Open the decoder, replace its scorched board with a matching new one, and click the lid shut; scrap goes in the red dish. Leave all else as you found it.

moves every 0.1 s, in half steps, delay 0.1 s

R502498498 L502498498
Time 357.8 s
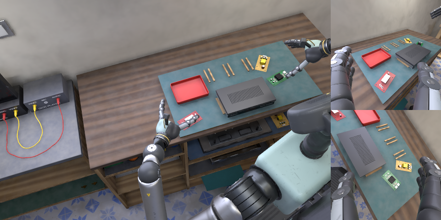C557 R616736458444575536521471593126t500425645i523574647m500574647r477574647e720702398 L493742403540523589591502458126t500576645i523426647m500426647r477426647e473771281

R502494498 L502494498
R502484498e500484502 L500484498e500484500
R500468498e500468502 L500468498e502468500
R500456498e500456502 L502456498e500458500
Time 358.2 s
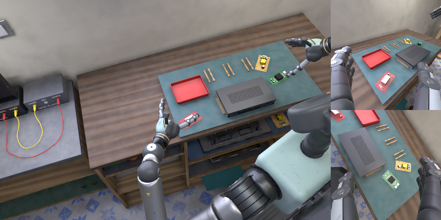C557 R616733458444575536521471593126t500425645i523574647m500574647r477574647e720701398 L493740403540523589591502458126t500576645i523426647m500426647r477426647e473770281

R502448498e498454502 L502448498e496452502
R502448498e498454502 L500446498e496452502
R500452498e500456502 L500452498e498454502
R500456498e500456500 L502456498e500458500
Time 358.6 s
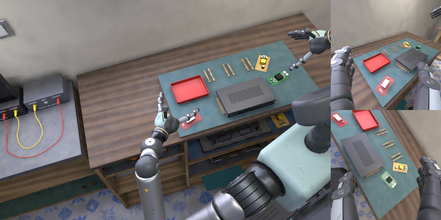C557 R616723458444575536521471593126t500425645i523574647m500574647r477574647e720691399 L493729403540523589591502458126t500576645i523426647m500426647r477426647e472759281

R502454498e500456500 L502454498e500456500
R502456498e500456500 L502454498e500456500
R502460498e500460502 L500458498e500460500
R500462498e500460502 L500462498e502462500
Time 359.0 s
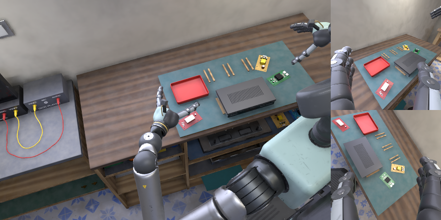C557 R616713458444575536521471593126t500425645i523574647m500574647r477574647e720682398 L494719403540523589591502458126t500576645i523426647m500426647r477426647e472750281

R500470498e502464500 L502470498e506468496
R502482498e502476500 L502482498e506480496
R502494498
hold
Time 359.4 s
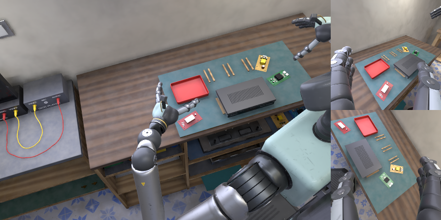C557 R616708458444575536521471593126t500425645i523574647m500574647r477574647e720674398 L494714403540523589591502458126t500576645i523426647m500426647r477426647e473743281

L500498498
hold
hold
B501505496
B503515486
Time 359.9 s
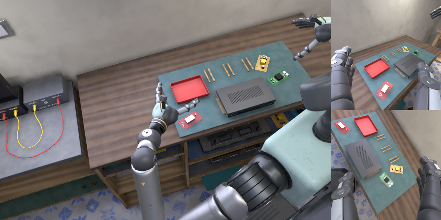C557 R616708458444575536521471593126t500425645i523574647m500574647r477574647e720675399 L493715403540523589591502458126t500576645i523426647m500426647r477426647e473743281

B507529474
B510542463
B512551454
B514557448
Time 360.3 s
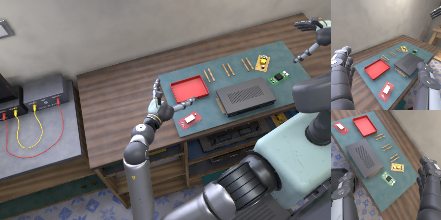C557 R615709453447575540527471592126t500425645i523574647m500574647r477574647e714674386 L489714407546523585588503452126t500576645i523426647m500426647r477426647e459743286

B515559446
B515558447
B514552452
B511544460
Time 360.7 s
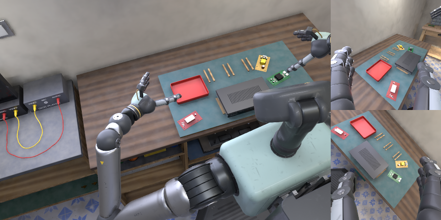C557 R609708440454575548542471586126t500425645i523574647m500574647r477574647e697675359 L477715415560523577579502438126t500576645i523426647m500426647r477426647e430743301

B508533469
B505520481
hold
R510500498
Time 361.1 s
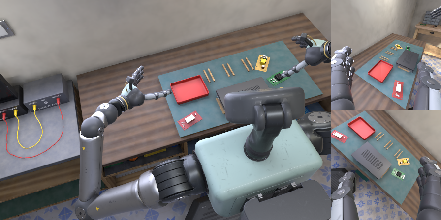C557 R604708434459575552550471582126t500425645i523574647m500574647r477574647e685675344 L471715421567523571572502431126t500576645i523426647m500426647r477426647e413743312

hold
hold
hold
hold
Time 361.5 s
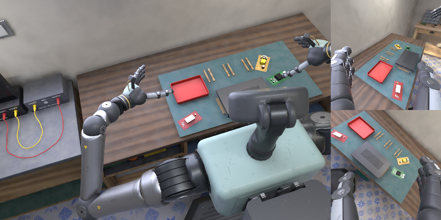C557 R606708434459575552550471582126t500425645i523574647m500574647r477574647e685675344 L473714422567523571572502431126t500576645i523426647m500426647r477426647e413743312

hold
hold
hold
hold
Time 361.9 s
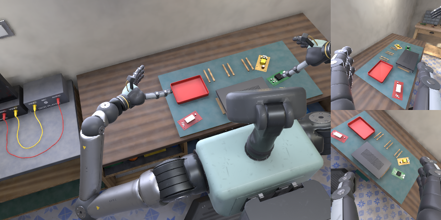C557 R605708434459575552550471582126t500425645i523574647m500574647r477574647e685675344 L472714422567523571572502431126t500576645i523426647m500426647r477426647e413743312

R498510502498502500500t500502500i500498500m500498500r500498500 L524514505515508519500t500497500i500503500m500503500r500503500
R496520508494504500500t500506500i500494500m500494500r500494500 L548530512533518541500t500494500i500506500m500506500r500506500
R493528514490506500500t500509500i500491500m500491500r500491500 L559536516544524556500t500491500i500509500m500509500r500509500
R493534518488508500500t500510500i500490500m500490500r500490500 L561536518554530564500t500490500i500510500m500510500r500510500
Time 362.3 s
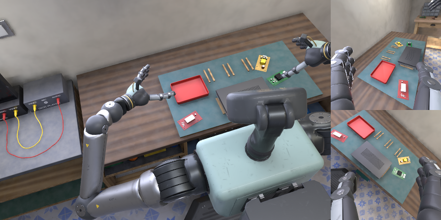C557 R605710435460576551551472582126t500427645i523571647m500571647r477571647e685674346 L477718423568525569566521428126t500573645i523429647m500429647r477429647e413743314

R491540518486512499500t500510500i500490500m500490500r500490500 L560536514558534568500t500490500i500510500m500510500r500510500
R491542518484516499500t500508500i500489500m500489500r500489500 L556532512558536566500t500492500i500511500m500511500r500511500
R491542520480518499500t500507499i500496499m500496499r500496499 L550530510558538564500t500493500i500504500m500504500r500504500
R491542522478518499500t500506499i500496499m500496499r500496499 L548528512560540564500t500494500i500504500m500504500r500504500
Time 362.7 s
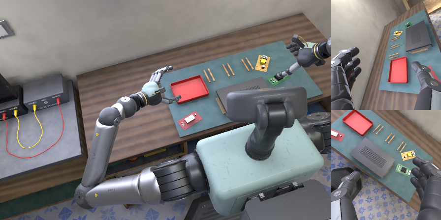C557 R603719439464582545558481579103t500438646i523559647m500559647r477559647e684672358 L489726427570532564525573436103t500562645i523441647m500441647r477441647e412741323

R491544522478520499500t500501500i500501500m500501500r500501500 L542526512560540560500t500498500i500500499m500500499r500500499
R489544520476522497500t500502501i500495500m500495500r500495500 L544526510562542560500t500498501i500505500m500505500r500505500
R489544520476524495500t500497500i500498500m500498500r500498500 L542526508562544558500t500503499i500501500m500501500r500501500
R489544520476524495500t500502499 L540524509560544556500t500499499i500502500m500502500r500502500
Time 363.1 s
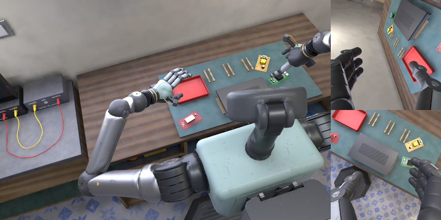C557 R601729444472589535569493572096t500442645i523556647m500556647r477556647e678663370 L499732430573538557470592476095t500558646i523445646m500445646r477445646e413741333

R489544522476524495500t500503499i500498500m500498500r500498500 L538524509560546554500t500498499i500502500m500502500r500502500
R489546522476526493500t500512500i500494500m500494500r500494500 L540522509562548554500t500488500i500507500m500507500r500507500
R489544522478524493500t500502500i500500501m500500501r500500501 L540522509562548552500t500499500i500501500m500501500r500501500
R489544522480524493500i500501500m500501500r500501500 L540522509564550550500t500499500i500499500m500499500r500499500
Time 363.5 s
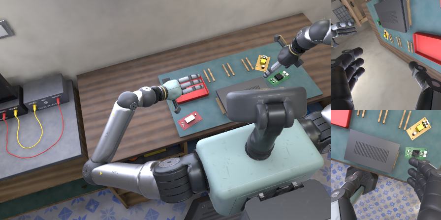C557 R599739449482596522581501558089t500445645i523552646m500552646r477552646e665650383 L508738432574545550437570532090t500556645i523448647m500448647r477448647e416740344

R491544520482524491500i500503500m500503500r500503500 L540524507564554548500
R491544520484522491500 L540524507562554546500
R489544520484520493500e450506562 L540524509562554546500
R491542520486520493500e458518561 L542524510564556544500
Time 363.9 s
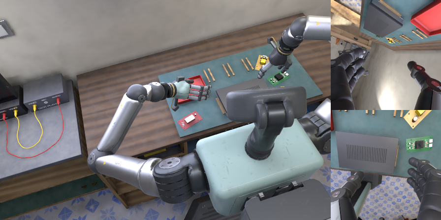C557 R597749454492599511591503542090t500445645i523553647m500553647r477553647e652646397 L517744435575550542442520579089t500555645i523448647m500448647r477448647e420739353

R493538518490516494500e462520553 L542526510563558540500
R493536516492514494500e460516545 L544528510565560540500
R493532514494510494500e463514539 L544528510563560536500
R496530512494508500500 L546530510563562534500
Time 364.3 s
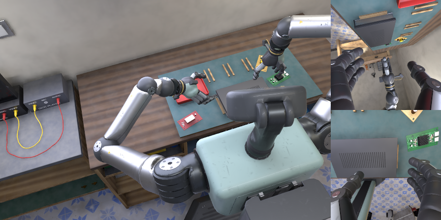C557 R595758459498600503595501530090t500445645i523553647m500553647r477553647e644650408 L526750437575556534484465592089t500555645i523448647m500448647r477448647e425737363

R510522504489504530500 L550532512565562534500
R526514497484502559500 L554536514563562532500
R536510493481500575500 L560538512559560528500
R534510495481500577500 L558538512553556524500
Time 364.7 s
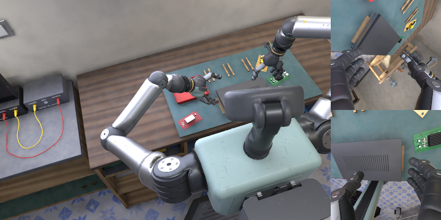C557 R596764460478597494594523526090t500445645i523553647m500553647r477553647e653659407 L536758440575561526536430562089t500555645i523448647m500448647r477448647e431735373

R528512495481500575500 L546534512543544518500
R524512495482500567500 L532528509530532511500
R516506495488500544500 L516514505518518507500
hold
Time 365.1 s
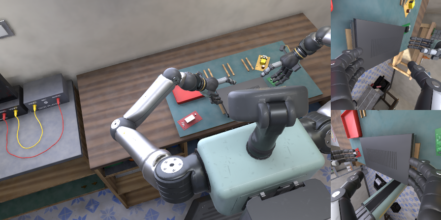C557 R602766459431569481567572518090t500445645i523553647m500553647r477553647e670680400 L547766443574564520561423521089t500555645i523448647m500448647r477448647e439734381

L498498494
hold
hold
hold
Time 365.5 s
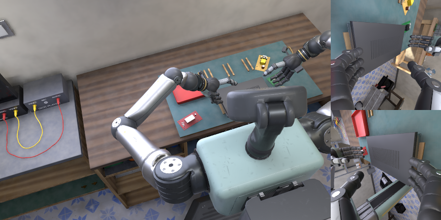C557 R602766459426564480562577517090t500445645i523553647m500553647r477553647e671682400 L548766443574564520562424517089t500555645i523448647m500448647r477448647e439734381

R500498496
hold
L498496496
hold
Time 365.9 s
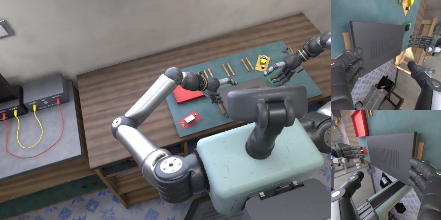C557 R602766459426564480562577517090t500445645i523553647m500553647r477553647e672682400 L548766443574564520562424517089t500555645i523448647m500448647r477448647e440734381

hold
hold
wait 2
R502496498
R508494498500502500500
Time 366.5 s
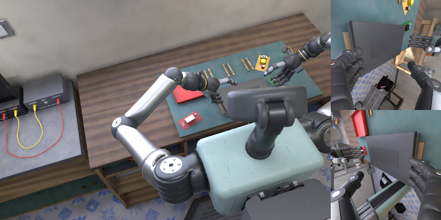C557 R602766459426564480562577517090t500445645i523553647m500553647r477553647e672682400 L548766443574564520562424517089t500555645i523448647m500448647r477448647e440734381

R512492498502504498500
R514492499502504498500
R518492499502504498500
R522492501502506498500
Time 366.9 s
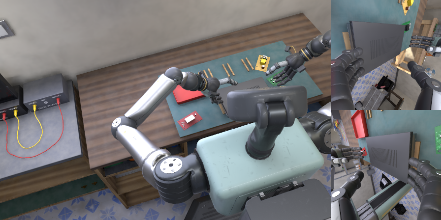C557 R605765459426565482563576516090t500445645i523553647m500553647r477553647e673682398 L548766443574564520562424517089t500555645i523448647m500448647r477448647e440734381

R524490501502506498500
R524490499502506498500
R526490499502508498500e507496486
R528490497500508500500e507494486
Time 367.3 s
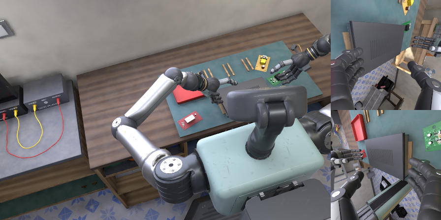C557 R611764460426566487565575514090t500445645i523553647m500553647r477553647e675683394 L548766443574564520562424517089t500555645i523448647m500448647r477448647e440734381

R530488497500508500500e509496484
R530490497502508500500e509498482
R530492495502508500500e509502482
R530492493500508500500
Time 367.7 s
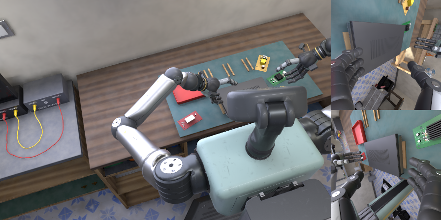C557 R618762460425566492565575511090t500445645i523553647m500553647r477553647e678682390 L548766443574564520562424517089t500555645i523448647m500448647r477448647e440734381

R528492493500510500500
R524494493500510502500
R522496491500508502500e511510482
R520498489500506502500e509506484
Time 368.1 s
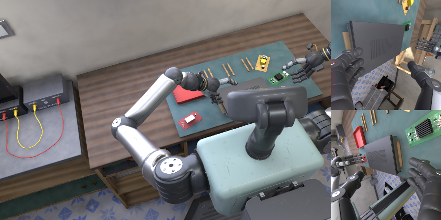C557 R624761460424565498565576506090t500445645i523553647m500553647r477553647e681685385 L548766443574564520562424517089t500555645i523448647m500448647r477448647e440734381

R516500489500506504500
R510502488500506504500
R506502488498506506500
R502502488498504506500e506524492
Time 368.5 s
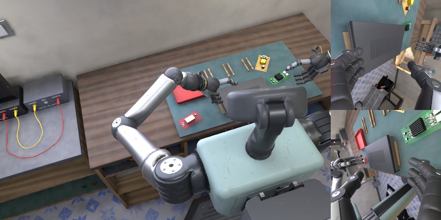C557 R628761459422563501563578502090t500445645i523553647m500553647r477553647e683688381 L548766443574564520562424517089t500555645i523448647m500448647r477448647e440734381

R496504488498502506500e506532496
R490504490500502506500e506534494
R486506490498502506500e502532498
R482504491498498504500e500530508
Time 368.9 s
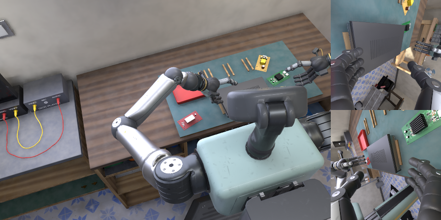C557 R627763457419559503559581500090t500445645i523553647m500553647r477553647e684694379 L548766443574564520562424517089t500555645i523448647m500448647r477448647e440734381

R478504493498498504500e498532510
R476504493498498506500e498532510
R472500495500496506500
R470500495500494504500
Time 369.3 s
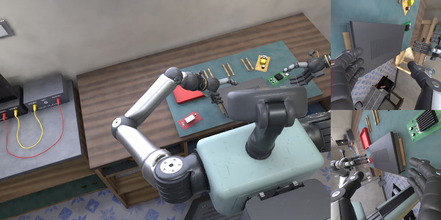C557 R623764457417556500556583499090t500445645i523553647m500553647r477553647e684699380 L548766443574564520562424517089t500555645i523448647m500448647r477448647e440734381

R468498497498492502500
R468496499498492502500e489524526
R470494499500492502500e489514524
R468490499500492500500e491508526
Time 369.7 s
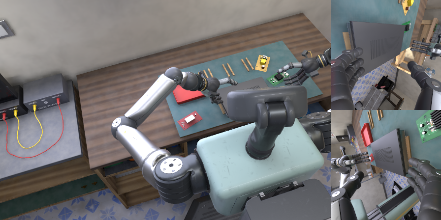C557 R617764457416554495554584501090t500445645i523553647m500553647r477553647e683704383 L548766443574564520562424517089t500555645i523448647m500448647r477448647e440734381

R468492499500492500500e489512528
R470490501500492498500e487506528
R472490499500490498500e485502529
R476484501502490498500e487496530
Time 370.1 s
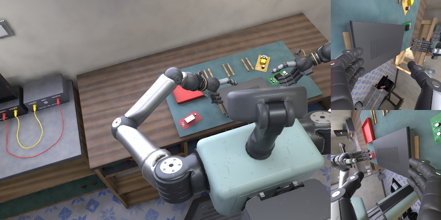C557 R610763457417555490554584504090t500445645i523553647m500553647r477553647e681705388 L548766443574564520562424517089t500555645i523448647m500448647r477448647e440734381

R476486499502492496500
R480486501502492496500
R482486499500492496500e485496527
R484486499502492494500e487488524
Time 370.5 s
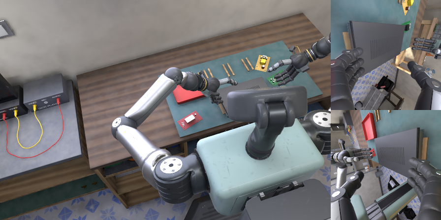C557 R606760458419556485556583509090t500445645i523553647m500553647r477553647e678704393 L548766443574564520562424517089t500555645i523448647m500448647r477448647e440734381

R484484499502492494500e487486524
R488484500502494494500e489488520
R490484500502496496500e492488514
R492486500502496496500e491488516
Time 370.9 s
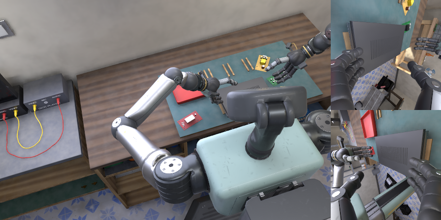C557 R603757458422560482558580513090t500445645i523553647m500553647r477553647e676701396 L548766443574564520562424517089t500555645i523448647m500448647r477448647e440734381

R494488500502496494500e489488518 Le506506500
R494490500502496494500e491490516
R494488500502496496500e492490514
R496488498e494490510
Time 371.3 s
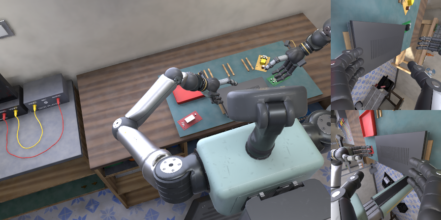C557 R602755459425563481561578516090t500445645i523553647m500553647r477553647e675699399 L548766443574565520562424517089t500555645i523448647m500448647r477448647e440735381

R498490498500498498500
R498494498500498498500
R498496498500498498500
hold
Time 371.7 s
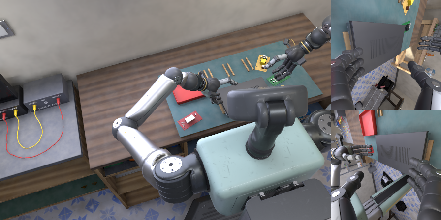C557 R602754459426564479561577517090t500445645i523553647m500553647r477553647e674697400 L548766443574565520562424517089t500555645i523448647m500448647r477448647e440734381

hold
hold
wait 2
R496496496
hold
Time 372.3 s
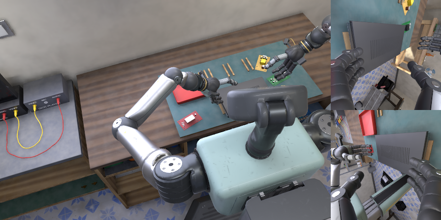C557 R602754459426564479562577517090t500445645i523553647m500553647r477553647e674697400 L548766443574564520562424517089t500555645i523448647m500448647r477448647e440734381

hold
hold
R498522496 L498510496
R498546494 L498520496500498500500
R496560494502502498500 L498526496
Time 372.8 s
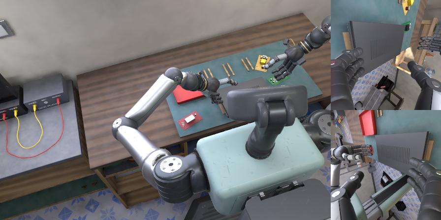C557 R602755459426564479562577517090t500445645i523553647m500553647r477553647e674698400 L548767443574564520562424517089t500555645i523448647m500448647r477448647e440735381

R496564496 L498526496
R496560494 L498524496
R498550496 L498518498
R498540496 L498516498
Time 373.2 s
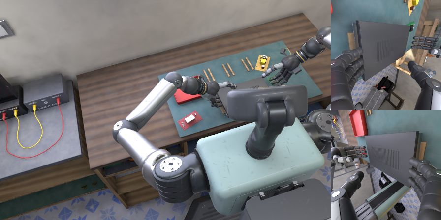C557 R601769458426565480562576517090t500445645i523553647m500553647r477553647e674701400 L548772443574564521562424518089t500555645i523448647m500448647r477448647e440738379

R498530496 L498512498
R498514498 L498506496
hold
hold
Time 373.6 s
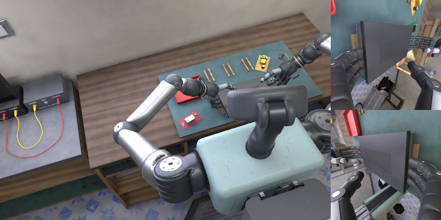C557 R601776458426565480562576517090t500445645i523553647m500553647r477553647e673703401 L548776443573565521562424518089t500555645i523448647m500448647r477448647e440739378

hold
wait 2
L498496498
hold
hold
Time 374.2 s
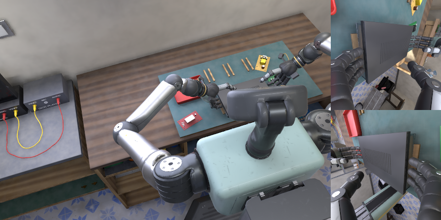C557 R601776458426565480562576517090t500445645i523553647m500553647r477553647e673703401 L547775443573565521562424518089t500555645i523448647m500448647r477448647e440739378

hold
R492496496 L504498500
R486496493 L512498500500498498500
R484498493 L514498501
R486498493 L514498501
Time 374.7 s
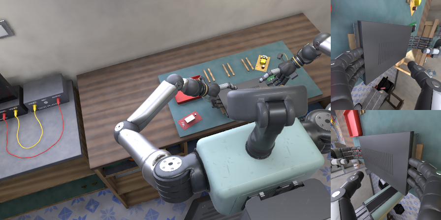C557 R600776457426565480563576517091t500445645i523553647m500553647r477553647e673703401 L549775443574564521561423518090t500555645i523447646m500447646r477447646e441739379

R482498491 L516498503
R480498491498498502500 L518496503
R482492493i500496501m500496501r500496501 L518492503
R484486493m500494501r500494501 L514486501i500505501m500505501r500505501
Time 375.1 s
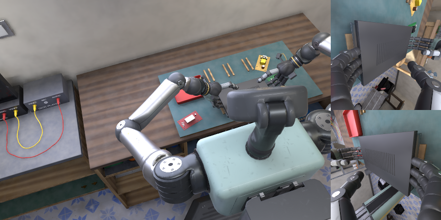C557 R598775457427566481564575517095t500445645i523558646m500558646r477558646e673703401 L550775444572566521563425519095t500555645i523443646m500442646r477442645e443738381

R486478493i500492501m500492501r500492501 L512476500m500507502r500508502
R488468494m500490502r500490502 L512468500i500509502m500509502r500510502
R488466492i500489502m500489502r500489502 L510464498i500510502m500510502r500511502
R486470492i500489502m500488502r500488502 L510466496i500511502m500512502r500512502
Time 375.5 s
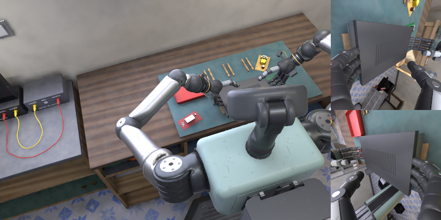C557 R598771457428566481564575517096t500445645i523558646m500558646r477559646e673702400 L551771444572566521563425519096t500554645i523441646m500441646r477441646e443736382

R486480493i500488502m500488502r500487502 L512478498i500512502m500513502r500513502
Ri500488501m500487501r500487501 Lr500514502
Ri500487501m500487501r500486501 L514494499i500512501m500513501r500514502
Ri500487501m500487501 Li500512501m500514501r500515501
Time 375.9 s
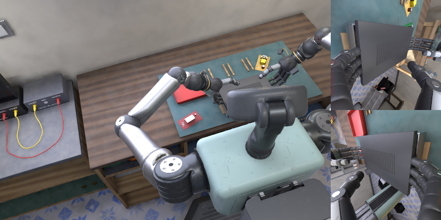C557 R599768457428567481564575517094t500445645i523556646m500556646r477556646e674701400 L550768444572567521564425519094t500554645i523444647m500443646r477443646e443734383

Ri500487501m500487501r500486501 Li500513501m500514501r500515501
Rm500487501 Lm500514501r500515501
Ri500487501m500487501r500486501 Li500512501r500515501
Rm500487501 Li500512501m500514501
R470496489i500487501m500487501r500486501 L504494496r500515501
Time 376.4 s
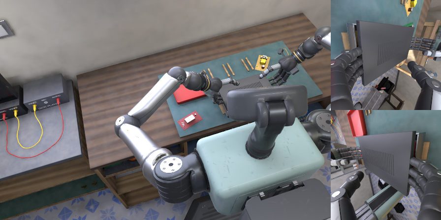C557 R599768457428567481565574517092t500445645i523554646m500554646r477554646e674701400 L550768444571567521564426519091t500555645i523446647m500446646r477445646e443734383

R447496482m500487501 L480492489
R419498475m500487501e492502510 L455492482
R395496468m500487501 L431494475
R379494464 L417494473
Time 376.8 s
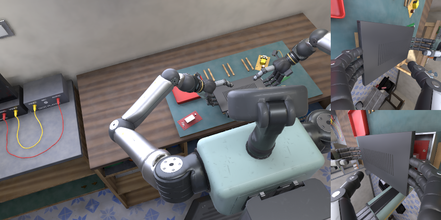C557 R590768455428567481565574517091t500445645i523553646m500553646r477554646e673701400 L541768442571567521564426519090t500555645i523447647m500447646r477446646e437734379

R373496461r500486501 L411494471
R373498461 L411494471m500513501r500515502
R375496461i500488502 L413494473
R375496459 L413494473
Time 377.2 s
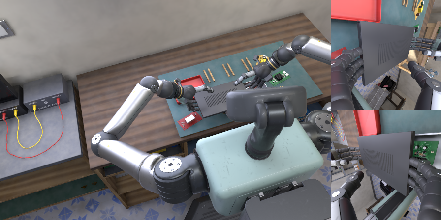C557 R567768449429568480565574517091t500445645i523553646m500553646r477553646e669703406 L518768435571567521564426520090t500555645i523447647m500447646r477447646e423732365

R375496459e452512550 L413496471i500511500r500515501
R371496459e444512552 L411496473
R373494459e440520550 L413496473
R375494459m500487502e432522554 L415498473
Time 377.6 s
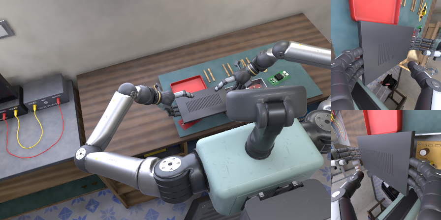C557 R544768443429568481566573517090t500445645i523553647m500553646r477553646e660704415 L495768429571567521564426520090t500555645i523448646m500447647r477447647e412727349

R373494459498498512500e428520549 L413494473i500510501
R373494459 L413496473i500509501
R373496457i500487501 L415498473
R373494459 L415496475
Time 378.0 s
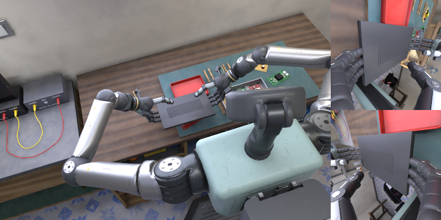C557 R521768437429567480565574517091t500445645i523553647m500553647r477553646e646706425 L472767423571567521564426520090t500555645i523448646m500447647r477447647e406721335

R375494459r500486502 L417496475504500494500
R377492460m500487501 L419498475i500509501m500512501
R377492458 L419498475502502492500
R375492457r500486501 L417498475e496476494
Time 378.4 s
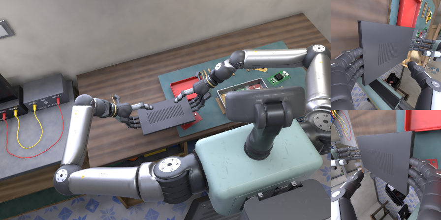C557 R499768430429568480565574517091t500445645i523553647m500553647r477553647e626709434 L450767416570568522564426520090t500555645i523448647m500447647r477447647e403715326

R373492459i500487501 L415498475e496462498
R389492462i500487500m500486500 L431498479i500508501e498470508
R421492469 L460498489e499486516
R443494476r500486500 L486498493e499494516
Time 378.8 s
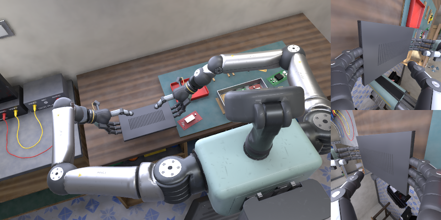C557 R478769425429568480566573518090t500445645i523553647m500553647r477553647e605710437 L429767411571567522564426521090t500555645i523447647m500447647r477446647e402708324

R451494480 L494498496e501500516
R451494480 L492498496r500516501e501498518
R449494478 L490500498e499482520
R449504478m500488501 L488510498r500517500e499468520
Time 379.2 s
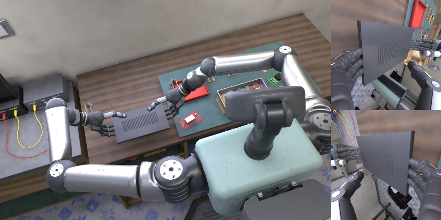C557 R471769423429568481565574518090t500445645i523552646m500552646r477552647e598711437 L422768409571567521564426521090t500554645i523447647m500447647r477446647e402705326

R451530478 L490532498e501472522
R459554480r500488501 L494552498e503488526
R469558485498498512500 L506560500e505508524
R478548489i500489501 L516552503
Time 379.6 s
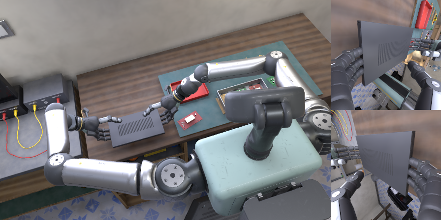C557 R465778421429568480565574518090t500445645i523553646m500552646r477552646e591715435 L416776407571567521564426520090t500554645i523447647m500447647r477447646e403699329

R484536487 L522540501
R484520487m500489501r500489501 L522526503i500508501r500516501
R484506487 L522512503
R482496489
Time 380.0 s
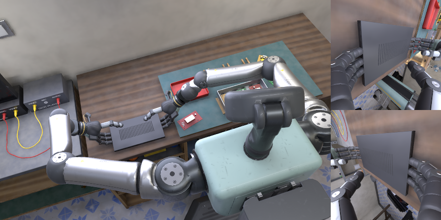C557 R465786421429567480565574518090t500445645i523552646m500552646r477552646e590721434 L415785407571567521564426520090t500554645i523448647m500447647r477447646e403702331

Li500507501
Rr500490501 L522496505502502494500
Ri500490502m500490501
Lr500516502
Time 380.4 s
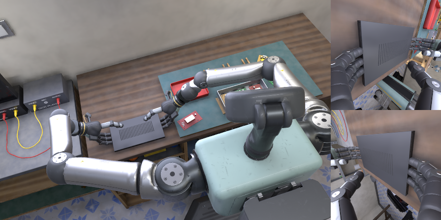C557 R465786421429567480565574518089t500445645i523552646m500552646r477552646e590721434 L416785407571568521565426520090t500554645i523447647m500447647r477447646e403702331

R486494490 L518498505
R496496492 L510498502
R506496494m500491501r500491501 L500496500i500507500m500511500
R510494496i500492501m500492501 L494494498i500505500
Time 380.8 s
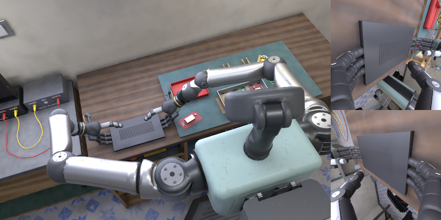C557 R466786421428566480564575518088t500445645i523551647m500550647r477550647e591721434 L415785407571567521564426520087t500554645i523450647m500450647r477450647e403702332

R512490498r500495501 L494492496i500502500m500506500r500510500
R508480498i500496500m500497500r500498500 L498480496i500495500m500502500r500506500
R504468498i500499500m500500501r500501500 L502466498i500494500m500494500r500502500
R502458498t500501500i500503499m500504500r500506499 L502456496m500491500r500496500
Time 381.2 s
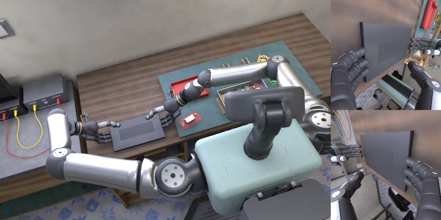C557 R467783421426564479562577518082t500445645i523545648m500544648r477544648e594721435 L413782407573565521562424519080t500555645i523451647m500457647r477459648e403699333

R504454498i500507499m500507499r500508499 L502454496i500497499m500491500r500489499
R504458498i500507499m500507499 L504456498r500489499
R502468500m500505499e498478504 L504466498
R502482500r500502500 L502482500i500499500r500495499
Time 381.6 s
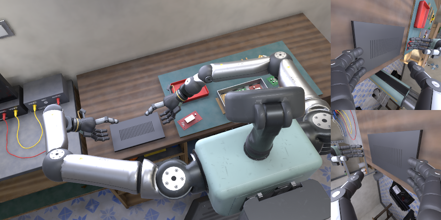C557 R467775421426564479561577518088t500445645i523551647m500551647r477551647e595717436 L413773406573565522562424519089t500555645i523448646m500448647r477450647e403695331

R502494498i500502500 L502494498
hold
hold
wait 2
R506498500 L506498498
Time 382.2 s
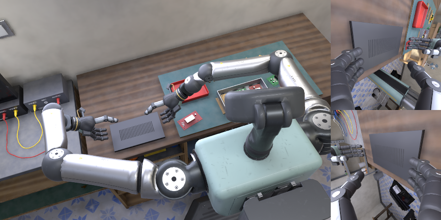C557 R467773421426564479561577518089t500446645i523553647m500553647r477553647e595715436 L413772406573565521562424519089t500554645i523447647m500448647r477447646e403694331

hold
hold
R508494500t500501500
R532468507502500496500t500504500i500497500m500497500r500497500 L504498498
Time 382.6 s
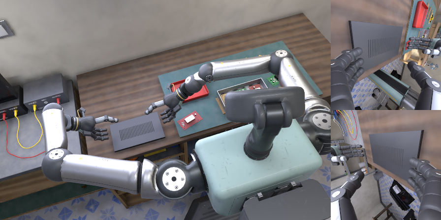C557 R468773421426564479561577518089t500446645i523553647m500553647r477553647e596715436 L413772406573565521562424519089t500554645i523447647m500448647r477447646e403694330

R562444514502500492500t500508500i500494500m500493500r500493500
R583458519502500488500t500511500i500491500m500490500r500490500
R597488524505500482500i500489500m500489500r500489500 L504496498
R603502526505500478500t500507500i500489500m500488500r500488500
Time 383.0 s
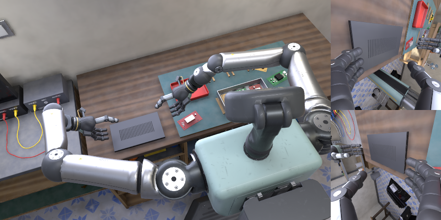C557 R482766425431569481567572519075t500453645i523547647m500545647r477546647e605708437 L414772406573565521562424519089t500554645i523447647m500448647r477447646e403694330

R605500528507500476500t500505500i500489500m500488500r500488500
R605496528507500474500t500505500i500489500m500488500r500488500
R603490526507500470500t500507500i500489500m500494500r500494500
R605488526507500468500t500509500i500495500m500495500r500495500e530438491
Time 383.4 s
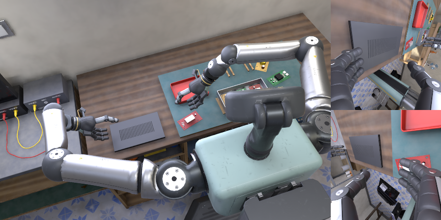C557 R504766431444581485578558522055t500459645i523534647m500532647r477532647e617700436 L414772406573565521562424519089t500554645i523447647m500448647r477447646e403694331

R605488526509498468500t500511500i500495500m500496500r500496500e524440489
R605488528509498468500t500503499i500497499
R607492528507500466500t500510498i500492499m500492499r500492499
R607494528507500468500t500502500i500498500m500499500r500499500
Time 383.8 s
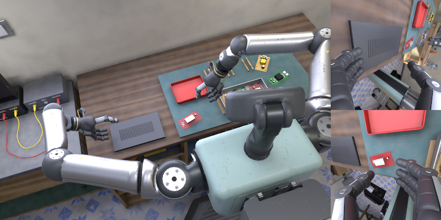C557 R527763438464593490589538525043t500467645i523528647m500528647r477528647e625688434 L414772406573565521562424519089t500554645i523447647m500448647r477447646e403694331

R605498526509500468500t500502500i500499500m500499500r500499500e516456487
R607502526509500470500t500501501i500502500m500502500r500502500e511438480
R605502526507500472500e511432476
R605504528507500474500e513444476
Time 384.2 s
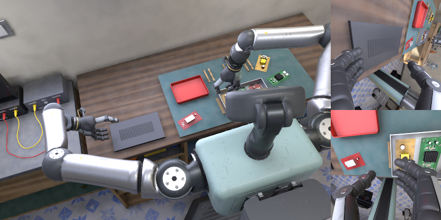C557 R550764444485599496595516526038t500470645i523526647m500526647r477526647e630678430 L414772406573565521562424519089t500554645i523447647m500448647r477447646e403694331

R597504526507500478500e515466481
R589504523505500482500e520488487
R579504521505500486500e520496489
R565504516502500488500
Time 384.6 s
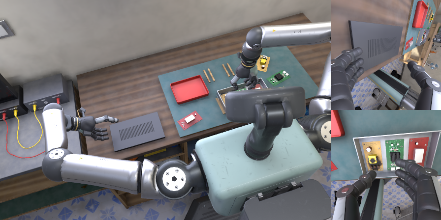C557 R570764449499600500596501526038t500471645i523527646m500527647r477527647e635670425 L414772406573565521562424519089t500554645i523447647m500448647r477447646e403694331

R552502512502500492500
R530500507502500496500
hold
hold
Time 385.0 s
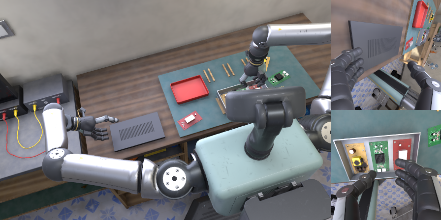C557 R579765452504600501596496526038t500471645i523527646m500527647r477527647e640670423 L414772406573565521562424519089t500554645i523447647m500448647r477447646e403694331

hold
hold
R482508491t500501500i500499500m500499500r500499500
R460516487500500502500t500504499
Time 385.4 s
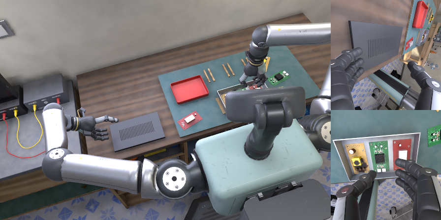C557 R579765452504600501596496526038t500471645i523527646m500527647r477527647e640670423 L414772406573565521562424519089t500554645i523447647m500448647r477447646e403694331

R447522484t500501500
R441526482498500504500r500499500
R439528480498500506500
R443530482
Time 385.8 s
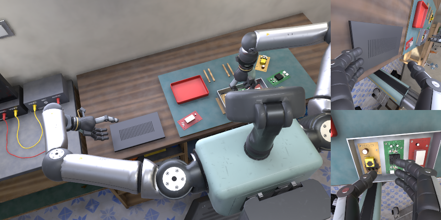C557 R566771448502600500596498526035t500473645i523526646m500526646r477526646e631672427 L413772406573565521562424519089t500554645i523447647m500448647r477447646e403694331

R453540484500500504500
R468548489e467522517
R484550493
R496546498
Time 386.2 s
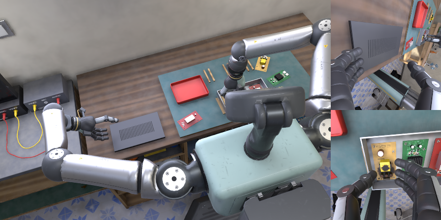C557 R557780446501600500596499526035t500473645i523526646m500526646r477526646e622677432 L414772406573565521562424519089t500554645i523447647m500448647r477447646e403694331

R502538498
R504526498
R502512498
R502504498
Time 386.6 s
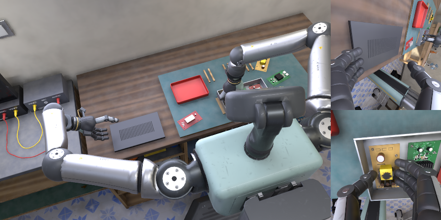C557 R557787446501600500597499526034t500474645i523526646m500526646r477526646e620681433 L414772406573565521562424519089t500554645i523447647m500448647r477447646e403694331

hold
hold
Rt500503500i500497500m500497500r500497500
Rt500505500i500495500m500495500r500495500
hold
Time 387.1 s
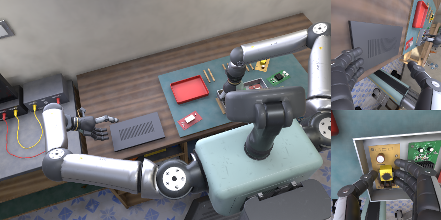C557 R557788446500600500596500526032t500475645i523525646m500525646r477524646e621682433 L414772406573565521562424519089t500554645i523447647m500448647r477447646e403694331

Rt500505500i500495500m500495500r500500501
Rt500499500i500495500m500501500r500501500
Rt500499500m500501500
R502496498t500508497i500497499m500495498r500494498
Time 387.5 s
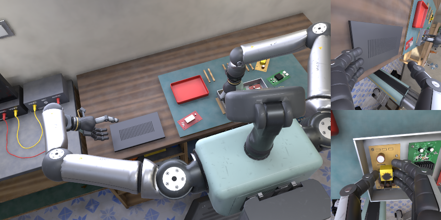C557 R557788446501600500596499526028t500477645i523519646m500523647r477524647e620682433 L414772406573565521562424519089t500554645i523447647m500448647r477447646e403694331

R502492498t500518493i500494497m500489497r500489497
R502486498t500521491i500493497m500487496r500487496
R502480498t500520492i500493498
R502470498t500519492i500495499m500484495
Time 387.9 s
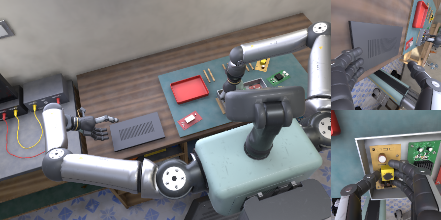C557 R557786446501600500596499527024t500483643i523513644m500525647r477518645e621681433 L414772407573565521562424519089t500554645i523447647m500448647r477447646e403694331

R502458498t500515494m500480494r500494499
R504454500t500511496m500477493r500498500
R504456500t500505499i500501500m500484496r500502501
R502470498t500503500i500503501m500486497r500504502
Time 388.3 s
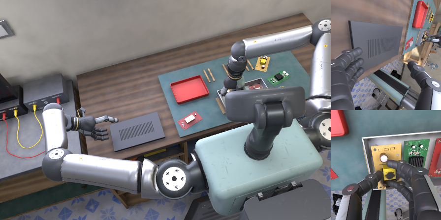C557 R557777446500600500596500526024t500486643i523510644m500527648r477510643e622677432 L414772406573565521562424519089t500554645i523447647m500448647r477447646e403694331

R502486498t500500501i500506502m500488497r500506502
Rt500500501m500487497
Ri500504501m500488497r500503501
Rt500502499m500490498r500502501
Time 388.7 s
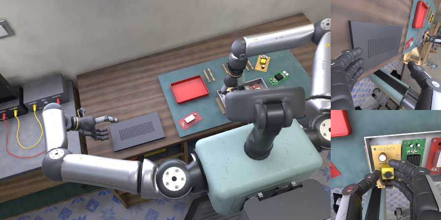C557 R557775446501600500596500526026t500481645i523515645m500524647r477516645e623675431 L414772406573565521562424519089t500554645i523447647m500448647r477447646e403694331

R490496504500506500500i500502501m500492498
R470490513500516500500m500493498
R445484522500532500500r500501500
R429480529500548500500
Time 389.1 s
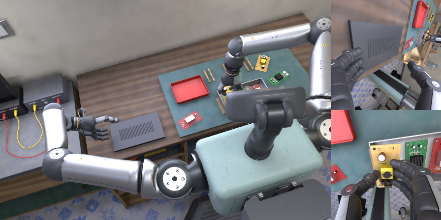C557 R552773448501600500598499518026t500480645i523517646m500523647r477517646e619675432 L414772406573565521562424519089t500554645i523447647m500448647r477447646e403694331

R421482533502562498500t500505498e408484505
R421486533502570498500t500506498i500499500m500493498r500499500e402484500
R423492533502572500500t500508497i500498499m500492497e408506501
R423502533502576500500t500509497m500491497r500498499e406516499
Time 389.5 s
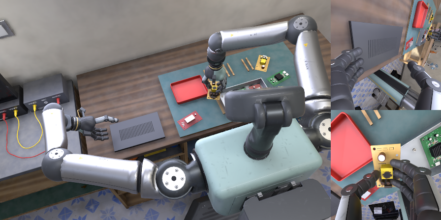C557 R535770456502600500596498471026t500480645i523517646m500523647r477517646e601673433 L413772406573565521562424519089t500554645i523447647m500448647r477447646e403694331

R429510533504572500500t500510497i500497499m500490497r500498499e404516493
R429516531504568500500t500511496m500489497r500497499e404528491
R433520528502558500500i500498499m500488497e410536487
R441518524502546500500i500498500m500487497e416540485
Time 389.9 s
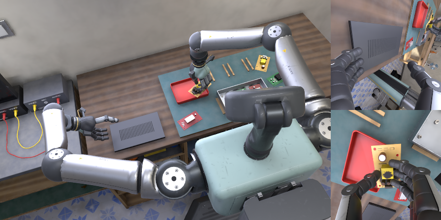C557 R518773463503600500568498427025t500481645i523514645m500524647r477515645e582677432 L414772406573565521562424519089t500554645i523447647m500448647r477447646e403694330

R451516520504534500500t500508498i500499500m500488497e427540483
R461514517502524500500t500504499i500502501m500489497r500502501e435532480
R474508511502514500500t500502500i500503501m500490498r500503501
hold
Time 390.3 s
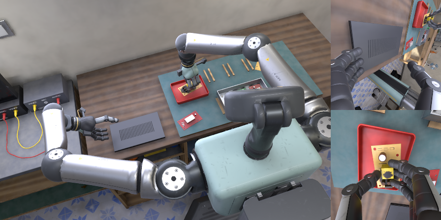C557 R508777468504600501549499413025t500481645i523514645m500524647r477515645e566684428 L414772406573565521562424519089t500554645i523447647m500448647r477447646e403694330

Rt500503499
Rt500505498r500501500
R504498498500500502500
hold
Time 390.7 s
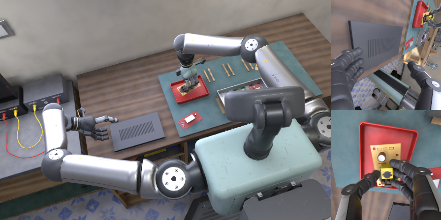C557 R507777468504600501548499412025t500480645i523516646m500523648r477515645e564685427 L414772406573565521562424519089t500554645i523447647m500448647r477447646e403694330

hold
R506518500502500506500
R508536504502500512500
R510542504502500510500t500506498m500491497
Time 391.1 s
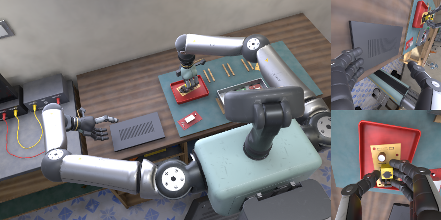C557 R507780468500600502548501412025t500480645i523516646m500523648r477516645e566685428 L413772406573565521562424519089t500554645i523447647m500448647r477447646e403694330

R506538502502500506500
R502532498
R502522498
R502510498
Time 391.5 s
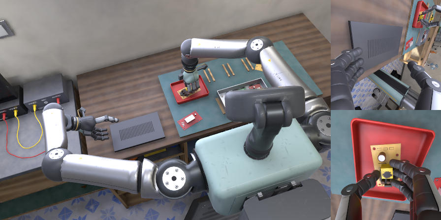C557 R507788469497600502548504412025t500480645i523516646m500523647r477515645e570691431 L414772406573565521562424519089t500554645i523447647m500448647r477447646e403694330

Rt500507498i500499500m500490498r500500501
Rt500509497i500498499m500489497r500499500
Rt500510497i500497499m500488497r500498500
Rt500508498m500491498
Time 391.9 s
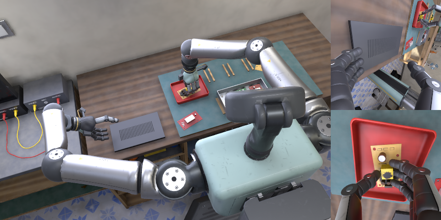C557 R507788469497600503548504412025t500481645i523514645m500523647r477515645e570691431 L414772406573565521562424519089t500554645i523447647m500448647r477447646e403694331

Rt500502500i500500501m500497500r500499500
R504504496t500499500i500502501m500501500r500501500
Rt500499500i500503501
R502500496t500499500i500503500m500501500r500502500
Rt500499500i500503500m500501500r500503501
R502496496t500497500i500504500m500503500r500505501
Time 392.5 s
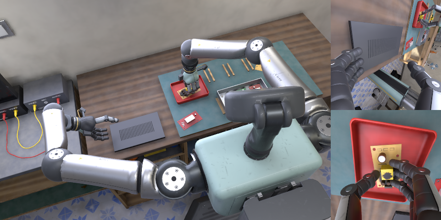C557 R507788469497600502548504412028t500479645i523516646m500525647r477515645e570691431 L414772406573565521562424519089t500554645i523447647m500448647r477447646e403694330

Rt500492499i500509500m500507499r500511501
R504492498i500509500r500513501
R504480500t500494500m500503500r500509501
R504464500m500499500r500504500
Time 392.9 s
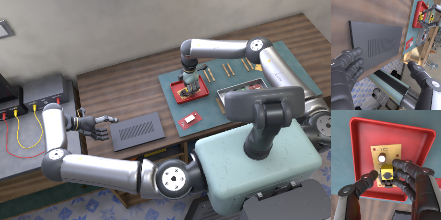C557 R507788469497600502548504412039t500474645i523523646m500530646r477524646e570691431 L414772406573565521562424519089t500554645i523447647m500448647r477447646e403694330

R504448498i500502500m500497500
R502438496m500497500
R502440496m500497500
R502450498r500500501
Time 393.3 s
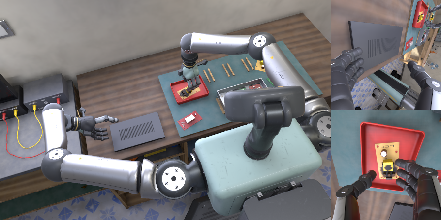C557 R507777469497600503548504412040t500471645i523527646m500529647r477528646e572685430 L414772406573565521562424519089t500554645i523447647m500448647r477447646e403694330

R504472498m500499500
hold
hold
R502498498
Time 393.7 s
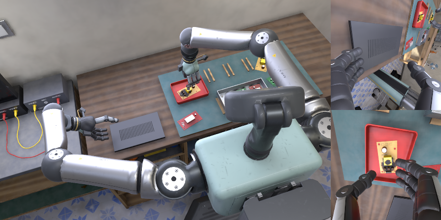C557 R507771469497600503548504412039t500471645i523527646m500527647r477528647e572681430 L414772406573565521562424519089t500554645i523447647m500448647r477447646e403694330

R506498498500502500500t500502500i500499501m500498500r500498500
R530496507500512500500t500503499i500499500m500499500r500498499
R557494520498522500500t500506499i500498500m500497500r500496499e538490509
R581490529498536502500t500501500i500499500m500499500r500499500e554486514
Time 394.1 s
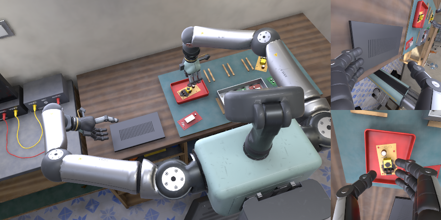C557 R511771471497600503542504409036t500473645i523527647m500526646r477526647e574681430 L413772406573565521562424519089t500554645i523447647m500448647r477447646e403694330

R593488533498548502500e566490514
R601490536498560500500e568496512
R601490536498566500500e562494508
R597490536496572500500e558496504
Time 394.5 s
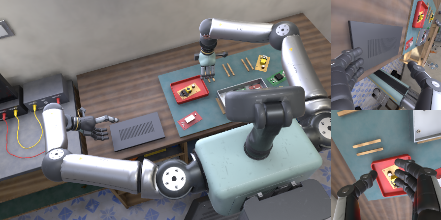C557 R531769478497600502505502400034t500474645i523526647m500525646r477526647e589678434 L414772406573565521562424519089t500554645i523447647m500448647r477447646e403694330

R599492536496576500500e554498502
R601496536496580500500e550500502
R597500534498582500500e548508502
R597502536498584500500e544514502
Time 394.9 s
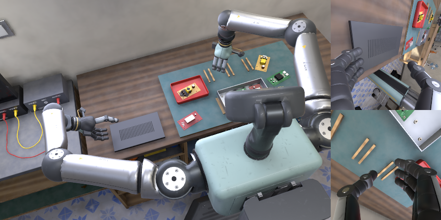C557 R552768486498600501449500414034t500473645i523526647m500525646r477526647e603677434 L414772406573565521562424519089t500554645i523447647m500448647r477447646e403694330

R597506534498582500500e538508499
R597508534498582500500e534510499
R595510533498580500500e528518501
R597514534498578498500
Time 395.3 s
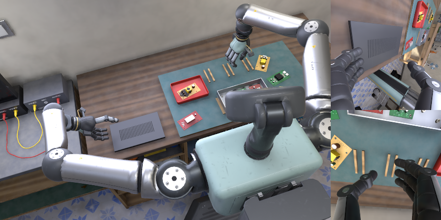C557 R572769494498600501408499460034t500473645i523526647m500525646r477526647e613679434 L414772406573565521562424519089t500554645i523447647m500448647r477447646e403694330

R599516536498574498500
R595516533500566500500
R589516531500556500500
R583514527500546498500
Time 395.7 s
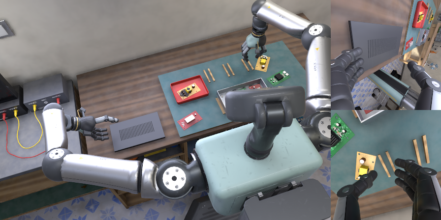C557 R592773502499600500401499512034t500473645i523526647m500525646r477526647e619684434 L414772406573565521562424519089t500554645i523447647m500448647r477447646e403694330

R571514523500536498500
R557510520500526500500
R544508514500518500500
R526504507
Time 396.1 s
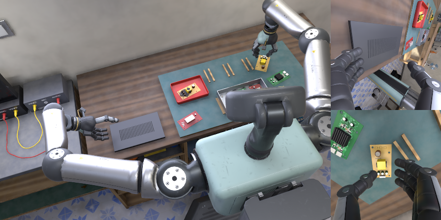C557 R607776507500600500407500536034t500473645i523526647m500525646r477526647e618689435 L414772406573565521562424519089t500554645i523447647m500448647r477447646e403694330

hold
R502498496
R502498496502502500500
R502498496
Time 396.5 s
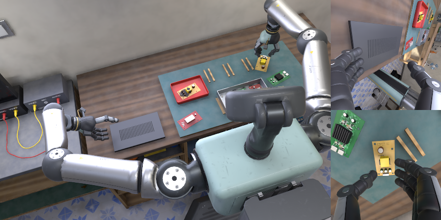C557 R609776508500600500408500539034t500473645i523526647m500525646r477526647e617691436 L414772406573565521562424519089t500554645i523447647m500448647r477447646e403694330

R502498496500500500500
hold
hold
hold
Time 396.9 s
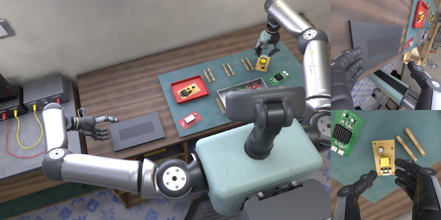C557 R609776508500600500408500539034t500473645i523526647m500525646r477526647e617691436 L414772406573565521562424519089t500554645i523447647m500448647r477447646e403694330

hold
R500500494
R500502492
hold
hold
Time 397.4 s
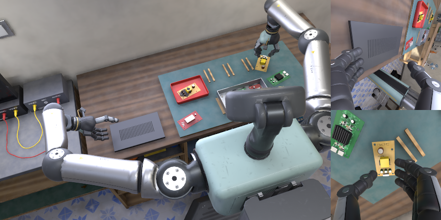C557 R609776508500600500408500539034t500473645i523526647m500525646r477526647e618691435 L414772406573565521562424519089t500554645i523447647m500448647r477447646e403694330

hold
R504520494
R504540492
R504550494
R504546496
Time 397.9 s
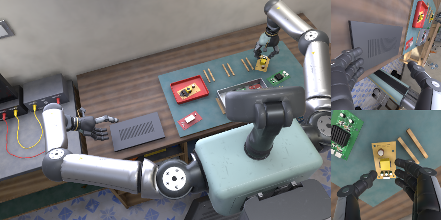C557 R609781507500600500408500539034t500473645i523526647m500525646r477526647e619693435 L414772406573565521562424519089t500554645i523447647m500448647r477447646e403694330

R502536496
R502526496
R500514496
hold
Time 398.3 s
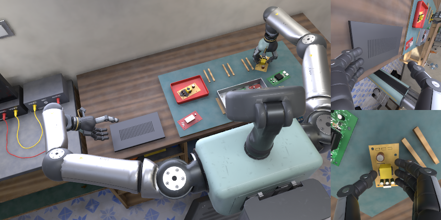C557 R609789507500600500408500539034t500473645i523526647m500525646r477526647e619698436 L414772406573565521562424519089t500554645i523447647m500448647r477447646e403694330

R502498496
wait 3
Rt500503500i500497500m500497500r500496500
Rt500505500i500495500m500495500r500495500
Ri500495500r500495500
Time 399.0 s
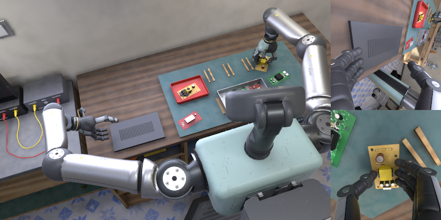C557 R609790507500600500408500539034t500474645i523525647m500525646r477525647e619698436 L414772406573565521562424519089t500554645i523447647m500448647r477447646e403694330

Rt500505500i500495500m500495500r500495500
Rt500503499i500499499m500499499r500498499
Rt500511496i500496498m500495498r500494498
Rt500518493i500493497m500491497r500492497
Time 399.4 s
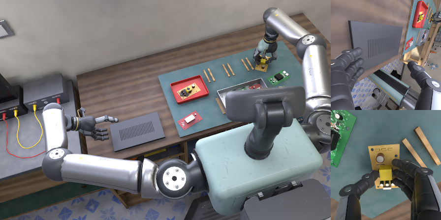C557 R609790507500600500408500539027t500477645i523520646m500522647r477521647e619698436 L414772406573565521562424519089t500554645i523447647m500448647r477447646e403694330

Rt500516494m500490497
R502496496i500495499m500487497r500493498
R502492496m500486496
R502488496t500511496m500485496r500496499
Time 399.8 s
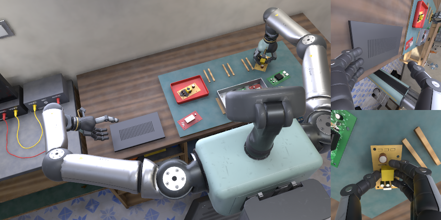C557 R609789507500600500408500539025t500482644i523514644m500524647r477517645e619698436 L414772406573565521562424519089t500554645i523447647m500448647r477447646e403694330

R502482496t500510497m500484495r500498500
R502472496t500509497i500501501m500487496r500501501
R500458496t500508498m500488497r500503502
R500452496t500507498m500489497
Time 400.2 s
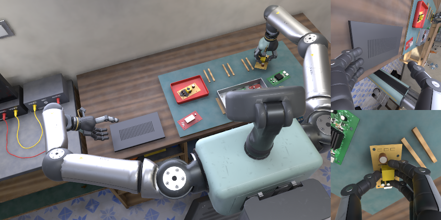C557 R609786507500600500408500539025t500482644i523513644m500525647r477514645e620696436 L414772406573565521562424519089t500554645i523447647m500448647r477447646e403694330

R502456496t500506498i500501500r500503501
R502468496t500504499i500502501m500489497r500503501
Rt500503499m500490497r500504501
Rt500502499i500502501
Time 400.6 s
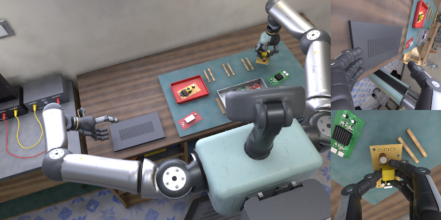C557 R609777507500600500408500539025t500482644i523514645m500525647r477515646e620691435 L414772406573565521562424519089t500554645i523447647m500448647r477447646e403694330

Rt500502499r500504501
Ri500502500m500491498r500504501
R493496484500488500500i500501500m500488497e502490498
R473492463500464500500t500505499m500487497r500502501e526474491
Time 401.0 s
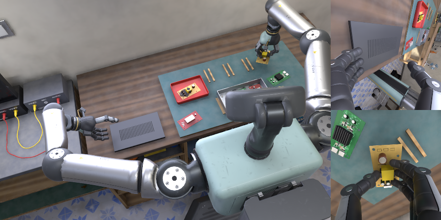C557 R609777507500600500408500539026t500481644i523516646m500524647r477516646e620691435 L414772406573565521562424519089t500554645i523447647m500448647r477447646e403694330

R460486449500442498500t500506498i500499499m500487496
R454486440498426498500t500507498i500499500r500500501
R454486442498418500500m500489497
R458488448496416500500t500507498r500501500
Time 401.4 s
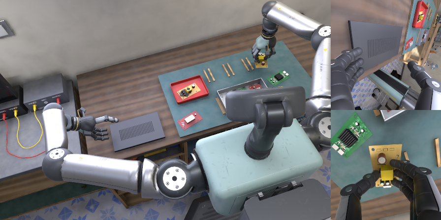C557 R601775498501600499400501500025t500480645i523516645m500523647r477517646e628684432 L414772406573565521562424519089t500554645i523447647m500448647r477447646e403694330

R462490455496416498500t500506498m500491497
R464492457496416498500m500492497e492474496
R466490457496416500500t500505498i500501500e490472496
R468490457494414500500m500490497e488478498
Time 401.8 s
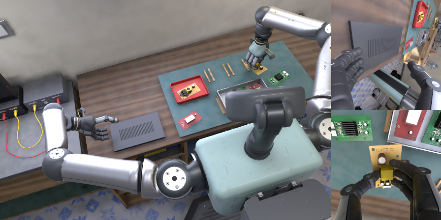C557 R592773488503600498419502441026t500480645i523516646m500523647r477517646e629679430 L414772406573565521562424519089t500554645i523447647m500448647r477447646e403694331

R469492459494416500500m500489497e486478497
R469494461496418502500t500506498i500499499m500488496
R469496461494416502500t500507498i500499500
R471496461494416500500t500508498
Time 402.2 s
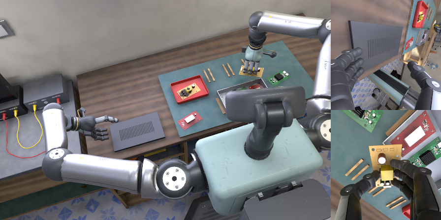C557 R585772479504600497471499404026t500480644i523517645m500523647r477517646e628673429 L414772406573565521562424519089t500554645i523447647m500448647r477447646e403694331

R469496463494416502500i500499500r500500501
R467496461494414502500m500488496e476478499
R469498461494416502500m500489497e478482499
R469500461492418502500t500507498m500491498e482498503
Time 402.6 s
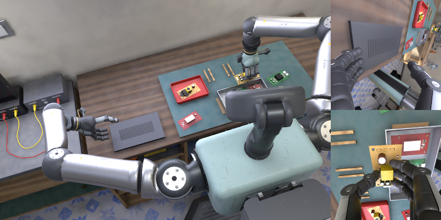C557 R578771471506600496534494406025t500480645i523516645m500523647r477517647e624669429 L414772406573565521562424519089t500554645i523447647m500448647r477447646e403694331

R468504457492416502500t500506498i500501500r500501500e480502505
R466506457492416504500t500505499m500491498e474496505
R464508457492416504500t500504499m500492498r500501500e470490503
R464514453492416504500e472506509
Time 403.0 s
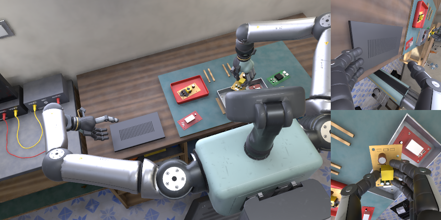C557 R570772462508600494583491445026t500480645i523516645m500524647r477517647e621668429 L414772406573565521562424519089t500554645i523447647m500448647r477447646e403694331

R460518449492418504500r500502500e472514511
R458522448492422504500t500504499i500501501m500491498
R462522451494434504500
R468518457494448504500t500503499r500498499
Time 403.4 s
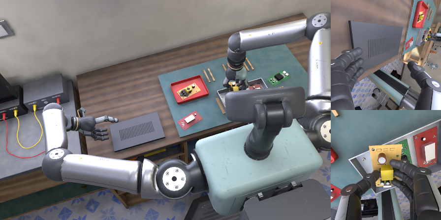C557 R561776452509599493600491503026t500480645i523517645m500523647r477518647e614668430 L414772406573565521562424519089t500554645i523447647m500448647r477447646e403694331

R479510471496468502500t500503499m500492498
R491504486t500501500i500501500m500494499r500499500
Rt500502499m500494498
hold
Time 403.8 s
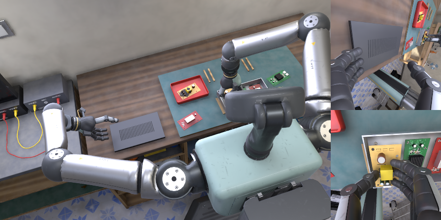C557 R556779445510599493595493529026t500479645i523517646m500523647r477517646e610669431 L414772406573565521562424519089t500554645i523447647m500448647r477447646e403694331

hold
hold
hold
R502498500
R504498502t500504499
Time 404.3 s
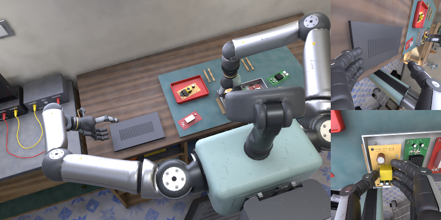C557 R556779446510599493595493529026t500478645i523518646m500522647r477518646e610669431 L414772406573565521562424519089t500554645i523447647m500448647r477447646e403694331

Rr500499500
hold
R502498498
R502502498
R506518500496498504500
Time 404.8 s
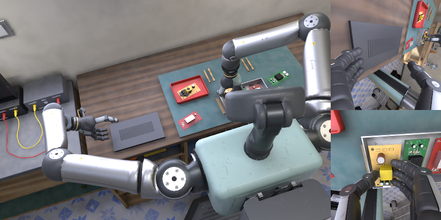C557 R556779446510599493595493529026t500478645i523518646m500522647r477517646e610669431 L414772406573565521562424519089t500554645i523447647m500448647r477447646e403694331

R510534502494498510500e522536511
R510536502e520544513
R506528500498500504500e506536510
R502518498e496520506
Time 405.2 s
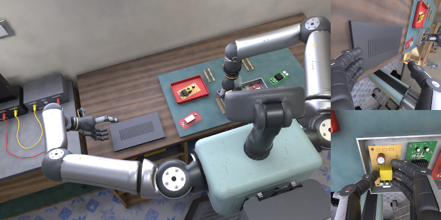C557 R557785446506599490595498530026t500478645i523518646m500522647r477517646e613675433 L414772406573565521562424519089t500554645i523447647m500448647r477447646e403694331

R500510496e494512504
R502506498
R502508498t500504499
Rt500505498i500499499m500494498r500499499
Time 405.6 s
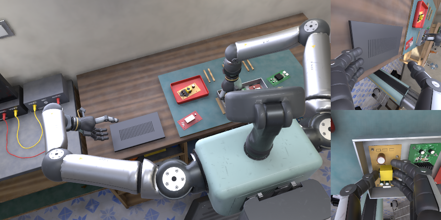C557 R557787446505599489595498530026t500478645i523518646m500522647r477517646e613677434 L413772406573565521562424519089t500554645i523447647m500448647r477447646e403694331

Rt500506498m500493498
Rt500507498i500498500r500498500
Rt500510497i500498500m500492498r500497499
Rt500508498m500493499
R504502500t500503500i500499500m500498500r500499500
Rt500499500i500501500m500501500r500501500
R506500500t500499500i500502500r500502500
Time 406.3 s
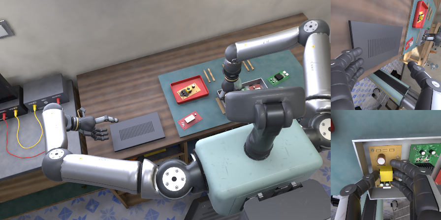C557 R557788446505599489595498530026t500479645i523517646m500522647r477516646e613678434 L414772406573565521562424519089t500554645i523447647m500448647r477447646e403694331

R506498498t500499500i500503500r500503500
Rt500499500i500503500m500501500
R504494498t500497499i500504500m500503500r500504500
R504486498t500497499
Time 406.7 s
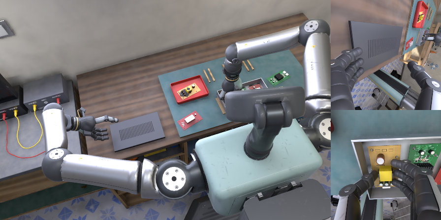C557 R557788446505599489595498530029t500476645i523519646m500523646r477518646e614678434 L414772406573565521562424519089t500554645i523447647m500448647r477447646e403694331

R504476498t500497499m500501500
R504470500502500500500t500499500
R508470500504500500500i500502500r500503500
R520478501510502500500i500502501r500503501
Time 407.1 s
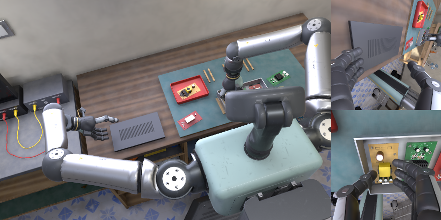C557 R558784447505599490595498530034t500473645i523522646m500525646r477521646e615675433 L414772406573565521562424519089t500554645i523447647m500448647r477447646e403694331

R532490503516506503500i500503501r500503501
R532502503514506503500r500502501
R522510501510502502500
R510512500r500501500
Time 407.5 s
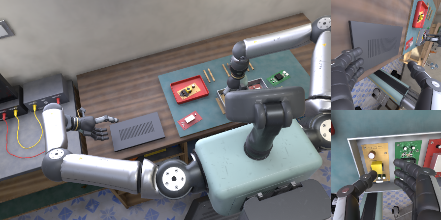C557 R563781447504600498596497527034t500473645i523524647m500525646r477524647e622673431 L414772406573565521562424519089t500554645i523447647m500448647r477447646e403694331

R504512500
R502508500
hold
R504490498
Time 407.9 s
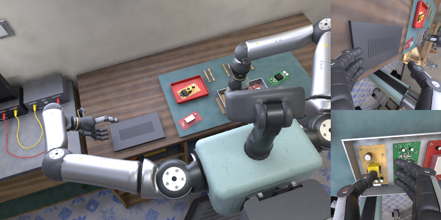C557 R563783448503600501596497527033t500474644i523525647m500525646r477525647e623674431 L413772406573565521562424519089t500554645i523447647m500448647r477447646e403694331

R502476498
R492464496
R480462491
R472470489
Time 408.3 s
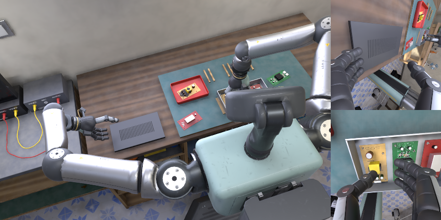C557 R563779447503600501596497527034t500473645i523525647m500525646r477525647e623672430 L414772407573565521562424519089t500554645i523447647m500448647r477447646e403694331

R472484491
R482494495
R496498498
hold
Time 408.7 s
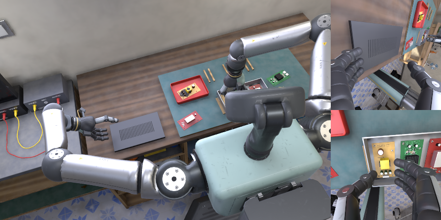C557 R557775446504600501596496527034t500473645i523525647m500525646r477525647e619670430 L413772406573565521562424519089t500554645i523447647m500448647r477447646e403694331

hold
R476494491500500504500t500498500i500502500m500502500r500502500
R449488484498500510500t500495500i500506500m500505500r500506500e474496503
R429486477495500516500t500491500i500509500m500509500r500509500
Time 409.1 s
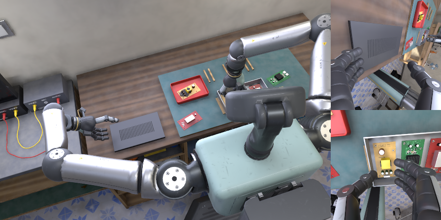C557 R555775445502600501596498527034t500473645i523525647m500525646r477525647e618670430 L414772406573565521562424519089t500554645i523447647m500448647r477447646e403694331

R419482475495500520500t500489500i500511500m500511500r500511500
R413482473493500524500t500488500i500512500m500512500r500512500
R413482473491500528500t500487500i500512500m500512500r500512500
R411484475491500532500t500487500i500512500m500512500r500512500
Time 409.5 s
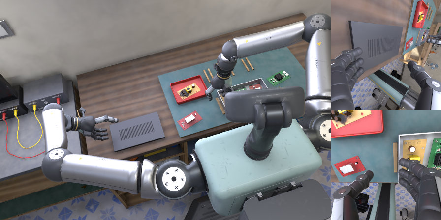C557 R537771440489599497596512527054t500464645i523536647m500536647r477536647e613671432 L413772406573565521562424519089t500554645i523447647m500448647r477447646e403694331

R411488475491500534500t500487500i500512500m500512500r500512500
R411492473491500536500t500489500i500510500m500510500r500510500e498536512
R411494473491500536500t500492500m500507500e494540512
R409498473491500536500e492550514
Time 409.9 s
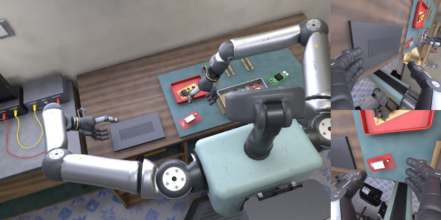C557 R517769435466593490590536525082t500450645i523549647m500549647r477550647e612677434 L414772406573565521562424519089t500554645i523447647m500448647r477447646e403694331

R411504475491500536500e488558514
R411506473491500534500e478556511
R411510473493502532500
R413512475493502530500
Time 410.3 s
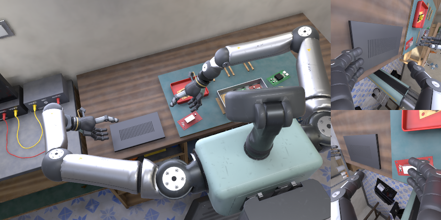C557 R496769429444581483578558522089t500446645i523552647m500553647r477552647e608688436 L414772406573565521562424519089t500554645i523447647m500448647r477447646e403694331

R417512475493500526500
R427512477495500520500
R439510480497500516500
R451508482498500512500
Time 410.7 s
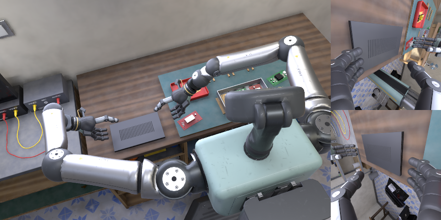C557 R477772424430569480567572518089t500446645i523552647m500553647r477552647e600700437 L414772406573565521562424519089t500554645i523447647m500448647r477447646e403694330

R460506487498500510500
R478502491
hold
hold
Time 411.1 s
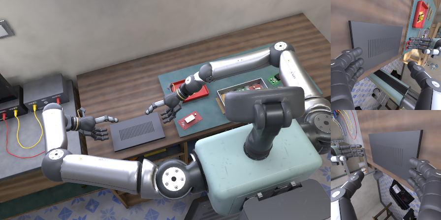C557 R468774421426564479562577517090t500446645i523552647m500553647r477552647e594705437 L414772406573565521562424519089t500554645i523447647m500448647r477447646e403694330

hold
hold
R500518500502502500500 L502518496
R500538500502504498500 L502540496500502498500
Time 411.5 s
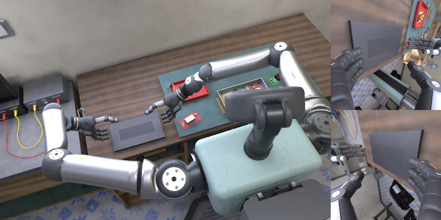C557 R468773421426564479561577517090t500446645i523552647m500553647r477552647e594705437 L414772406573565521562424519089t500554645i523447647m500448647r477447646e403694330

R500544500500504498500 L502548496
R500540502500504498500 L502544498500502498500
R502534498 L504534498
R502524498 L504526498
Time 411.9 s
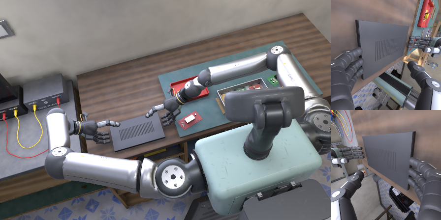C557 R467782422426565481563576516090t500446645i523552647m500553647r477552647e592710436 L414782406575564520561423518089t500554645i523447647m500448647r477447646e403698334

R504514498 L502512498502500502500
hold
L502498498
hold
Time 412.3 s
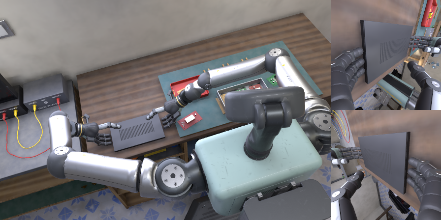C557 R467786422426565482563576516089t500446645i523552647m500552647r477552647e591712436 L414785406574564520561423518089t500554645i523447647m500448647r477447646e403699335

R500498498r500501500 L504498498
R496498498 L510498500
R490498496i500501500m500501500 L514498503m500499500
R486498493r500502500 L516498503
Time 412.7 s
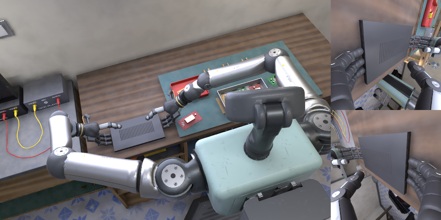C557 R467786422427565481563576516089t500446645i523552647m500552647r477552647e591712436 L415785406574564520561423518089t500554645i523447647m500448647r477447646e403700334

R486498493 L516498503
R484498493r500501500 L520498503m500499500r500500501
R482496491500498504500 L522496505
R484482493i500497500m500497500r500498500 L520484505500500496500m500502500
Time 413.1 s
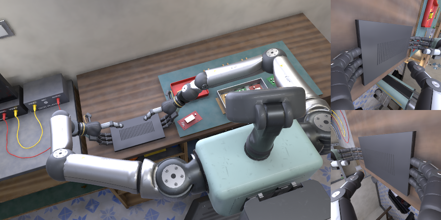C557 R465786421428567482565575516093t500446645i523556646m500556646r477556646e588711436 L416785407573565520563424518093t500554645i523444646m500444646r477444646e403699333

R488462494m500495501r500496501 L518462503i500505501m500504501r500505502
R494430494i500493501m500493501r500493501e504464504 L520432503i500507501m500507501
R508412494i500491501m500491501r500491501 L532416505i500509501m500509501r500510501
R540428503i500490502m500489502r500490502 L566434514i500510501m500510501r500512501
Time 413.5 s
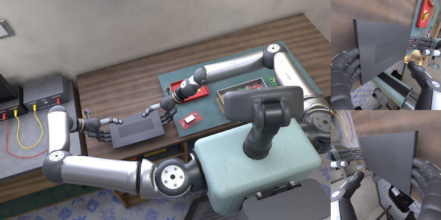C557 R464776422428567482565574517096t500446645i523559645m500559645r477560645e588706436 L417775407573566520563425519096t500554645i523441646m500440646r477440646e403697330

R574458515i500489502m500488502r500489502 L599462524i500511502m500511501r500513501
R589478521i500488502m500487502r500488502 L617484530i500512502m500512502r500513502
R593488523i500487502m500486502r500487502 L621492532i500512502m500513502r500514502
R593494521i500487502r500486502 L621496530i500513502m500513502r500515502
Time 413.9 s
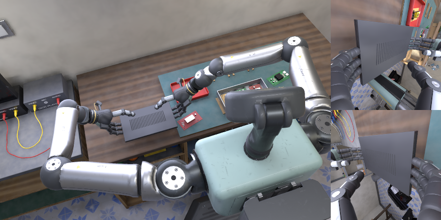C557 R483769426428567482565574517095t500445645i523558646m500558646r477558646e604700437 L435769412572566520564425519094t500554645i523443646m500442646r477442646e402696325

R593496519i500486501m500486501r500485501 L621496528i500513501m500514501r500515501e499508518
R593494521i500486501m500485501 L625496529i500513501r500515501e501506528
R591492521500496508500i500486501r500485501 L625496529i500513501m500514501r500515501e505508536
R591494521m500486501 L625496529r500515501e508504546
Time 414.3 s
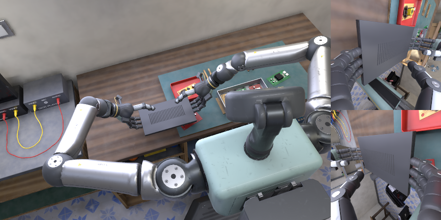C557 R505770432428567482565574516092t500445645i523555646m500555646r477555646e626699434 L457769418572567520564425519092t500555645i523445646m500445646r477445646e402697328

R591496519i500487501m500486501r500486501 L627496529i500513501r500515501
R589494519i500487501r500486501 L625496529m500513501r500515501
R589496519i500487501m500486501 L625496529
R591494521e566500454 L627496529m500513501r500515501
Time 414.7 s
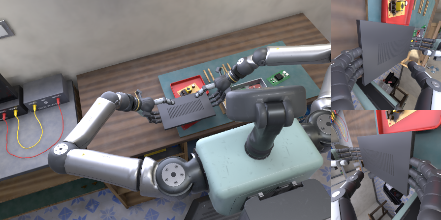C557 R528770438428567482565574517091t500445645i523554646m500554646r477554646e645697426 L479769424572567520564426520091t500555645i523447646m500446646r477446646e404698337

R591494521i500487501e560500454 L627496529
R591496521e556504454 L629496529r500515501
R589496519e550502458 L627494529504500492500e535512579
R589496519r500487502 L627494529e543514584
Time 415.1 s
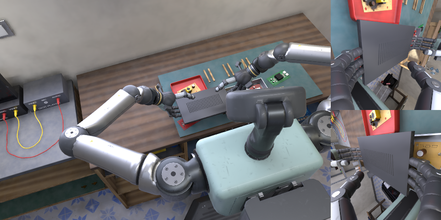C557 R551770445428567482565574517090t500445645i523553647m500553646r477553646e660696415 L502770431571567520564426519090t500555645i523447646m500447646r477447646e409699352

R587496519m500487502 L625494529e549516584
R589498519i500488501 L627496529m500513501e557520584
R587496519 L625494529m500513502e561520584
R581496519 L621494526
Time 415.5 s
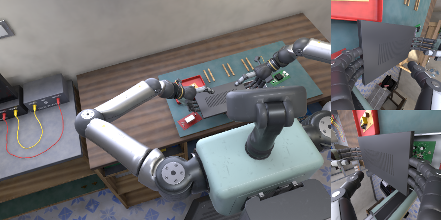C557 R573770451428567482565574517090t500445645i523552647m500553647r477553647e669696406 L524770437571567520565426520090t500555645i523447646m500447646r477447646e419700369

R573498517i500489501 L613494524i500511502
R564496514r500487501 L601492520
R552496510m500488501 L589492517r500515501
R534496503 L574492515
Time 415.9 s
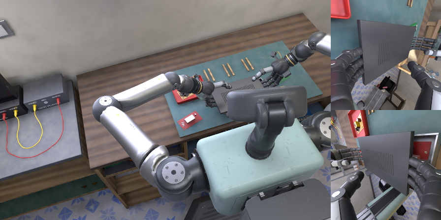C557 R592770456428567482564575517090t500445645i523552647m500553647r477553647e673696400 L543770442571568520565426519090t500555645i523447647m500447647r477447646e431702383

R522496501 L562492510i500511501
R504496498m500488501 L542492506
Rm500488500r500487500 L528492501
Ri500490500 Li500511500
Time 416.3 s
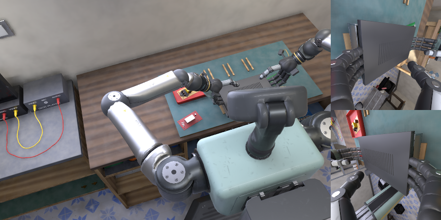C557 R600770458428567482564575517090t500445645i523552647m500553647r477553647e674696400 L550770444571568521565426519090t500555645i523447647m500447647r477447646e438703388

Lm500512500
hold
hold
R480506489498496508500i500491501r500488501 L520498497502500492500r500514502
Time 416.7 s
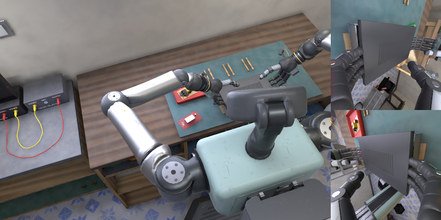C557 R600770458428567481565574517089t500445645i523552646m500552646r477552646e674696400 L550770444571568521565426519089t500555645i523448647m500448647r477447646e438703388

R480514489498496510500 L520506495i500509501
R480518489m500489501 L520510495502500492500m500511501
R480516489r500488501 L520510499r500514501
R480512491i500491501m500489501 L520506501
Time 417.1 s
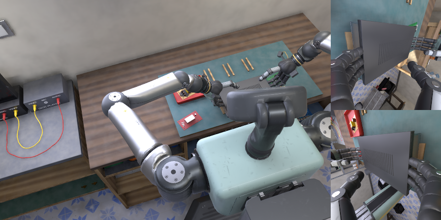C557 R599773457428566481564575517089t500445645i523552646m500552646r477553646e673696400 L550773443570568521565427521089t500555645i523448647m500448647r477447647e438704388

R480508491m500489501 L520504499m500511501
R480508491i500491501r500488501 L520506499
R484508493m500489501 L518506501
R494502496498498506500 L510500500504502490500
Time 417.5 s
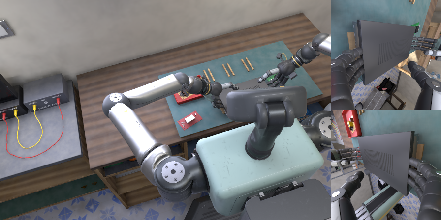C557 R599776457428566480564575517089t500445645i523552646m500552646r477553646e673697401 L550776443570568521565427520090t500555645i523447647m500447647r477447647e438705389

R502496498r500489501 L500498498504502488500i500509501m500510501
R508494500500500504500i500494501m500492501r500491501 L492496498i500507500r500512500
R512488500i500497501m500495500r500494501 L490488496r500509500
R510476500i500500501m500499500r500498500 L494476494i500502500m500504500r500506500
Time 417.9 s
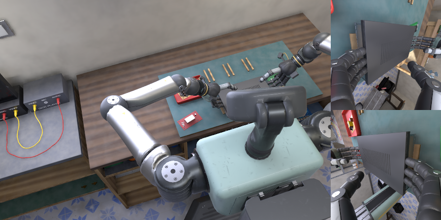C557 R601776458427566480563575517082t500445645i523546647m500545648r477545647e672697402 L548775443572566521563425519083t500555645i523453647m500454647r477454647e436707387

R500468498i500506500m500505500r500505500 L502468496i500496500m500499500r500502500e498482500
R482472493500500502500i500507499m500508499r500509499 L516474503i500493500m500493500r500497500
R468486489m500508499r500509499 L528484507m500492499r500491499
R468502489 L528502507i500495499m500493499r500490499
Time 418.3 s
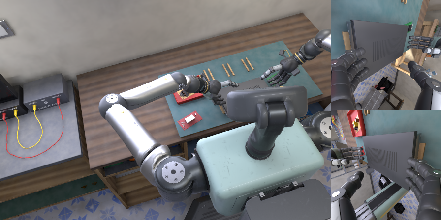C557 R600770458426565480562576517086t500445645i523551648m500549647r477549647e673696400 L551770443573564521562424518085t500555645i523450647m500453648r477456647e436704387

R474512491 L522514505
R486516493 L510518500
R494518496 L502518498r500498500
R498518498 L498518496
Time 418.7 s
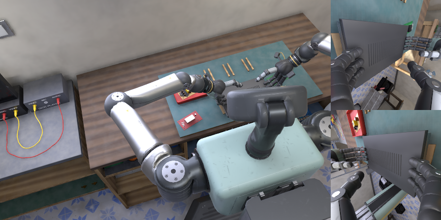C557 R596773457426565480562576517089t500445645i523552647m500552646r477552647e673697401 L555773445574564521562423518089t500554645i523448646m500448647r477448646e440706389

R498520498i500502500r500502500 L500520496m500498500r500498500
Rm500503500r500504500 L500520498
Ri500506499m500505500r500506500 Li500496500m500495500r500495500
R496516496m500507500r500507500 L502518498i500495501m500494500r500494500
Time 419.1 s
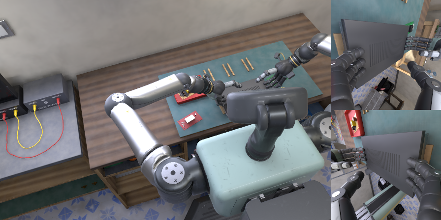C557 R596774457427566481563575518085t500446645i523548647m500549646r477548646e672697402 L554773445573565521562424518085t500554645i523451646m500451647r477451646e440706390

Ri500508499r500508500 Li500494501m500493500r500492500
Ri500509499m500509500r500509500 Li500493501m500492500
Ri500510499m500510500r500510500 Li500492500m500491500r500491500
Ri500511499r500511500 Li500491500m500490500r500490500
Ri500511499m500511500r500512500 Lr500489500
Ri500512499m500512500r500513500 Li500490500m500489499
Rm500512500r500513500 Li500490499m500489499r500489499
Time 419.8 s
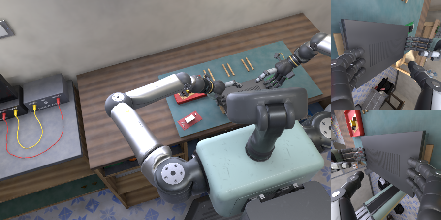C557 R596774457428566480564575518087t500445645i523550646m500549646r477549647e672697402 L554773445573565522562424518087t500555645i523450647m500450647r477450647e440706390

Ri500512499m500512500r500514499 Lr500488499
R498510496i500512499m500512500 L500510498t500501500i500489499m500487499r500487499
R498486498t500496500i500516498m500517499r500518498 L500486498t500505500i500484498m500483498r500482498
R504454496t500493500i500520497m500521497r500522497 L496456494t500508500i500480497m500479497r500478497
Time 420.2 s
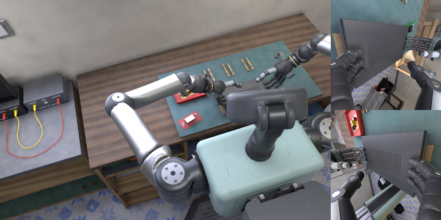C557 R595773456428566480564575518088t500445645i523552647m500551647r477551647e672697402 L555773445573565521562424518088t500554645i523448647m500448647r477449647e441706390

R516420495t500490500i500520497m500521496r500522496 L484422487t500510500i500481497m500480496r500479496
R530400491i500504500m500505499r500505499 L473400475502502498500i500496500m500495499r500495499
R552410490i500495502m500495501r500494502e509474484 L453410462i500505501m500506501r500506501
R568420494i500490502m500491502r500490502 L441422458i500509502m500509502r500510502
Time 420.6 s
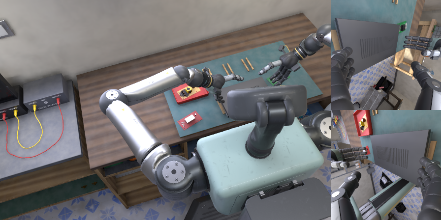C557 R599760456426565480563576517117t500438645i523573644m500573645r477574644e675695398 L552759443573564521562424518118t500563645i523428645m500427644r477426644e436699387

R570436497r500492502 L439440460t500501500m500507502
R564448496m500496501 L443450464r500504501e456470450
R554460496e492468506 L453460468
R542468496r500499500e490452504 L465468475i500501500
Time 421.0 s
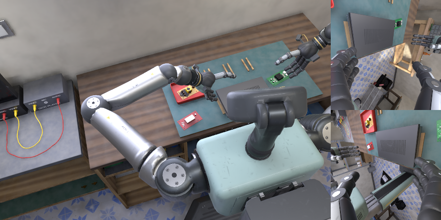C557 R614745456426564481562577517112t500435645i523564646m500564646r477564647e676691395 L539745434574564521562423518111t500565645i523436646m500436646r477436646e424691375

R522480497 L481482485
R506492496
hold
hold
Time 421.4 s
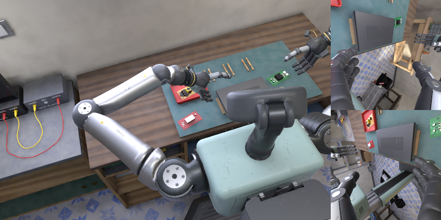C557 R619741455426564480562577517110t500435645i523563646m500563647r477563647e676685395 L535741431574564521562423518110t500565645i523437647m500437647r477437646e421688371

hold
hold
R496498496 L496500496
R494498496 L492500496
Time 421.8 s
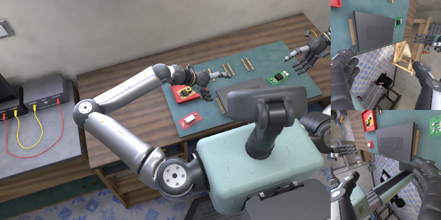C557 R619741455426564480562577517110t500435645i523563646m500563647r477563647e676685395 L535741431574564521562423518110t500565645i523437647m500437647r477437646e421688371

L494500496
hold
R498498496
hold
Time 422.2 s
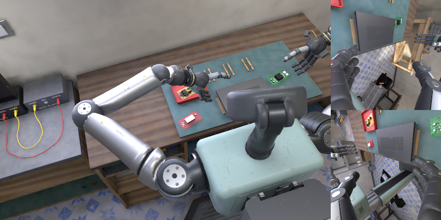C557 R619741455426564480562577517110t500435645i523563646m500563647r477563647e676685395 L534741431574564521562423518110t500565645i523437647m500437647r477437646e420689370

hold
hold
hold
hold
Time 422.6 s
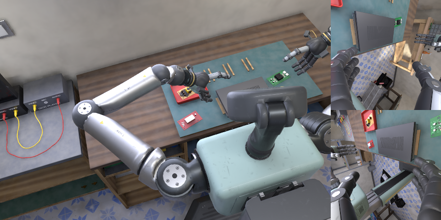C557 R619741455426564480562577517110t500435645i523563646m500563647r477563647e676685394 L534741431574564521562423518110t500565645i523437647m500437647r477437646e420689370

hold
hold
hold
hold
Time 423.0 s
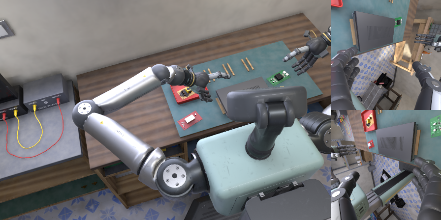C557 R619741455426564480562577517110t500435645i523563646m500563647r477563647e676685394 L534741431574564521562423518110t500565645i523437647m500437647r477437646e420689370

done
